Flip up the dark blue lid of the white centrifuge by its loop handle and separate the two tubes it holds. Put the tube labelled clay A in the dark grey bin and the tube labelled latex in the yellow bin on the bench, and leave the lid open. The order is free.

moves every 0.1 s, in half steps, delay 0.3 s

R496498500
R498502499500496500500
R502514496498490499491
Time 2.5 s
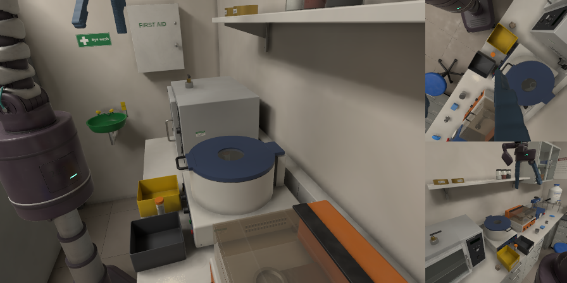C527 R429507453500600500554500584116e373432454

R505528494497482496500
R507542490495474496486
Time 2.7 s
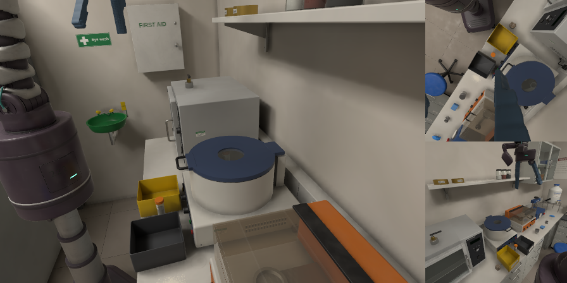C527 R429507453500600500554500584116e373432454

R506552487495470496500
R510554489494466495491
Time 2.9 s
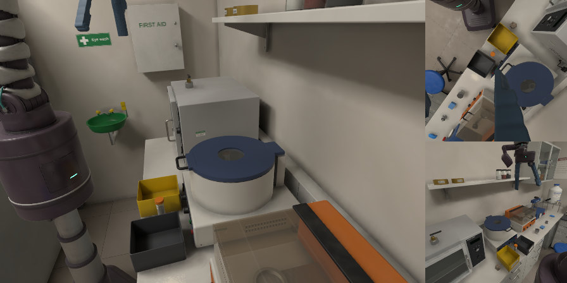C527 R431509452501600499549500587108e373433454

R510556489494464495500
R510552489494464495492
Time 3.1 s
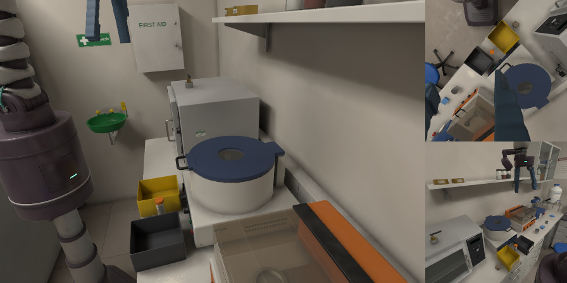C527 R431513451502600498543501590100e373434454

R508552488494462495500
R510548489494464493491
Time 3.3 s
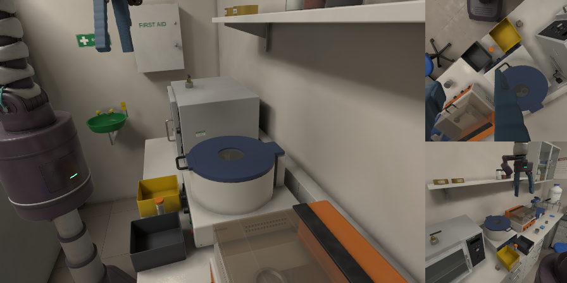C527 R433521450504600496528503596091e373436453

R507550490494464493500
R510548489494464493491
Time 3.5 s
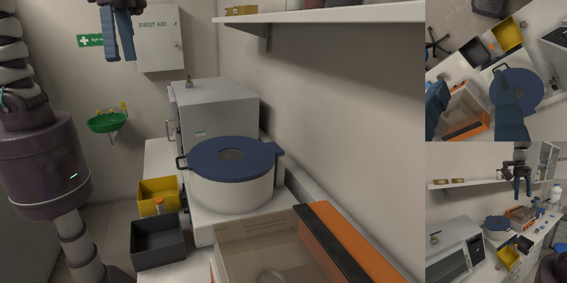C527 R435527448506600494514505599084e374437452

R509548491494464495500
R509546491494464495492
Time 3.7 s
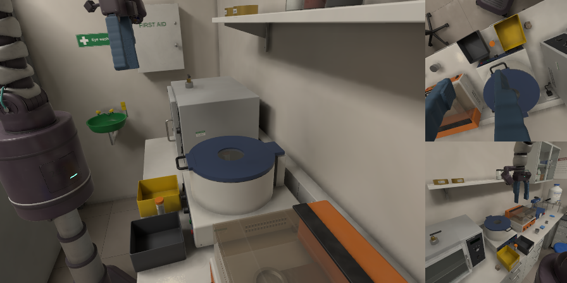C527 R436533447508599493501507600075e374439451

R511544490494464493500
R507548490496462494491
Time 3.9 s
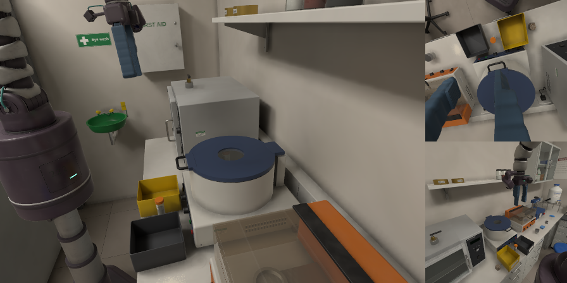C527 R438539446511599492487509599066e374441450

R509546491496464494500
R509546491494464495493
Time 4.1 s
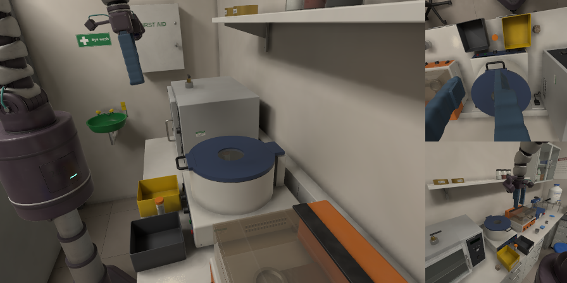C527 R439545445513599492474511596058e375443448

R508546493494464495500
R510544494494464493492
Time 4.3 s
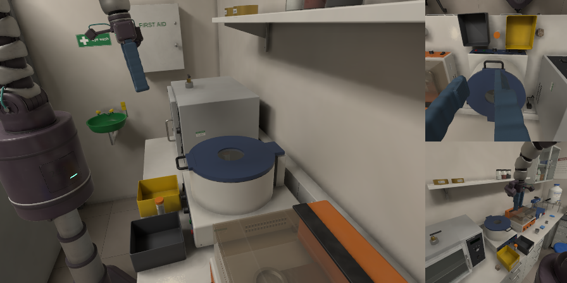C527 R441550444516598492461513591049e376446446

R508546493495462496500
R510546494495464496494
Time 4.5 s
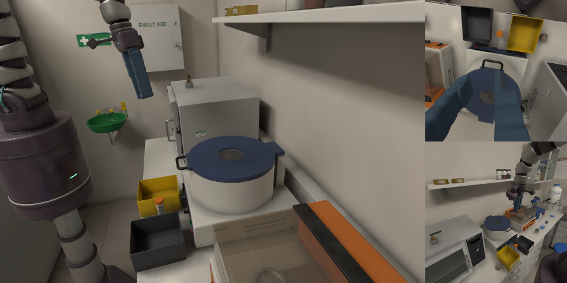C527 R442556443518598492449516585043e377448444

R511546492496464494500
R510544494494464493494
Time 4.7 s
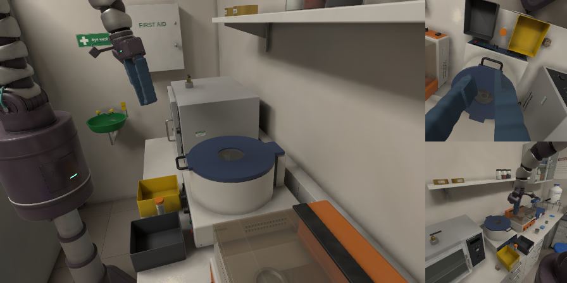C527 R443561442521598492438519576035e378451442

R508546493494464495500
R512548494496464494500
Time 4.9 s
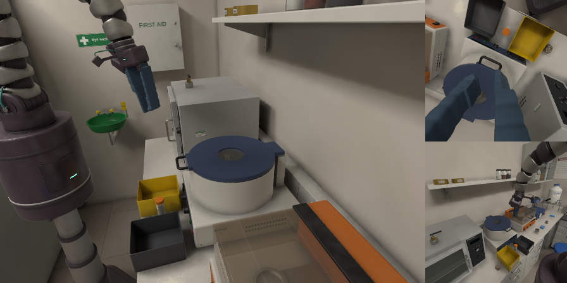C527 R445567441523597494429521567029e381454439

R512550494496464494500
R510548494496464494500
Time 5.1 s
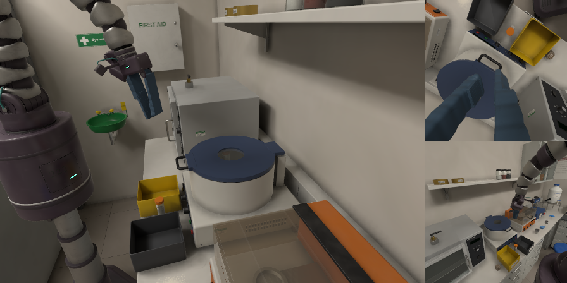C527 R446572441525597494421524556023e382457437

R510550494495462496500
R512550494495464496500
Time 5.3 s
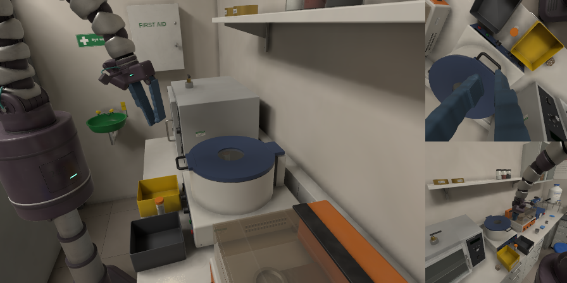C527 R448578440528596497414526544023e384460435

R512552494494464495500
R512552497494464493500
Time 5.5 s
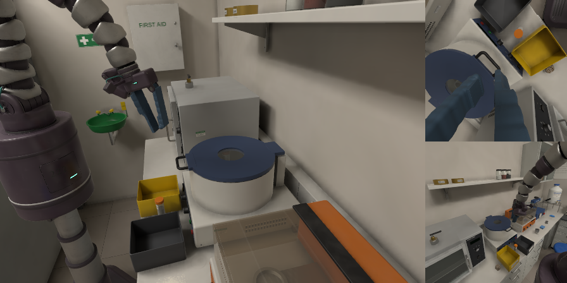C527 R450583439529596499409528531023e387464432

R513554495494464493500
R516556494494464495500
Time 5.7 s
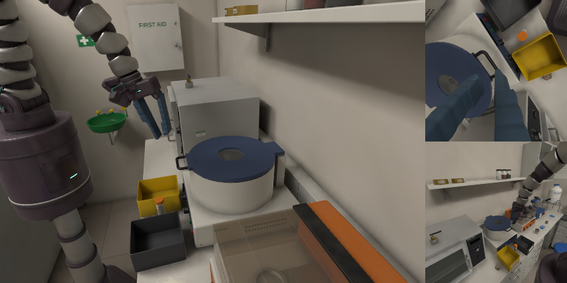C527 R451589439530595501406529518023e390468429

R515556496495468496500
R514550498496472494500
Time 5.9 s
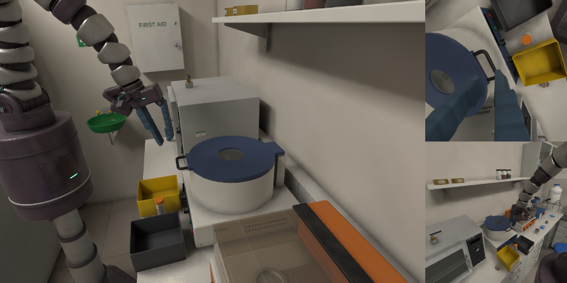C527 R453595439532595503405532504023e393472427

R512542499498482495500
R509532500
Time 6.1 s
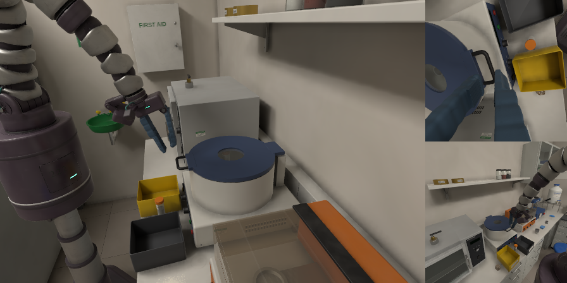C527 R455602438532595505406532491023e397478424

R504520500
R500506500498500499500
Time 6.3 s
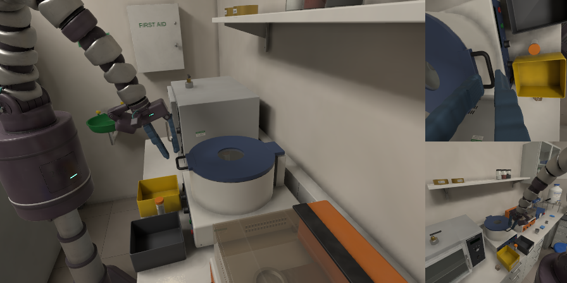C527 R457607438533594507407533483023e401482422

hold
hold
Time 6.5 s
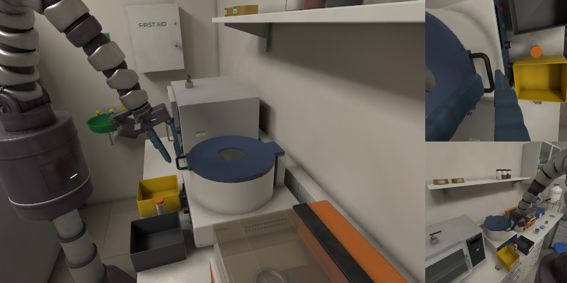C527 R458611438533594508408534480023e404485422

R498498499
hold
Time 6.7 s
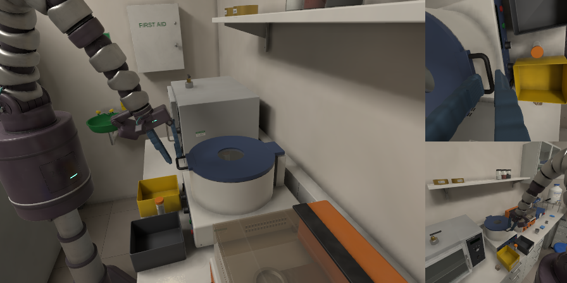C527 R458612438533594507408534480023e405486423

hold
R496494500
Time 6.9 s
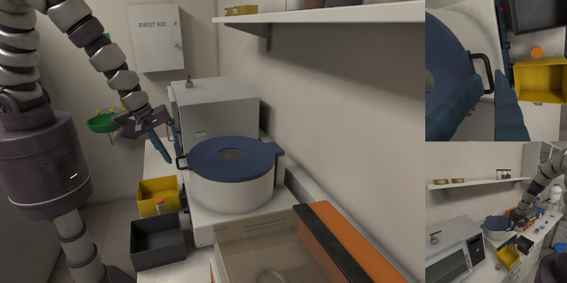C527 R458612438533594507408534480023e405486424

hold
hold
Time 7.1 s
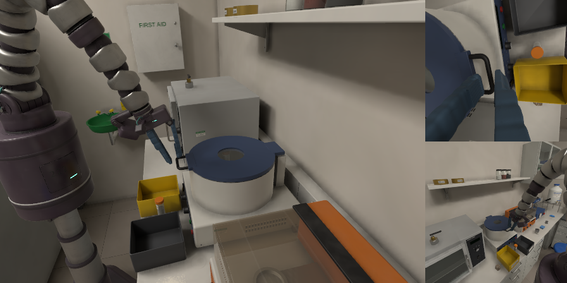C527 R458612438533594507408534480023e405486424

hold
R504512502
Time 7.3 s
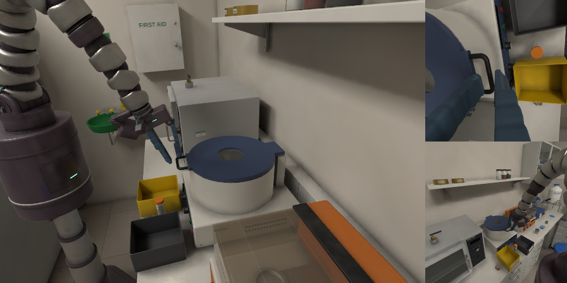C527 R458611438533594507408534480023e405486424

R509526504
R512534503
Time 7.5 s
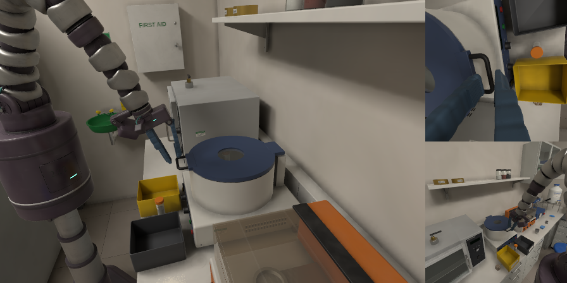C527 R458611438533594507408534480023e405486424

R511532505
R513524506
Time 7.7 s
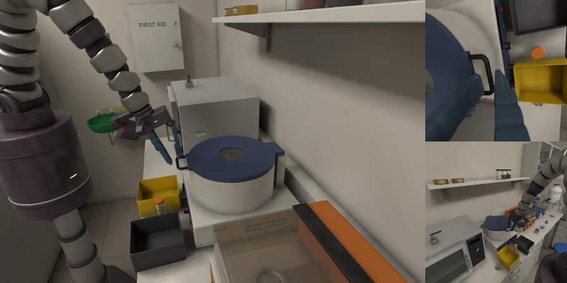C527 R459614438533594507408534480023e406486424

R513516506
R505506503
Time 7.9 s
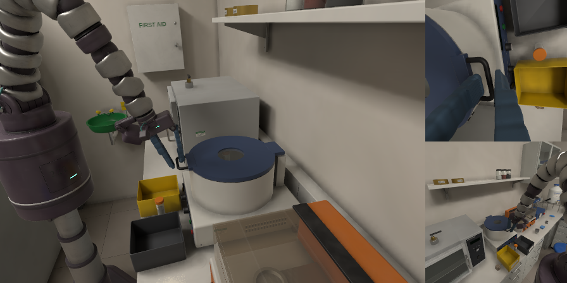C527 R460617438533594507408533480023e409490425

hold
R502498501
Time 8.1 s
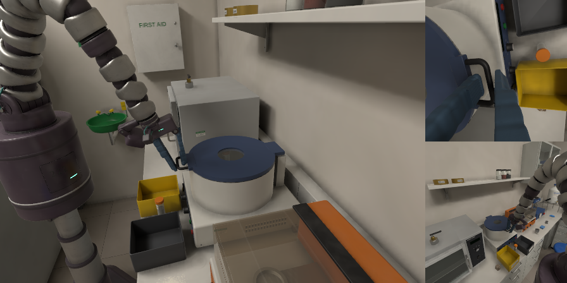C527 R462621439533594507408533480022e412492426

R502498501500500500479
hold
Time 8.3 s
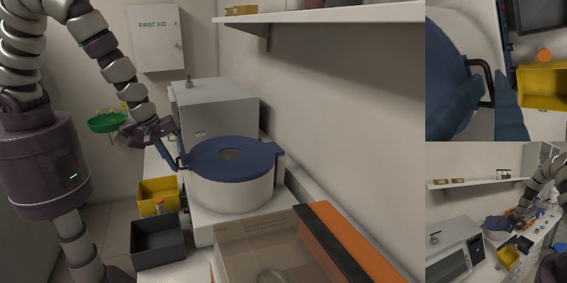C527 R462621439533594507408534480022e414493427

hold
hold
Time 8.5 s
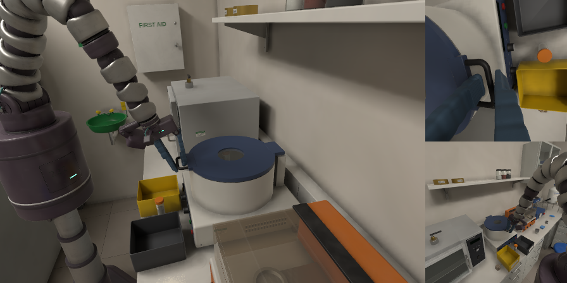C527 R463621439533594507408534480021e414493427

hold
hold
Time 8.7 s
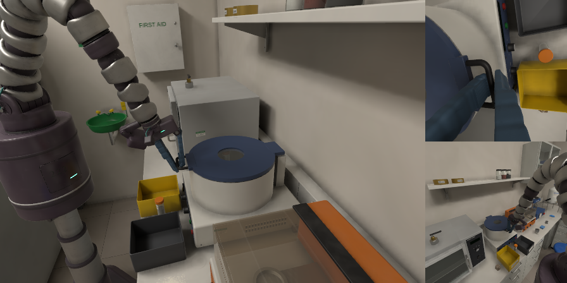C527 R463621439533594507408534480010e414493427

R491492500
R496478500501504494500
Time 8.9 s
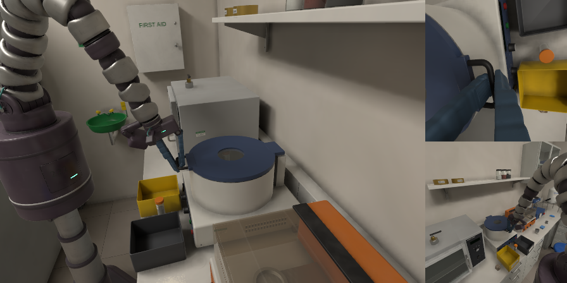C527 R464621439533594508408534479007e414494426

R497456501503504488500
R504426502504504482500
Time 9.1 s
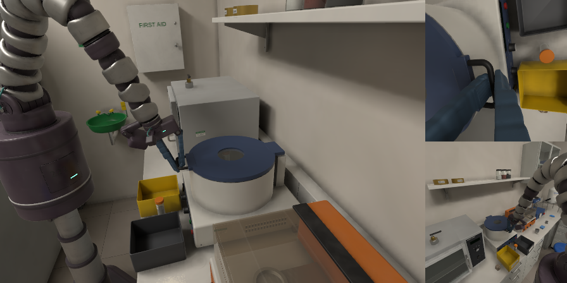C527 R464621439533594508408534479007e414494426

R510406502505504476500
R516392503504504473500
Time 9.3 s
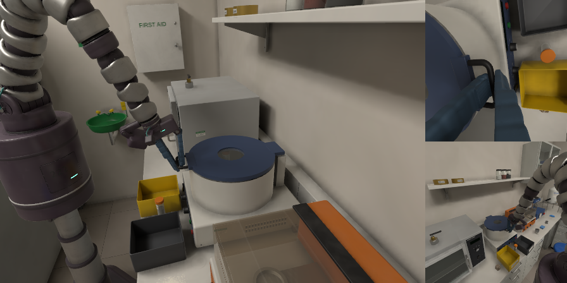C527 R464619439536593509409537479007e413493427

R522384506506504469500e439440513
R526388506505504471500e442448506
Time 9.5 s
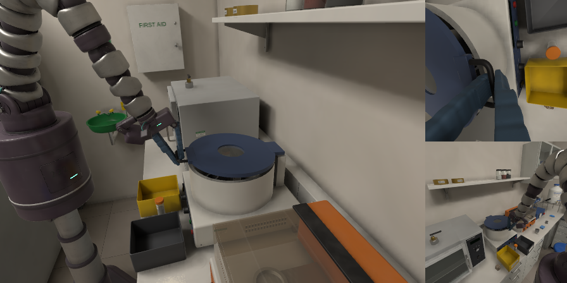C527 R465612440542590510412544480006e409488427

R531384508507504466500e449454518
R536386508507504466500e456460519
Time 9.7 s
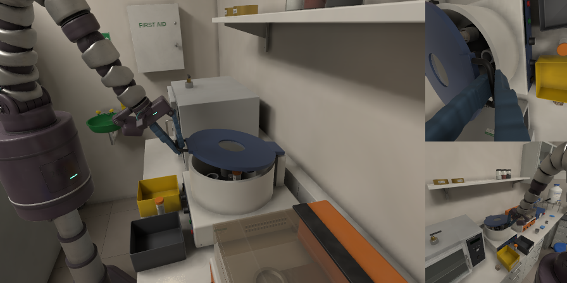C527 R467601440551585512417552481006e403482428

R540388508506504468500e463466518
R545390508506504468500e474470523
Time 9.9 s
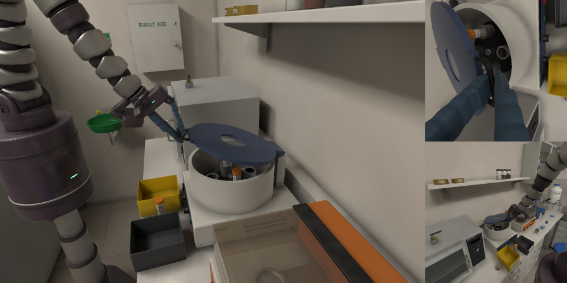C527 R471590441559580514422560482006e397476427

R551390509506504468500e484474525
R557390510507504466500e493482528
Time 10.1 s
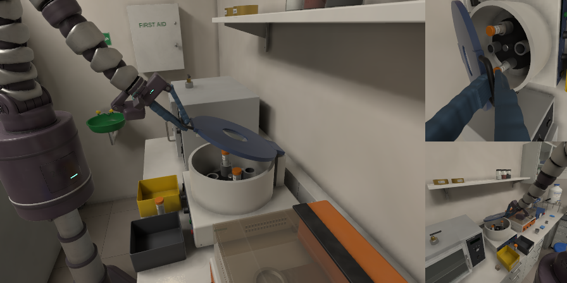C527 R476579442568572516430569484006e392472428

R561394511507502466500e501486529
R567396512508502464500e515494529
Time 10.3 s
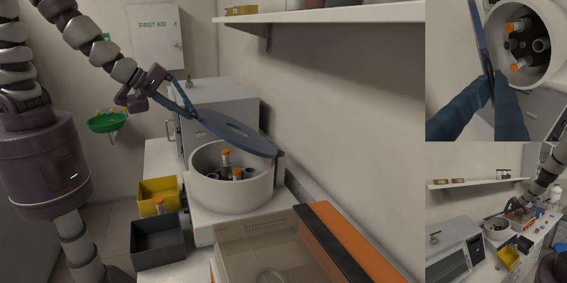C527 R481569444575564517437577486006e389470429

R572404512507502466500e524500529
R578408513508502464500e535510530
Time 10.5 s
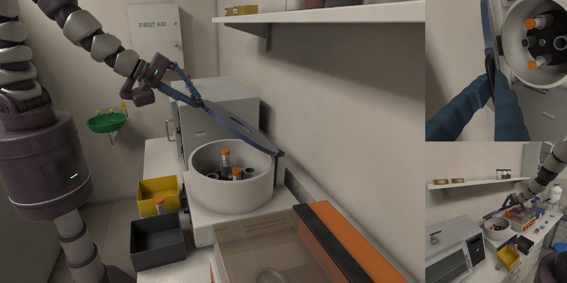C527 R488560445581556518445583488006e389468431

R580414514507502466500e543518525
R586420514506502465500e551524524
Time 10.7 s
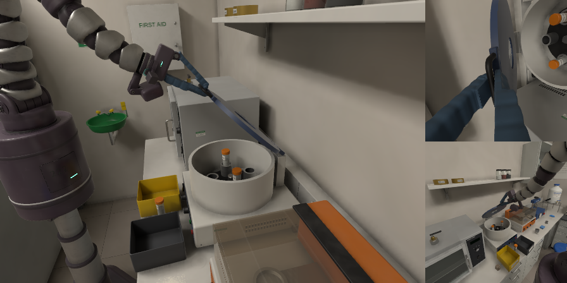C527 R496551447586546520455589490006e390467433

R591426514506502463500e560534522
R592434515506500463500e567544517
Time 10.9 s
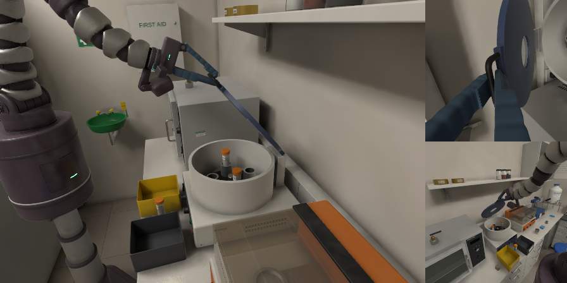C527 R504543449591537521464593492006e394468436

R592444515507500466500e571550514
R596452517506500468500e576556512
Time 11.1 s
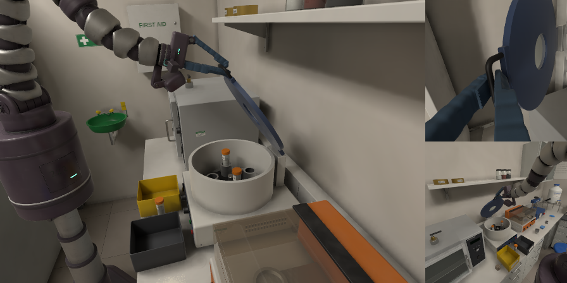C527 R514535451594526521475597495006e399470438

R598460518505500471500e578560508
R599468516505500471500
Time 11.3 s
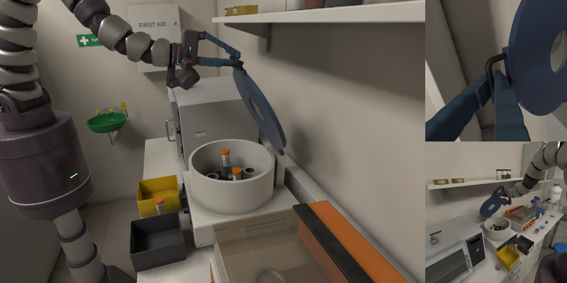C527 R524529453597514521487599498005e406474440

R599476516505500471500
R588484515505500471500
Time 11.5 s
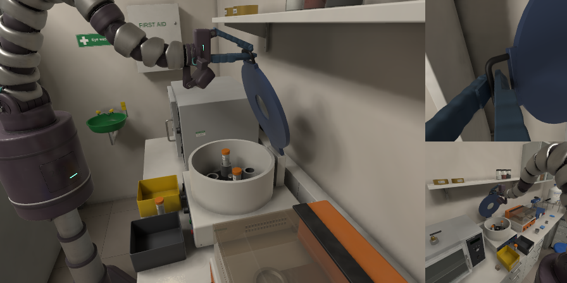C527 R534524456598501521499600500005e414480442

R576494512504500478500
R557502507501498485500
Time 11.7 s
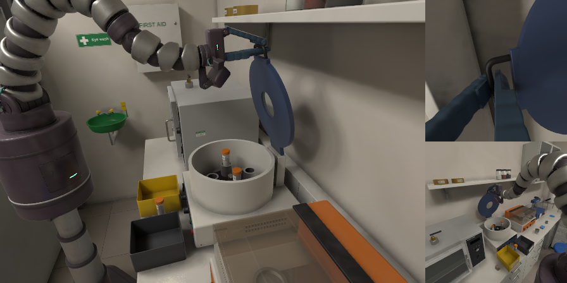C527 R543522457598494521506600502005e423487443

R536508504500498491500
R516510499500500496500
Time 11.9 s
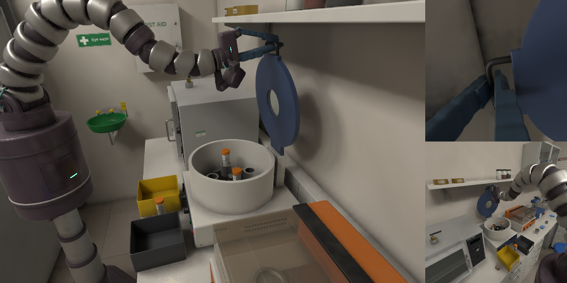C527 R555518460596480520519598505004e431496445

hold
hold
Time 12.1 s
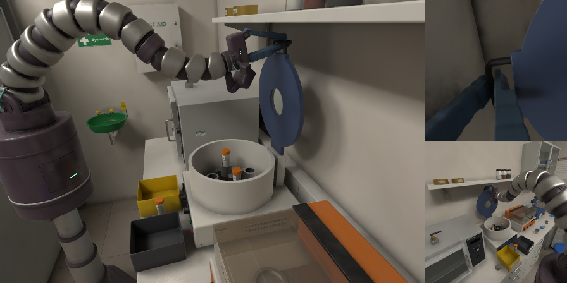C527 R560517461594475521525597506004e437503446

R499510497497500501512
R496508500
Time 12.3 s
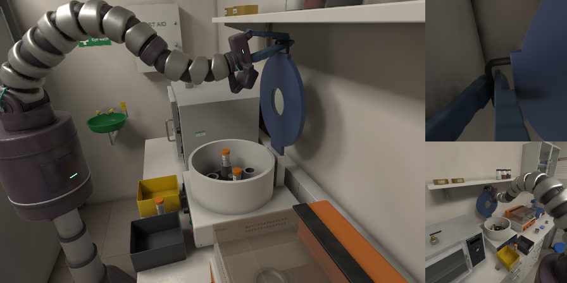C527 R562517462594473521526596506004e439505447

R481508498
R461502495500500500500
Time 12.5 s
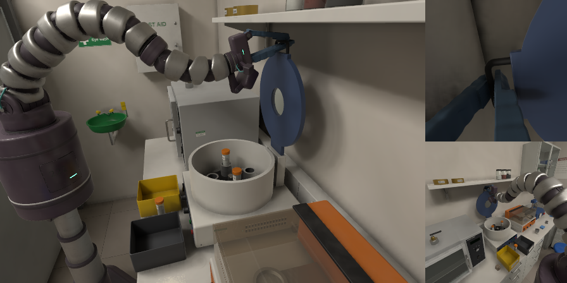C527 R562517462594473521526596506003e439505447

R442510488501502503500
R431514483504502506500
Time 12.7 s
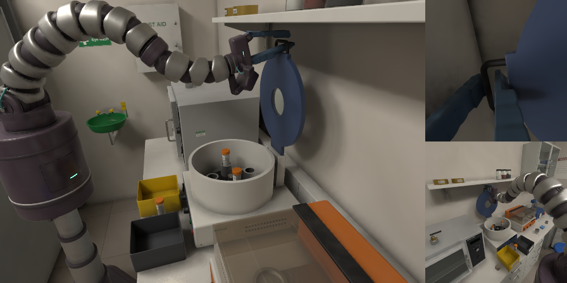C527 R562519462594474521525597506018e439505446

R429520482511506514500
R436528481517510524500e450452498
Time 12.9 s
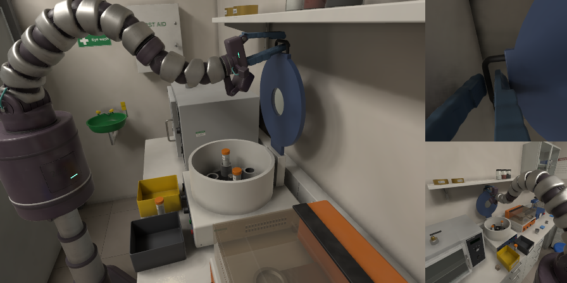C527 R558520461594474520525597506018e437504446

R442532481520512527500
R445542481521512530500
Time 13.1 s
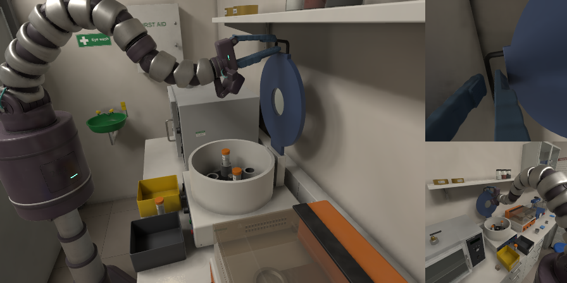C527 R549522459596477518522597508018e432500446

R449546478521512530500
R454552480520512532500
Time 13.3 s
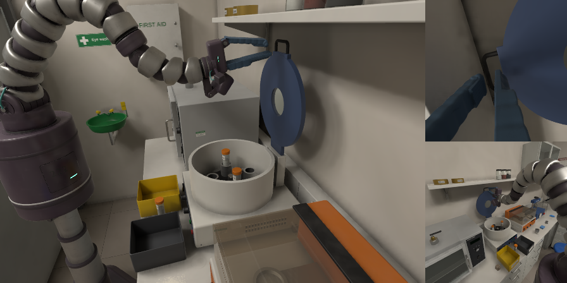C527 R544525457598483514515598512018e427495446

R460554481520512532500
R463558480522514533506
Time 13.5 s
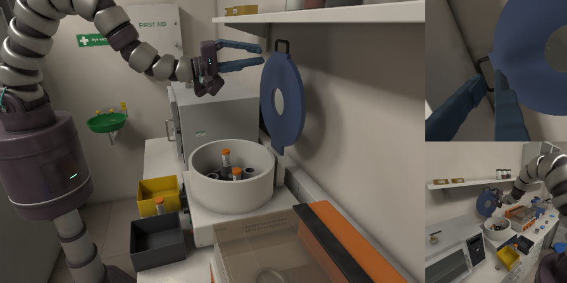C527 R537531454600495507504598521018e422491446

R467560480523514531500e484482492
R469560481521512530512e487486490
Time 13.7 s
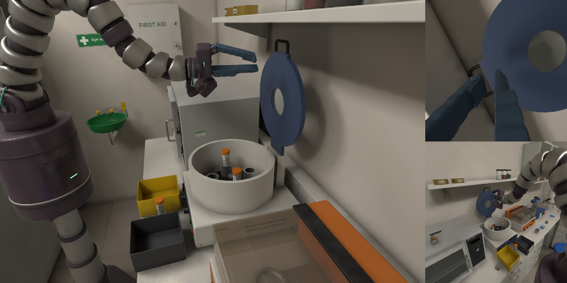C527 R533537452600505503494596529018e418488446

R470560479520512532500e492484494
R470558479520514532506e496484498
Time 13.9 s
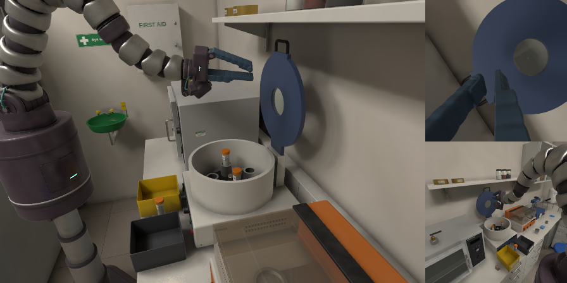C527 R529544450599516499485592537022e416485446

R471558482520514532500
R471560482520514532507
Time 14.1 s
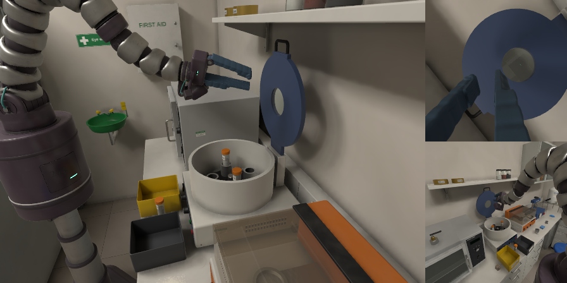C527 R527551448596527496478586545030e414484445

R473558483521514530500
R474558481521514530506
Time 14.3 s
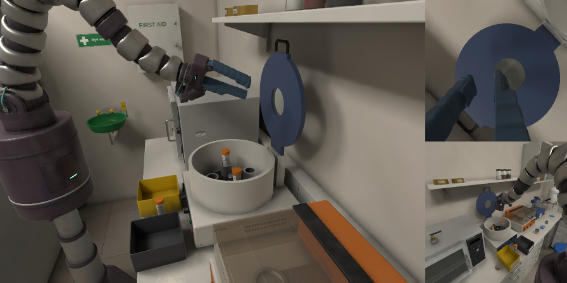C527 R524557446592538494471579553036e414483444

R475558482519512529500
R475560484519512529506
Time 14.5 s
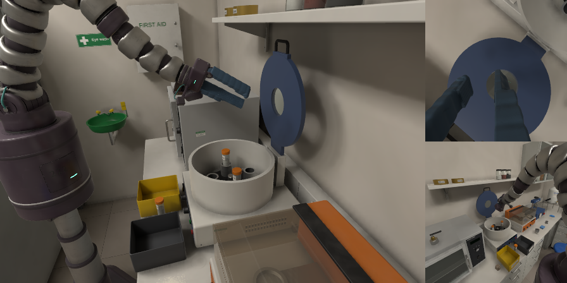C527 R521565444587549493465571561043e414482444

R476562486521514530500
R479562488521514530504
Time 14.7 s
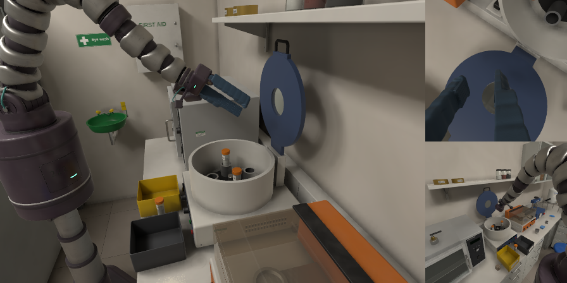C527 R519571442581558493461562568049e416481445

R480564491521512530500
R483562490519512529500
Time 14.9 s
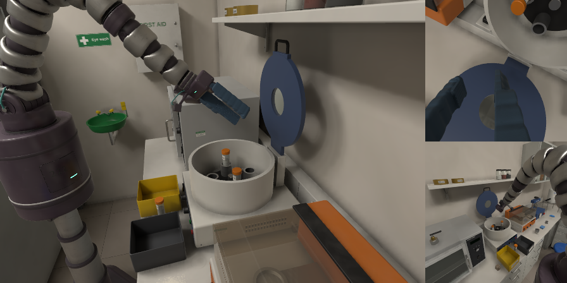C527 R517578440574567494458552574055e418481445

R483566490519512529500
R488564492520512527500
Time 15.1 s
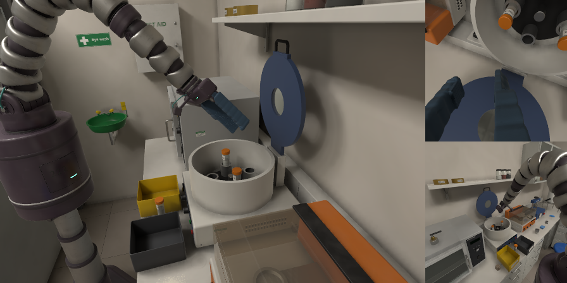C527 R515586439565576496457541580059e422483446

R489568495523512526500
R493568497523512526500
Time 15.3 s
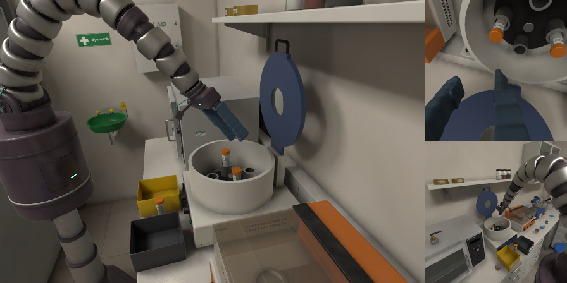C527 R514591439558581498457533584059e426486446

R497564496520512523500
R501560498516508517500
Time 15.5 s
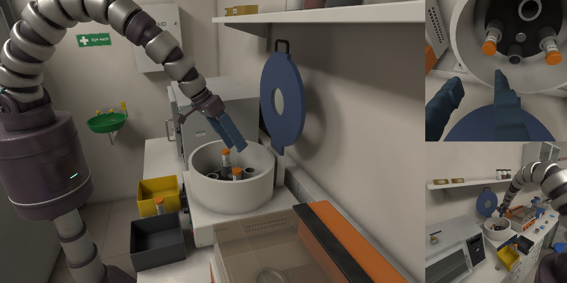C527 R513601438547588503458519589059e431491444

R501558498509504509500
R505552498
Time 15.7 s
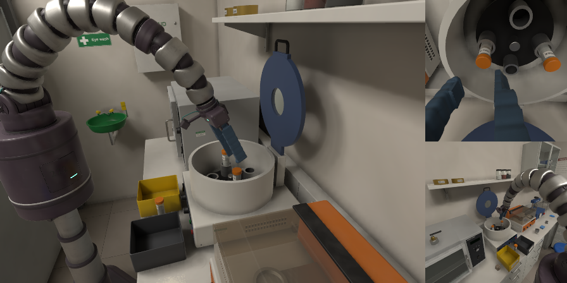C527 R512609438537593508461508592059e436497440

R503544499
R504530497
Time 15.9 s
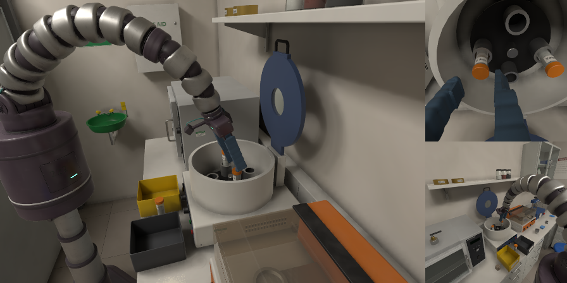C527 R513616438531594512463500593059e441504437

R502512496
hold
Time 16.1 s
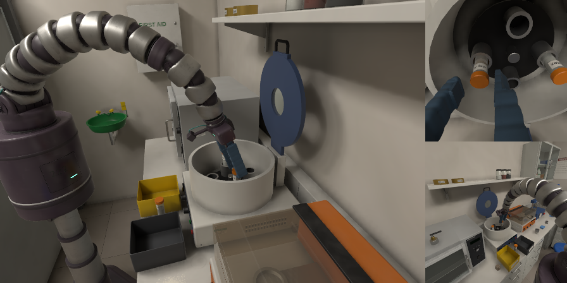C527 R513622439530595512464500593059e443510435

hold
hold
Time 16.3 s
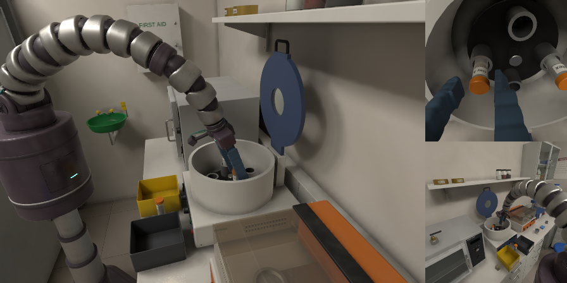C527 R514625438531594512463500593059e444513435

hold
hold
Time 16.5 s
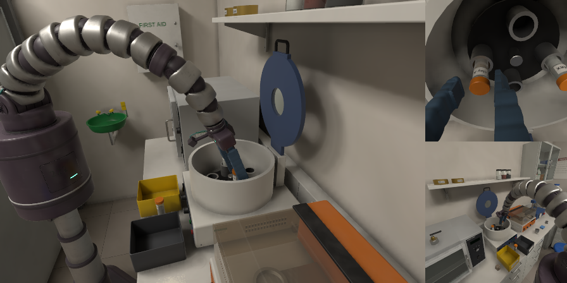C527 R514625438531594512463500593059e444513435

hold
R496496498
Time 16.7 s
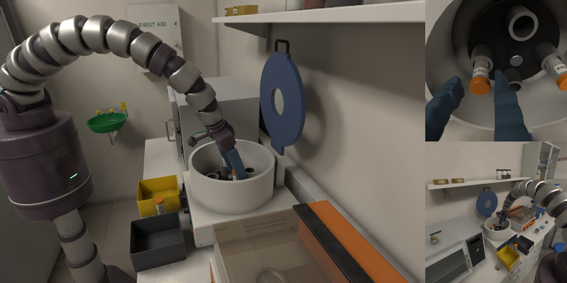C527 R514625438532594512464500593059e444513435

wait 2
R502492490500500500495
R507490481500500500482
R505492485
R499494493
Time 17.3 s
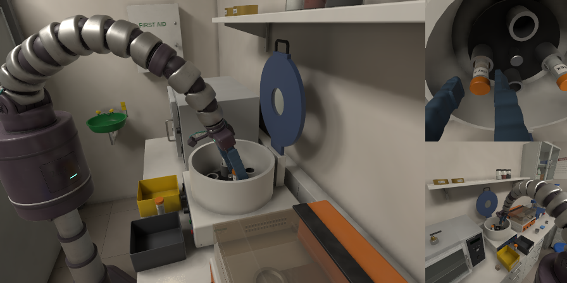C527 R514625438532594512464500593059e444513435

R496496498
hold
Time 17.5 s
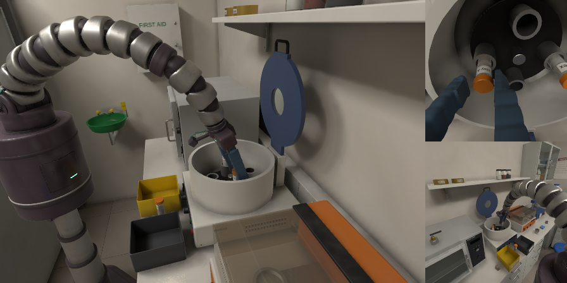C527 R515624436531594512464500593042e444513433

R497496501501500498483
hold
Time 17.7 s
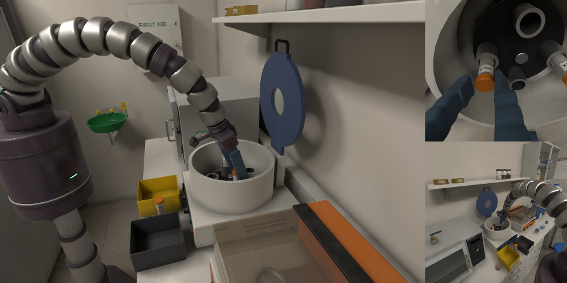C527 R516624436532594512464500593041e444514433

hold
hold
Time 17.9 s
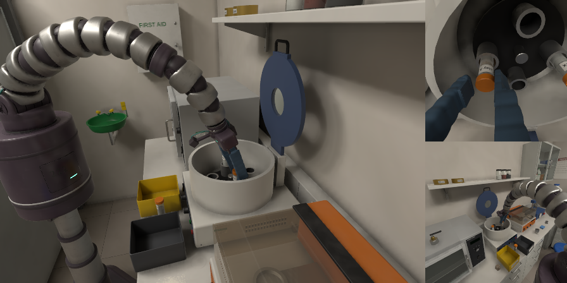C527 R516624436532594512464500593041e444514433

R496494498
R496478498500500500490
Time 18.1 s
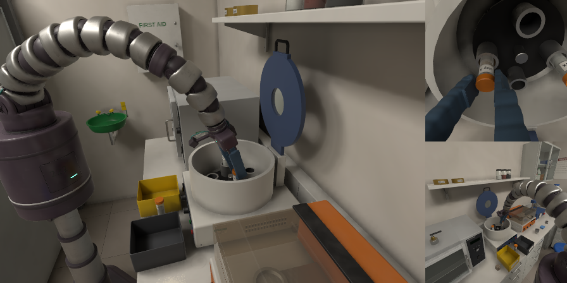C527 R516624436532594512464500593032e444513433

R498458499
R497438501
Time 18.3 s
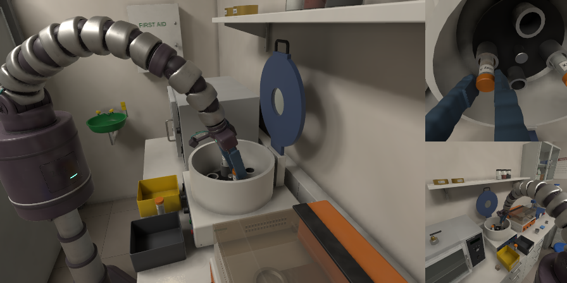C527 R516624436532594512464500593032e444513433

R498424499
R495406496
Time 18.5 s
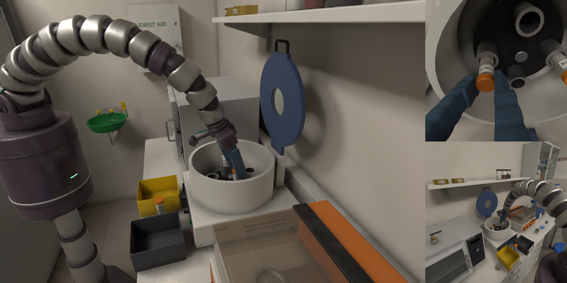C527 R516623435532594512464500593032e444512433

R487396494501502503500
R465398486501502503500
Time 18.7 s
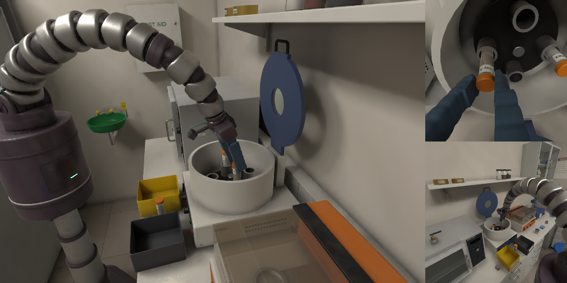C527 R515617436532594512464500593032e442508433

R443408475502502501500
R419436466501504503500
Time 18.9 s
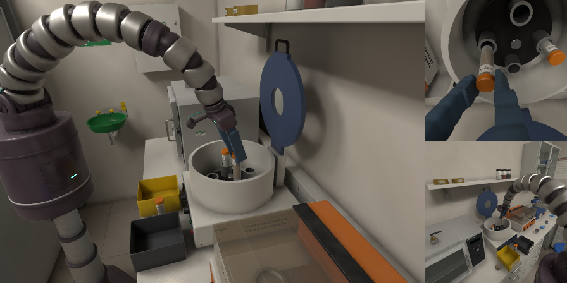C527 R515605435533594512464501593032e440502434

R404460459500504504500
R394482457499504506500e439454484
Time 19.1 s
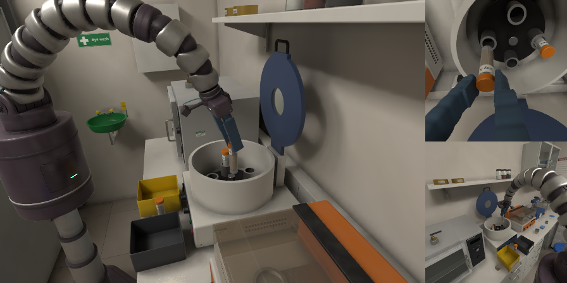C527 R511594434533593512465501594032e436493434

R393492456499504506500
R391496455499504506500
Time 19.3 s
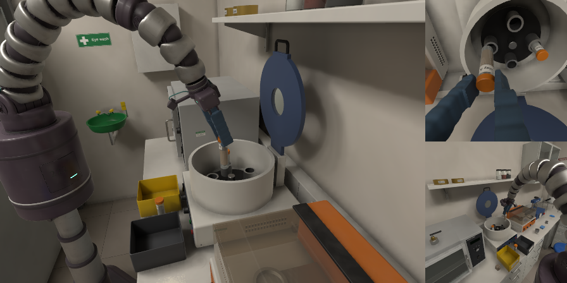C527 R502589430535593512467500594032e429484432

R394498457499506506500
R393502456497506505500
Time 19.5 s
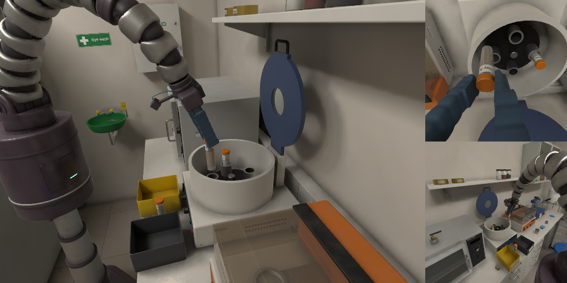C527 R493588426535593512468500595032e421478430

R392508457498504504500
R396524457500504504500
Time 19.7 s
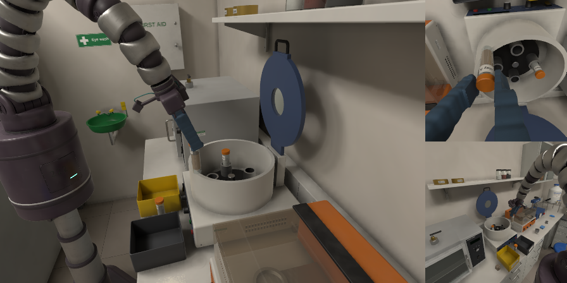C527 R479587420535593511470500595032e413475427

R405544462499504506500
R424570468499506506500
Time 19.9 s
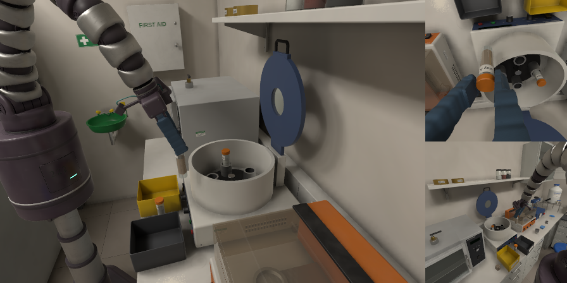C527 R468588416535593510472501596032e405472423

R440586478
R459600485497504501500
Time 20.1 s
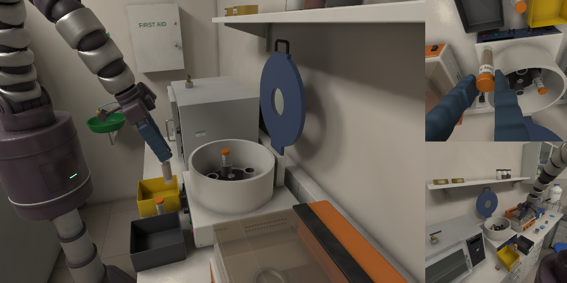C527 R457592412535593510473500596032e397471417

R475602492497504501500
R483596499499504502500
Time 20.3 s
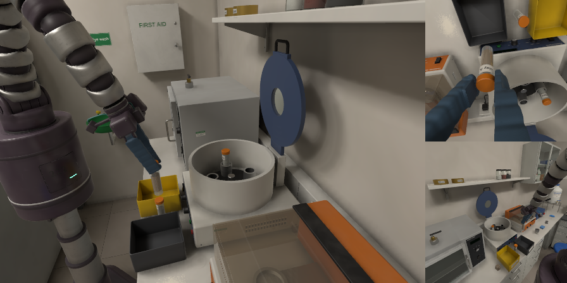C527 R450600408534594509475499597032e394475411

R493580501
R494560504
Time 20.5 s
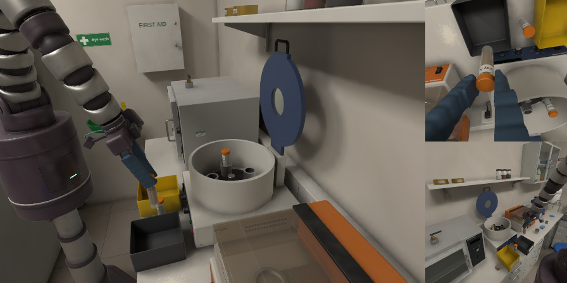C527 R447612407534594509476499597032e394483405

R496538503
R496518505
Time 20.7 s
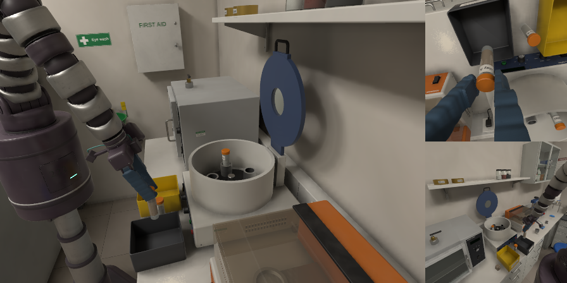C527 R446622406533594509477499597032e396492400

hold
hold
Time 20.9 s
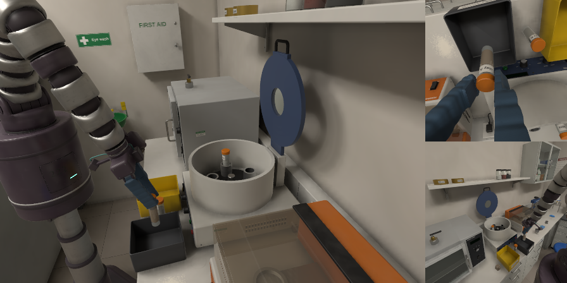C527 R446628406533594508478499597032e398498397

hold
hold
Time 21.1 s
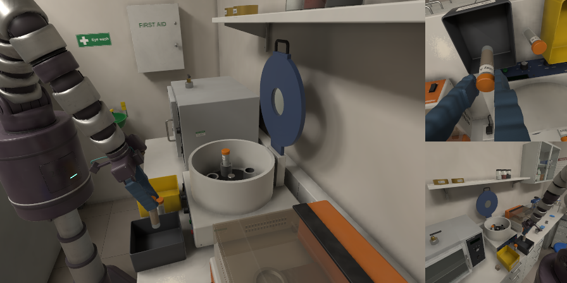C527 R446630407533594508478499598032e399501397

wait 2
R499498502
hold
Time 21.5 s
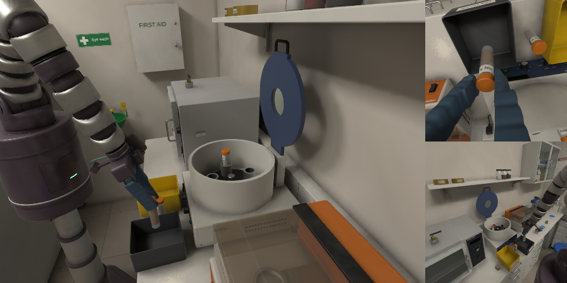C527 R446630407533594508478499598032e399501397

hold
R499496502
hold
R499506502
R498524504
R499544502498500499500
R497564501
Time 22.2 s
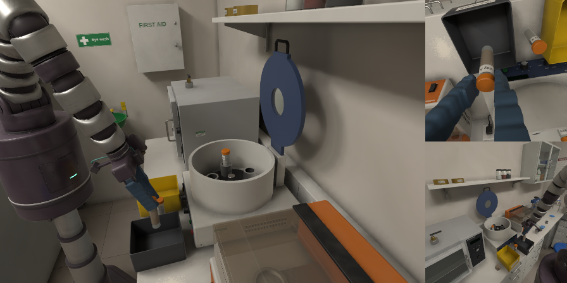C527 R446630407533594508478499598032e399501397

R496572505
R496566503
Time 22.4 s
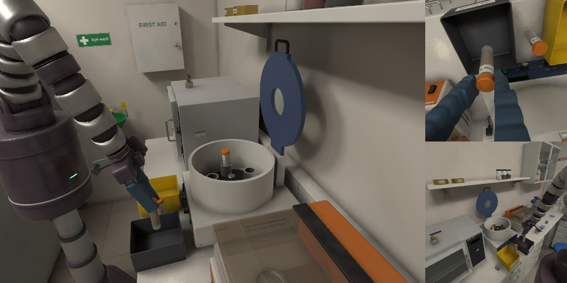C527 R446632407533594508478499597032e400503396

R497550501
R496534503
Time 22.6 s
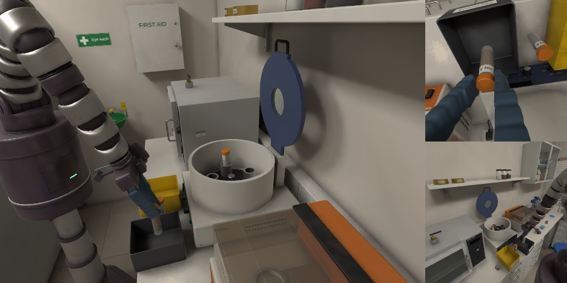C527 R446640407533594508477500597032e402510394

R499520502
R499514502
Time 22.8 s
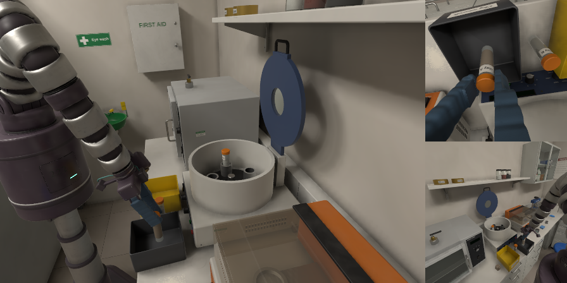C527 R446647407533594508478499597032e403518392

R498508499
hold
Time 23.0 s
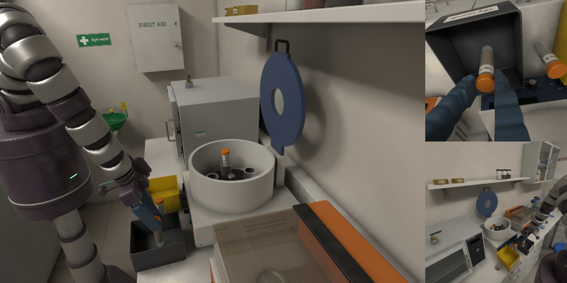C527 R446651407533594508478500597032e403522391

hold
R497498501
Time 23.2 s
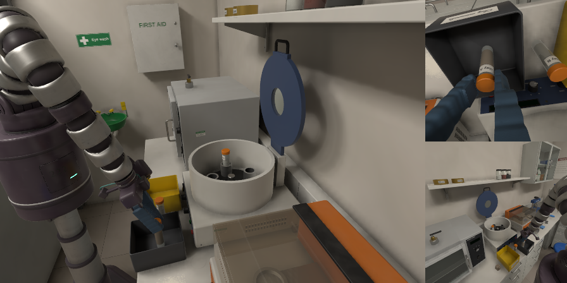C527 R446654407533594508478500597032e403524391

hold
hold
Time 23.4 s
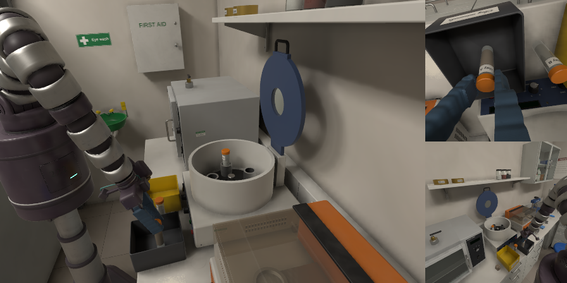C527 R446654407533594508478500597032e403525391

R499500502
R499502502500500500510
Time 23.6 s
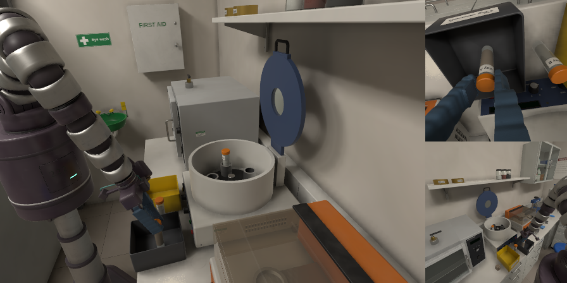C527 R446655407533594508478500597032e403525391

R499502502500500500508
R498500504500500500525
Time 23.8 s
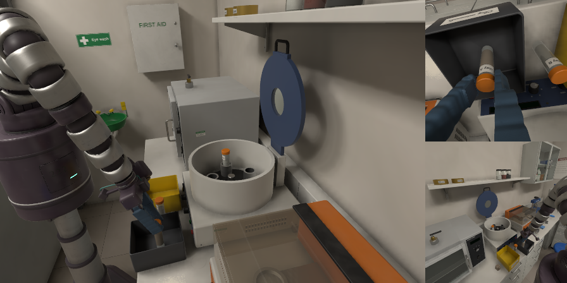C527 R446655407533594508478500597032e403525391

R496494509
R495488511
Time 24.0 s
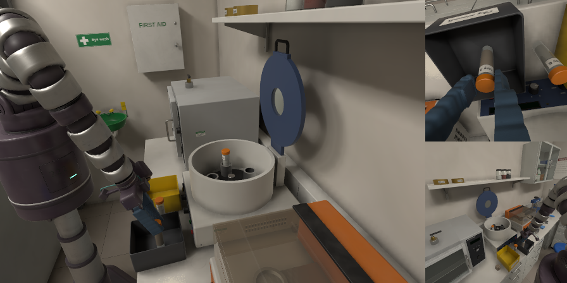C527 R446655407533594508478500597041e403525391

R497476507
R498462504
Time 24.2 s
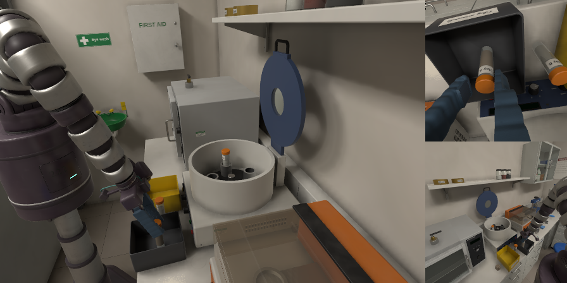C527 R446655407533594508478500597052e404526391

R499436502
R501414503
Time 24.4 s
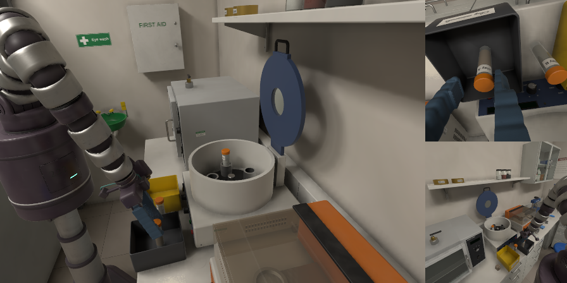C527 R446654408533594507478500598060e404525392

R502400505501498503500
R505396509501496503500
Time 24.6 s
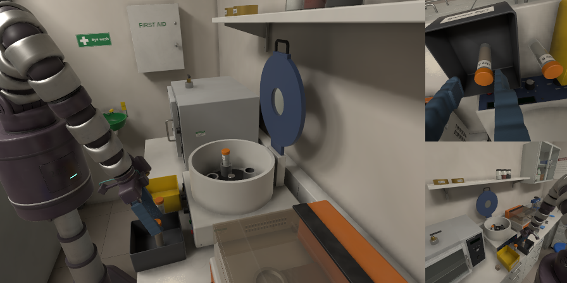C527 R446649408533594507478500598060e403521392

R514398518501496503500
R526400530501494503500
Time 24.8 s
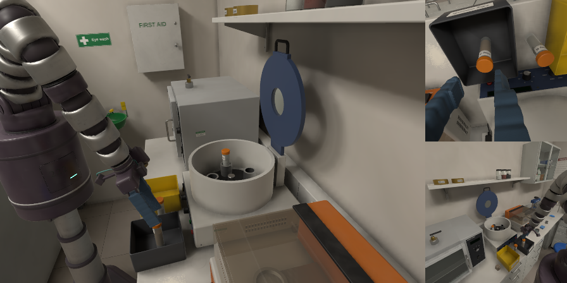C527 R446639408534594507478501598060e402512395

R539410543501494503500
R550424557503494504500
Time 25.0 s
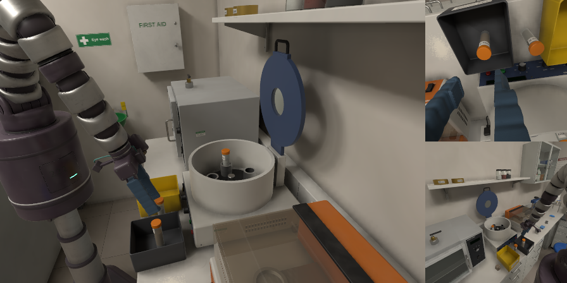C527 R447628409533594507477501597060e401501399

R558446569503494504500e545462583
R564462575501494503500e552478587
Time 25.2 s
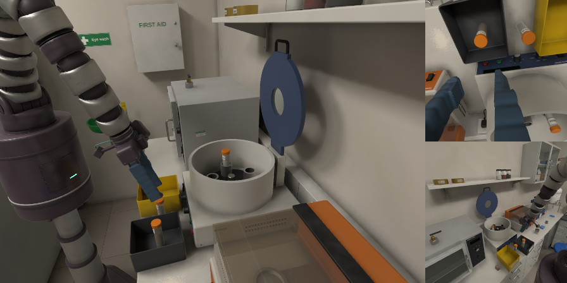C527 R450618413532594507475501597060e401491406

R571476580499494502500e554494581
R571490580499494502500e552506573
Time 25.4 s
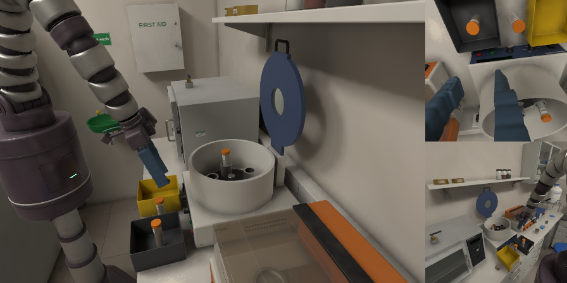C527 R455611419530595508474500596060e403485414

R569496579502494501500e551514569
R569498579503494499500
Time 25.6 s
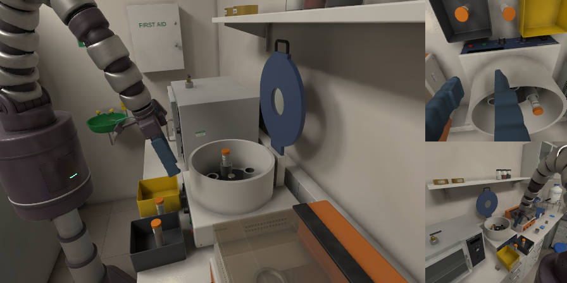C527 R463607428529595508472500596060e409482425

R570496577501494498500
R570496577501494498500
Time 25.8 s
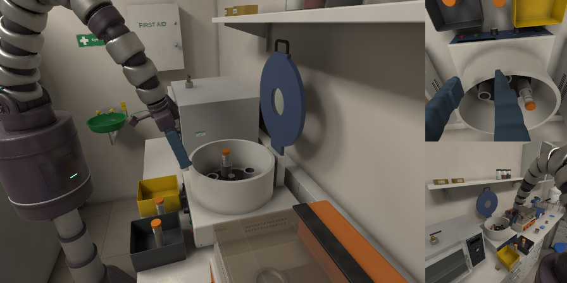C527 R469607434527596508470501595060e415482434

R570498577501494498500
R570500577501496498500
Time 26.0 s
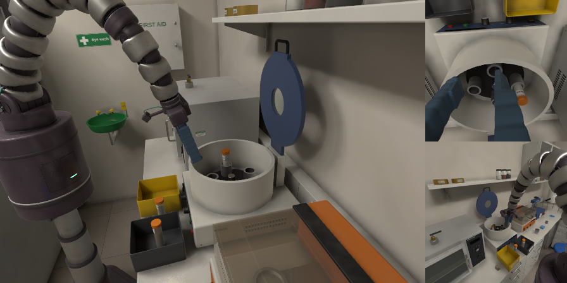C527 R479607445526596509468500595060e421484442

R568506576503496499500
R568516572504496497500
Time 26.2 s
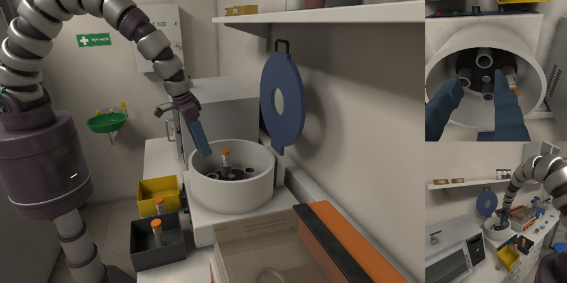C527 R486607454524597509465500594060e426486450

R556532560504496497500
R542546547
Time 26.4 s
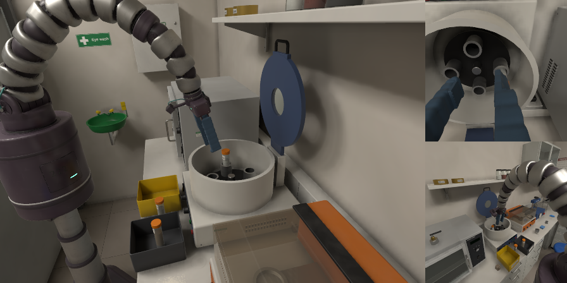C527 R494607462523597508464501593060e431490457

R523550526
R507548508
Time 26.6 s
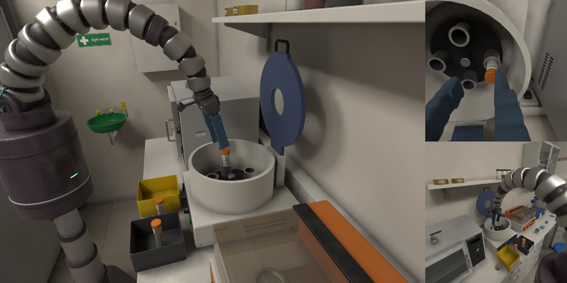C527 R500609469522597508463501593060e436495462

R498540499
R497532496
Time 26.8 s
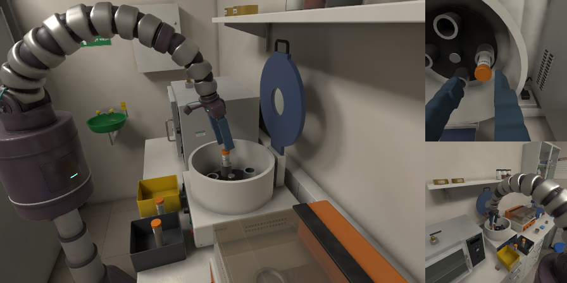C527 R505616475522597509462500592060e440502464

R496516498
hold
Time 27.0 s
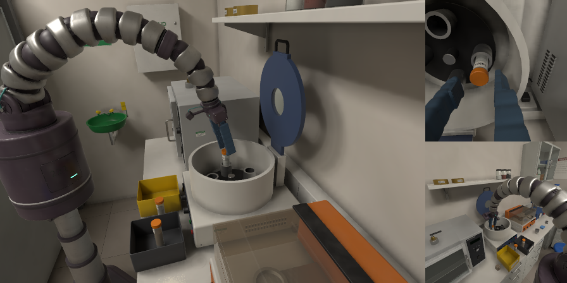C527 R506621476522597510462500592060e442506464

R496496498
hold
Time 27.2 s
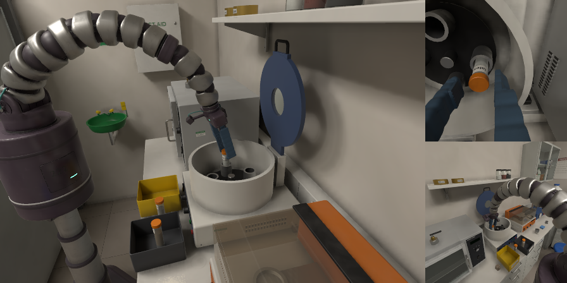C527 R506624476523597510462499593060e443509464

hold
hold
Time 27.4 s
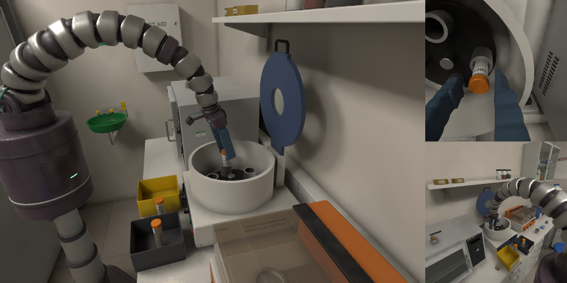C527 R506624475524597510462499593060e443510464

R495496497
hold
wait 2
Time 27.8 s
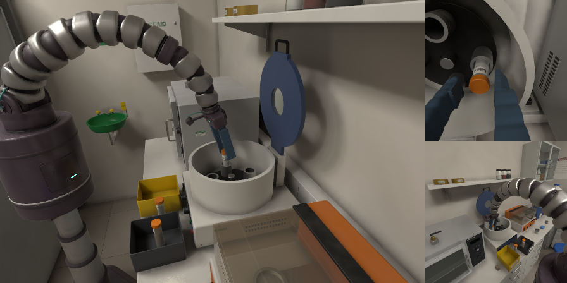C527 R506624475524597510462500593060e443510464

R502494487498500499494
R506494478500500500481
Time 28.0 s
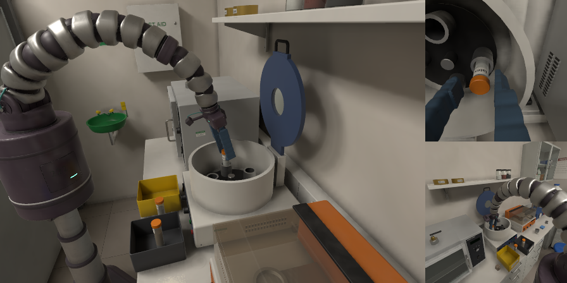C527 R506625475524597510462500593060e442509464

R503494484
R499496493
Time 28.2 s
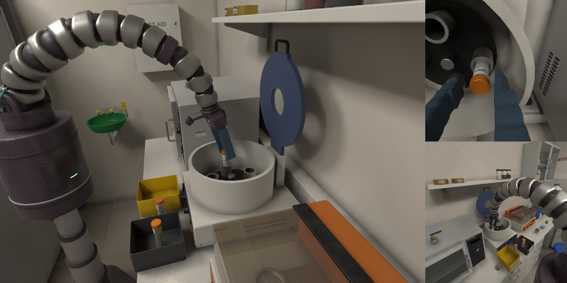C527 R506624475524597510462500593060e442509464

hold
R496496500498500499483
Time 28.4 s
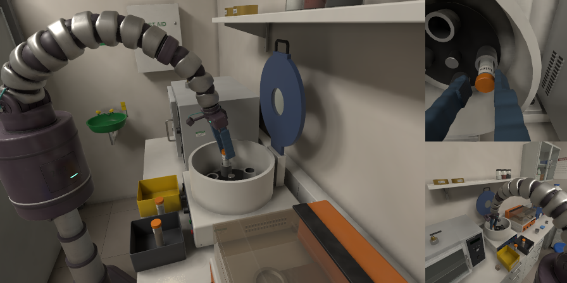C527 R507624472523597510462500593041e443510462

hold
hold
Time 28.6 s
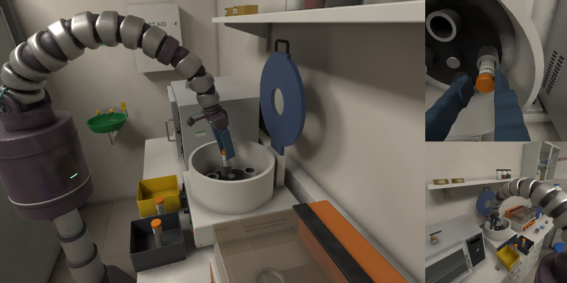C527 R507624472523597510462499593041e443510461

hold
R498494499
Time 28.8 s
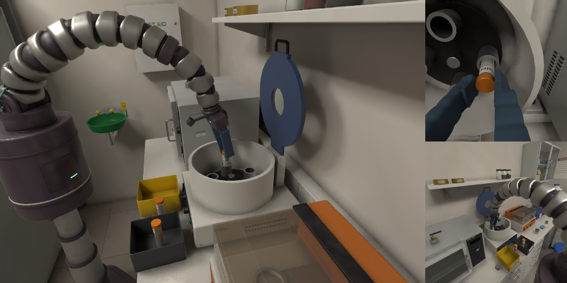C527 R507624472524597509462500593033e443510461

R497478501501500498490
R496460500
R496442500
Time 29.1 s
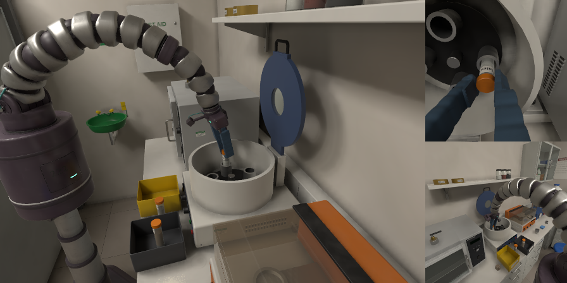C527 R507624472524597509462500593032e443510462

R498426499
R496408498
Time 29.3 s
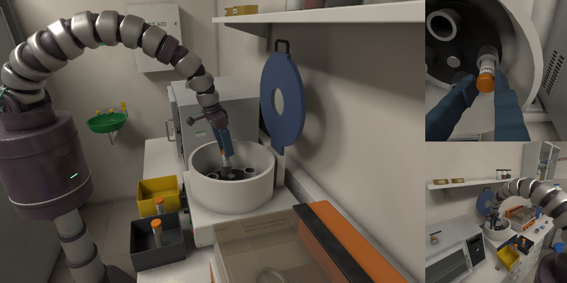C527 R507623472524596510462500593032e443508462

R490396498
R468400498
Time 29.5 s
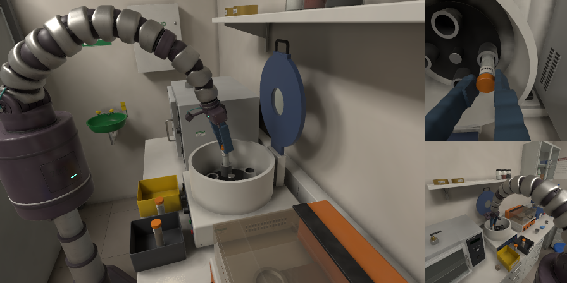C527 R507617472525596510462500593032e441504462

R444408496
R418430495
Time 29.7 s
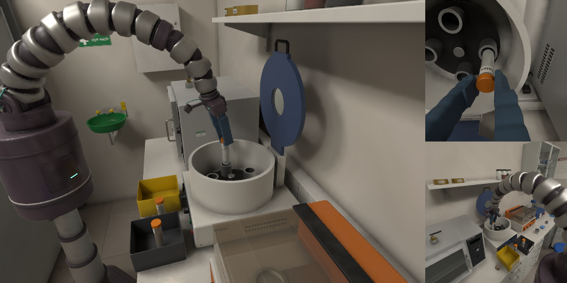C527 R507608472525596510462501593032e438498462

R400456492
R390478494
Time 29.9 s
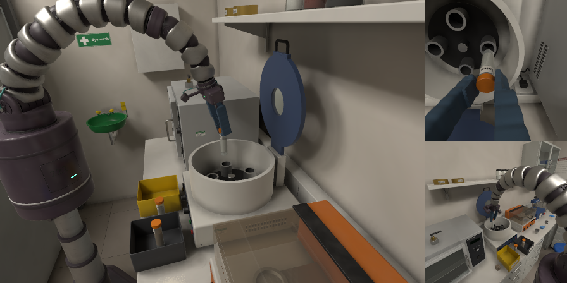C527 R504598472526596510462501593032e434489463

R388490493
R386496492
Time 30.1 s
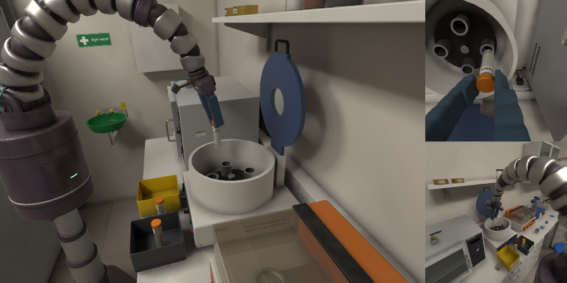C527 R498591472527596510462500593032e426481464

R387496491
R385500490
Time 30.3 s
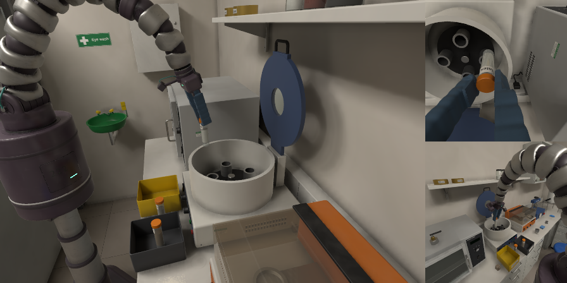C527 R484588471527596511462500593032e418474464

R387508491e443484504
R395526492
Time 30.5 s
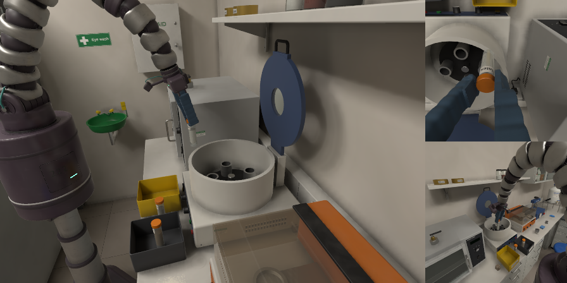C527 R475588471527596511462500593032e410470464

R403546494
R421568494
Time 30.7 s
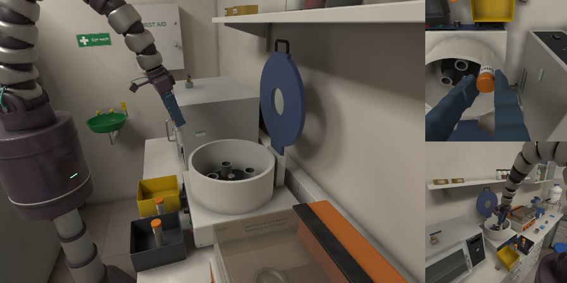C527 R463588470527596511462500593032e402467462

R438586495
R458598495498500504500
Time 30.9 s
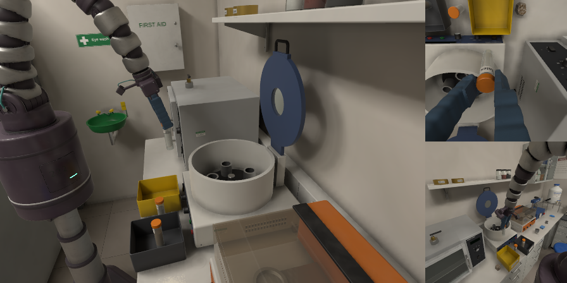C527 R449591469526596511462500593032e396466461

R474600499
R484592501
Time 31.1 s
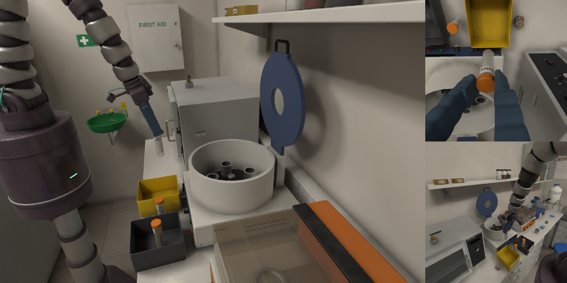C527 R440598468526596510462500593032e395470458

R490578502
R494554499
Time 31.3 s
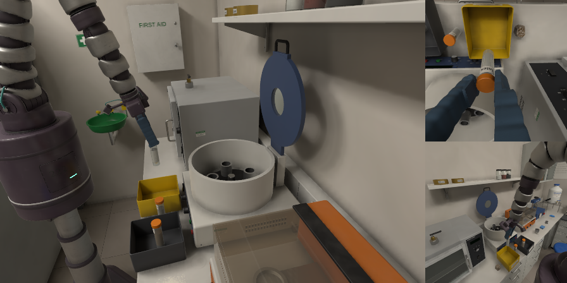C527 R436609468524597510462500593032e400477455

R496534500
R496514500
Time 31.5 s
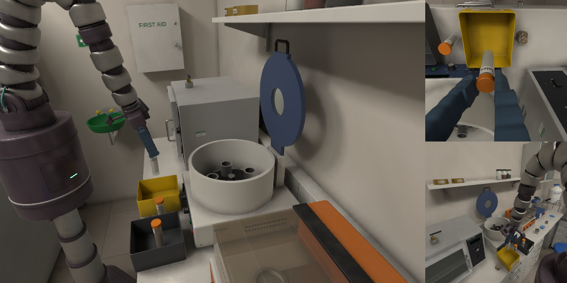C527 R435620468523597510462500593032e407487452

hold
hold
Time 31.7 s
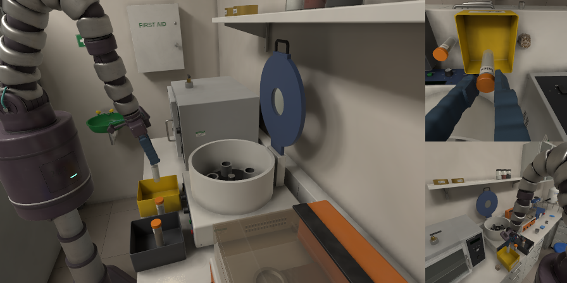C527 R434627468523597510462500593032e411493450

hold
R498516499
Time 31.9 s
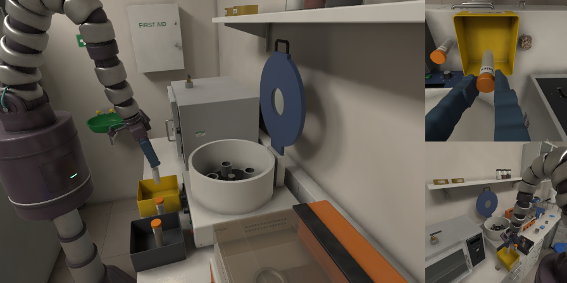C527 R434630468524597510462500593032e412496449

R497538501e522544482
R497560501
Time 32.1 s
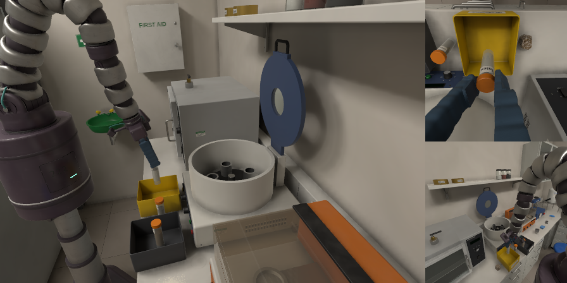C527 R434630468524597510462500593032e412496449

R496572500
R494572499
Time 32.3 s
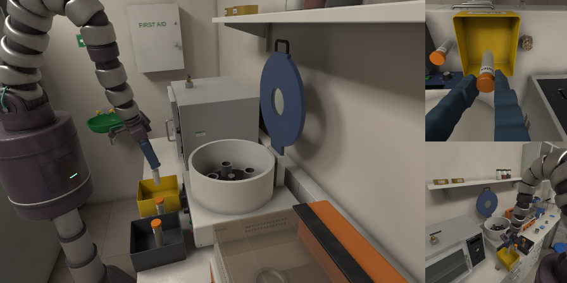C527 R434632468524597510462500593032e413497449

R496560500
R496544500
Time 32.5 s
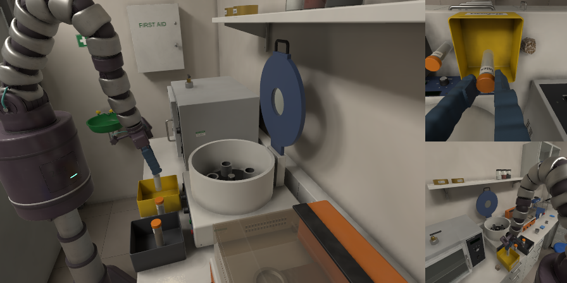C527 R435638468523597510462500593032e416504447

R498528499
R496518500
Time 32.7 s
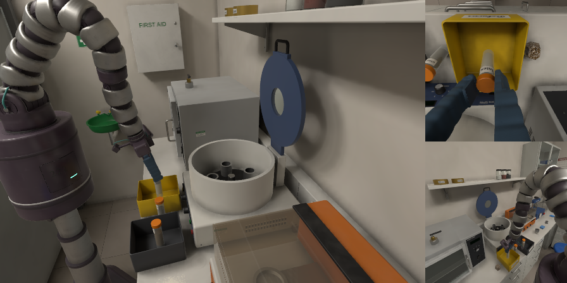C527 R434648468523597510462500593032e420514445

R497512501
R498504499
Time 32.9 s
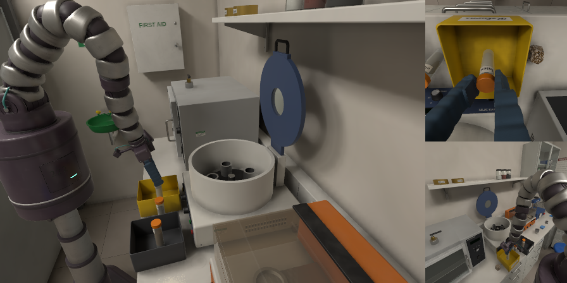C527 R434653468524597510462500593032e422520444

hold
hold
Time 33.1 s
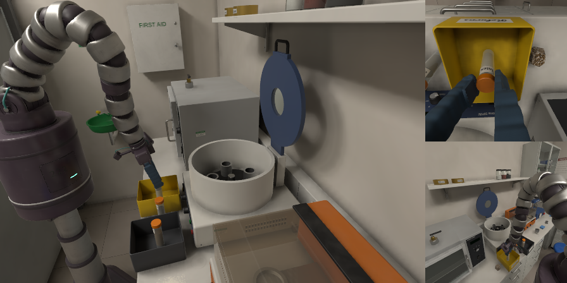C527 R434655468524597510462500593032e422523443

R500500500
R500498500500500500510
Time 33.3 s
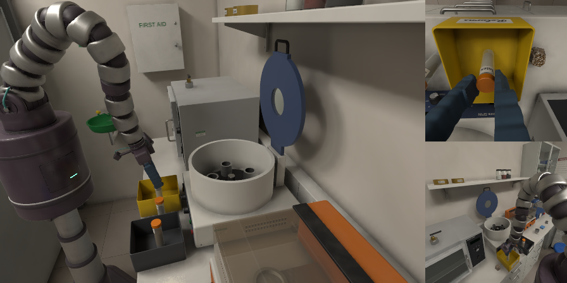C527 R434655468524597509462501593032e422523444

R499498502500500500508
R498498504500500500528
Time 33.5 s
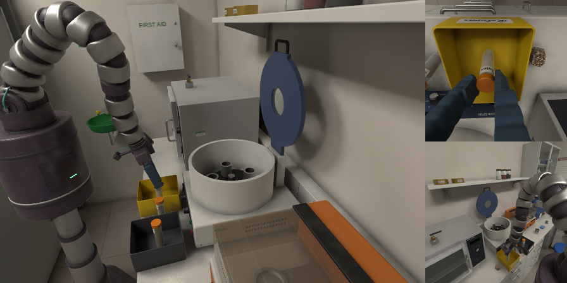C527 R434655468524597510462500593032e422523443

R495494506
R494488508
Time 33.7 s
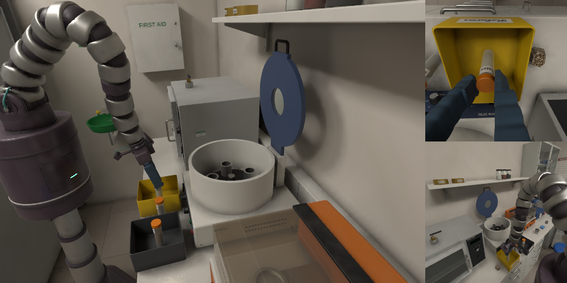C527 R434655468524597509462500593038e422523444

R496476505
R497460501500500500504
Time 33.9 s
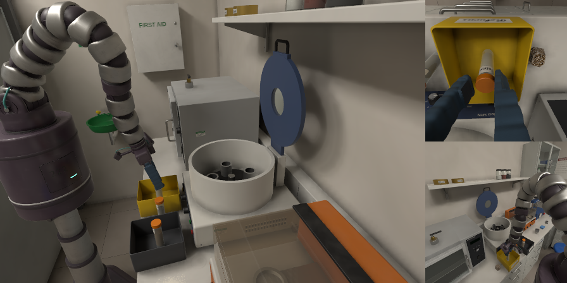C527 R434655468524597509462500593041e423523444

R496436500
R496416500502500501513
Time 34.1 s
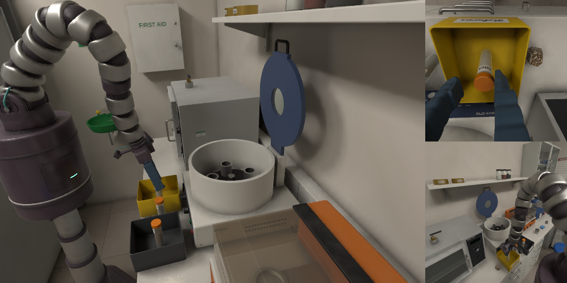C527 R434654469524597509462500593061e422522445

R496400498e455398510
R498396499502500501513
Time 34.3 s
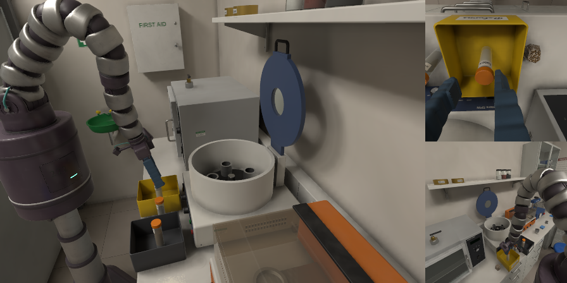C527 R434649469524597509462501593065e421518446

R497406501
R497422501499500502503
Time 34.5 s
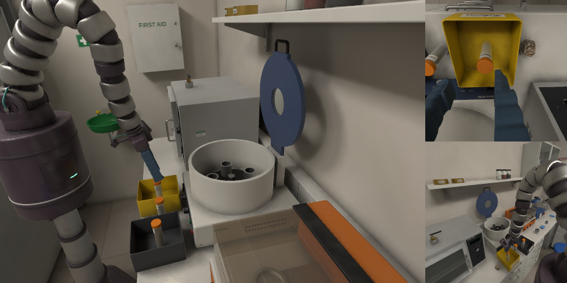C527 R434639469525596509462500593078e418509448

R501440498
R497462501
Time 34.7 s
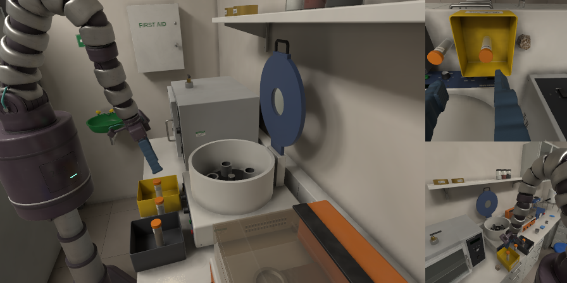C527 R434630469525596510462500593087e412497449

R498478499
R496492500
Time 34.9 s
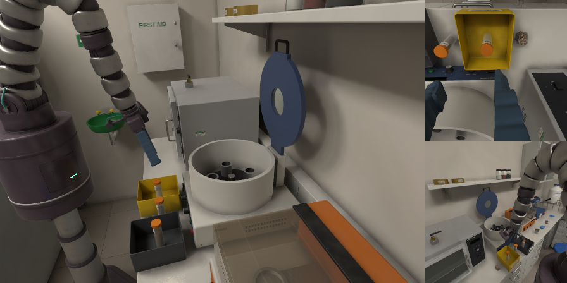C527 R434622469525596509463501593090e407488452

hold
hold
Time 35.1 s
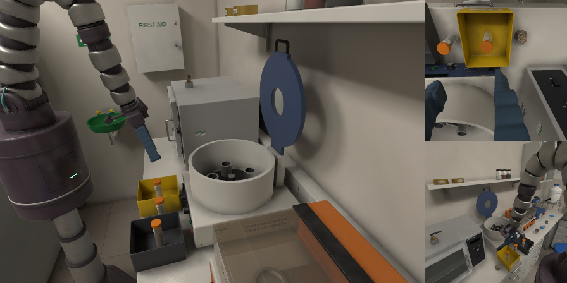C527 R434617469525596509463501593090e404484454

hold
hold
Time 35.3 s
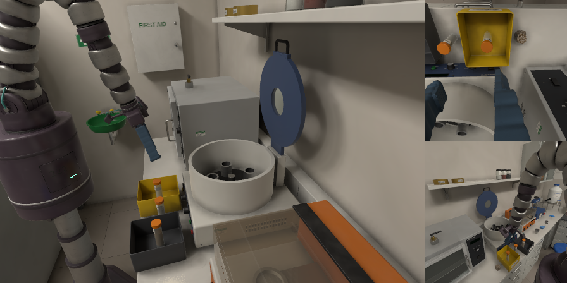C527 R434617469524597509463500593090e404483455

hold
hold
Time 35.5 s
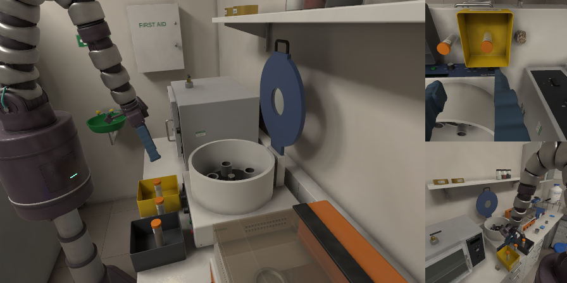C527 R434617469524597509462500593090e404483455

hold
hold
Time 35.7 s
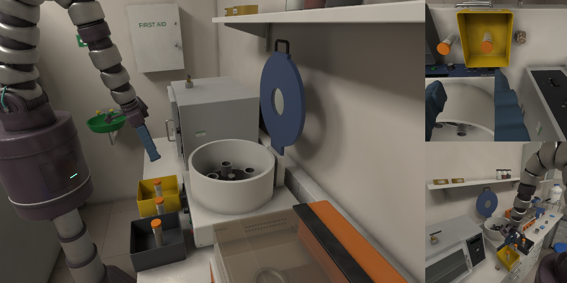C527 R434617469524597509462500593090e404483455

hold
hold
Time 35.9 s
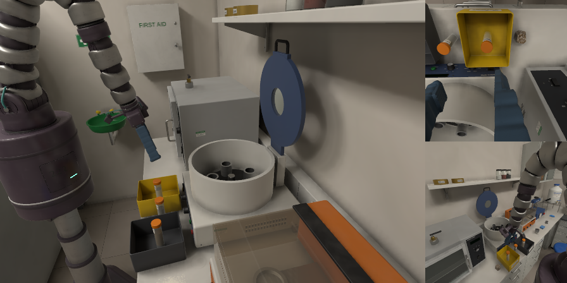C527 R434617469524597509462500593090e404483455

hold
hold
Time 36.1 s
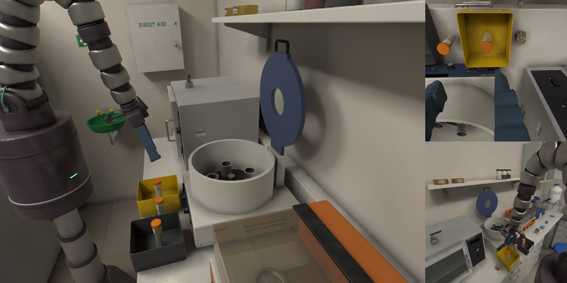C527 R434617469524597509462500593090e404483455

done
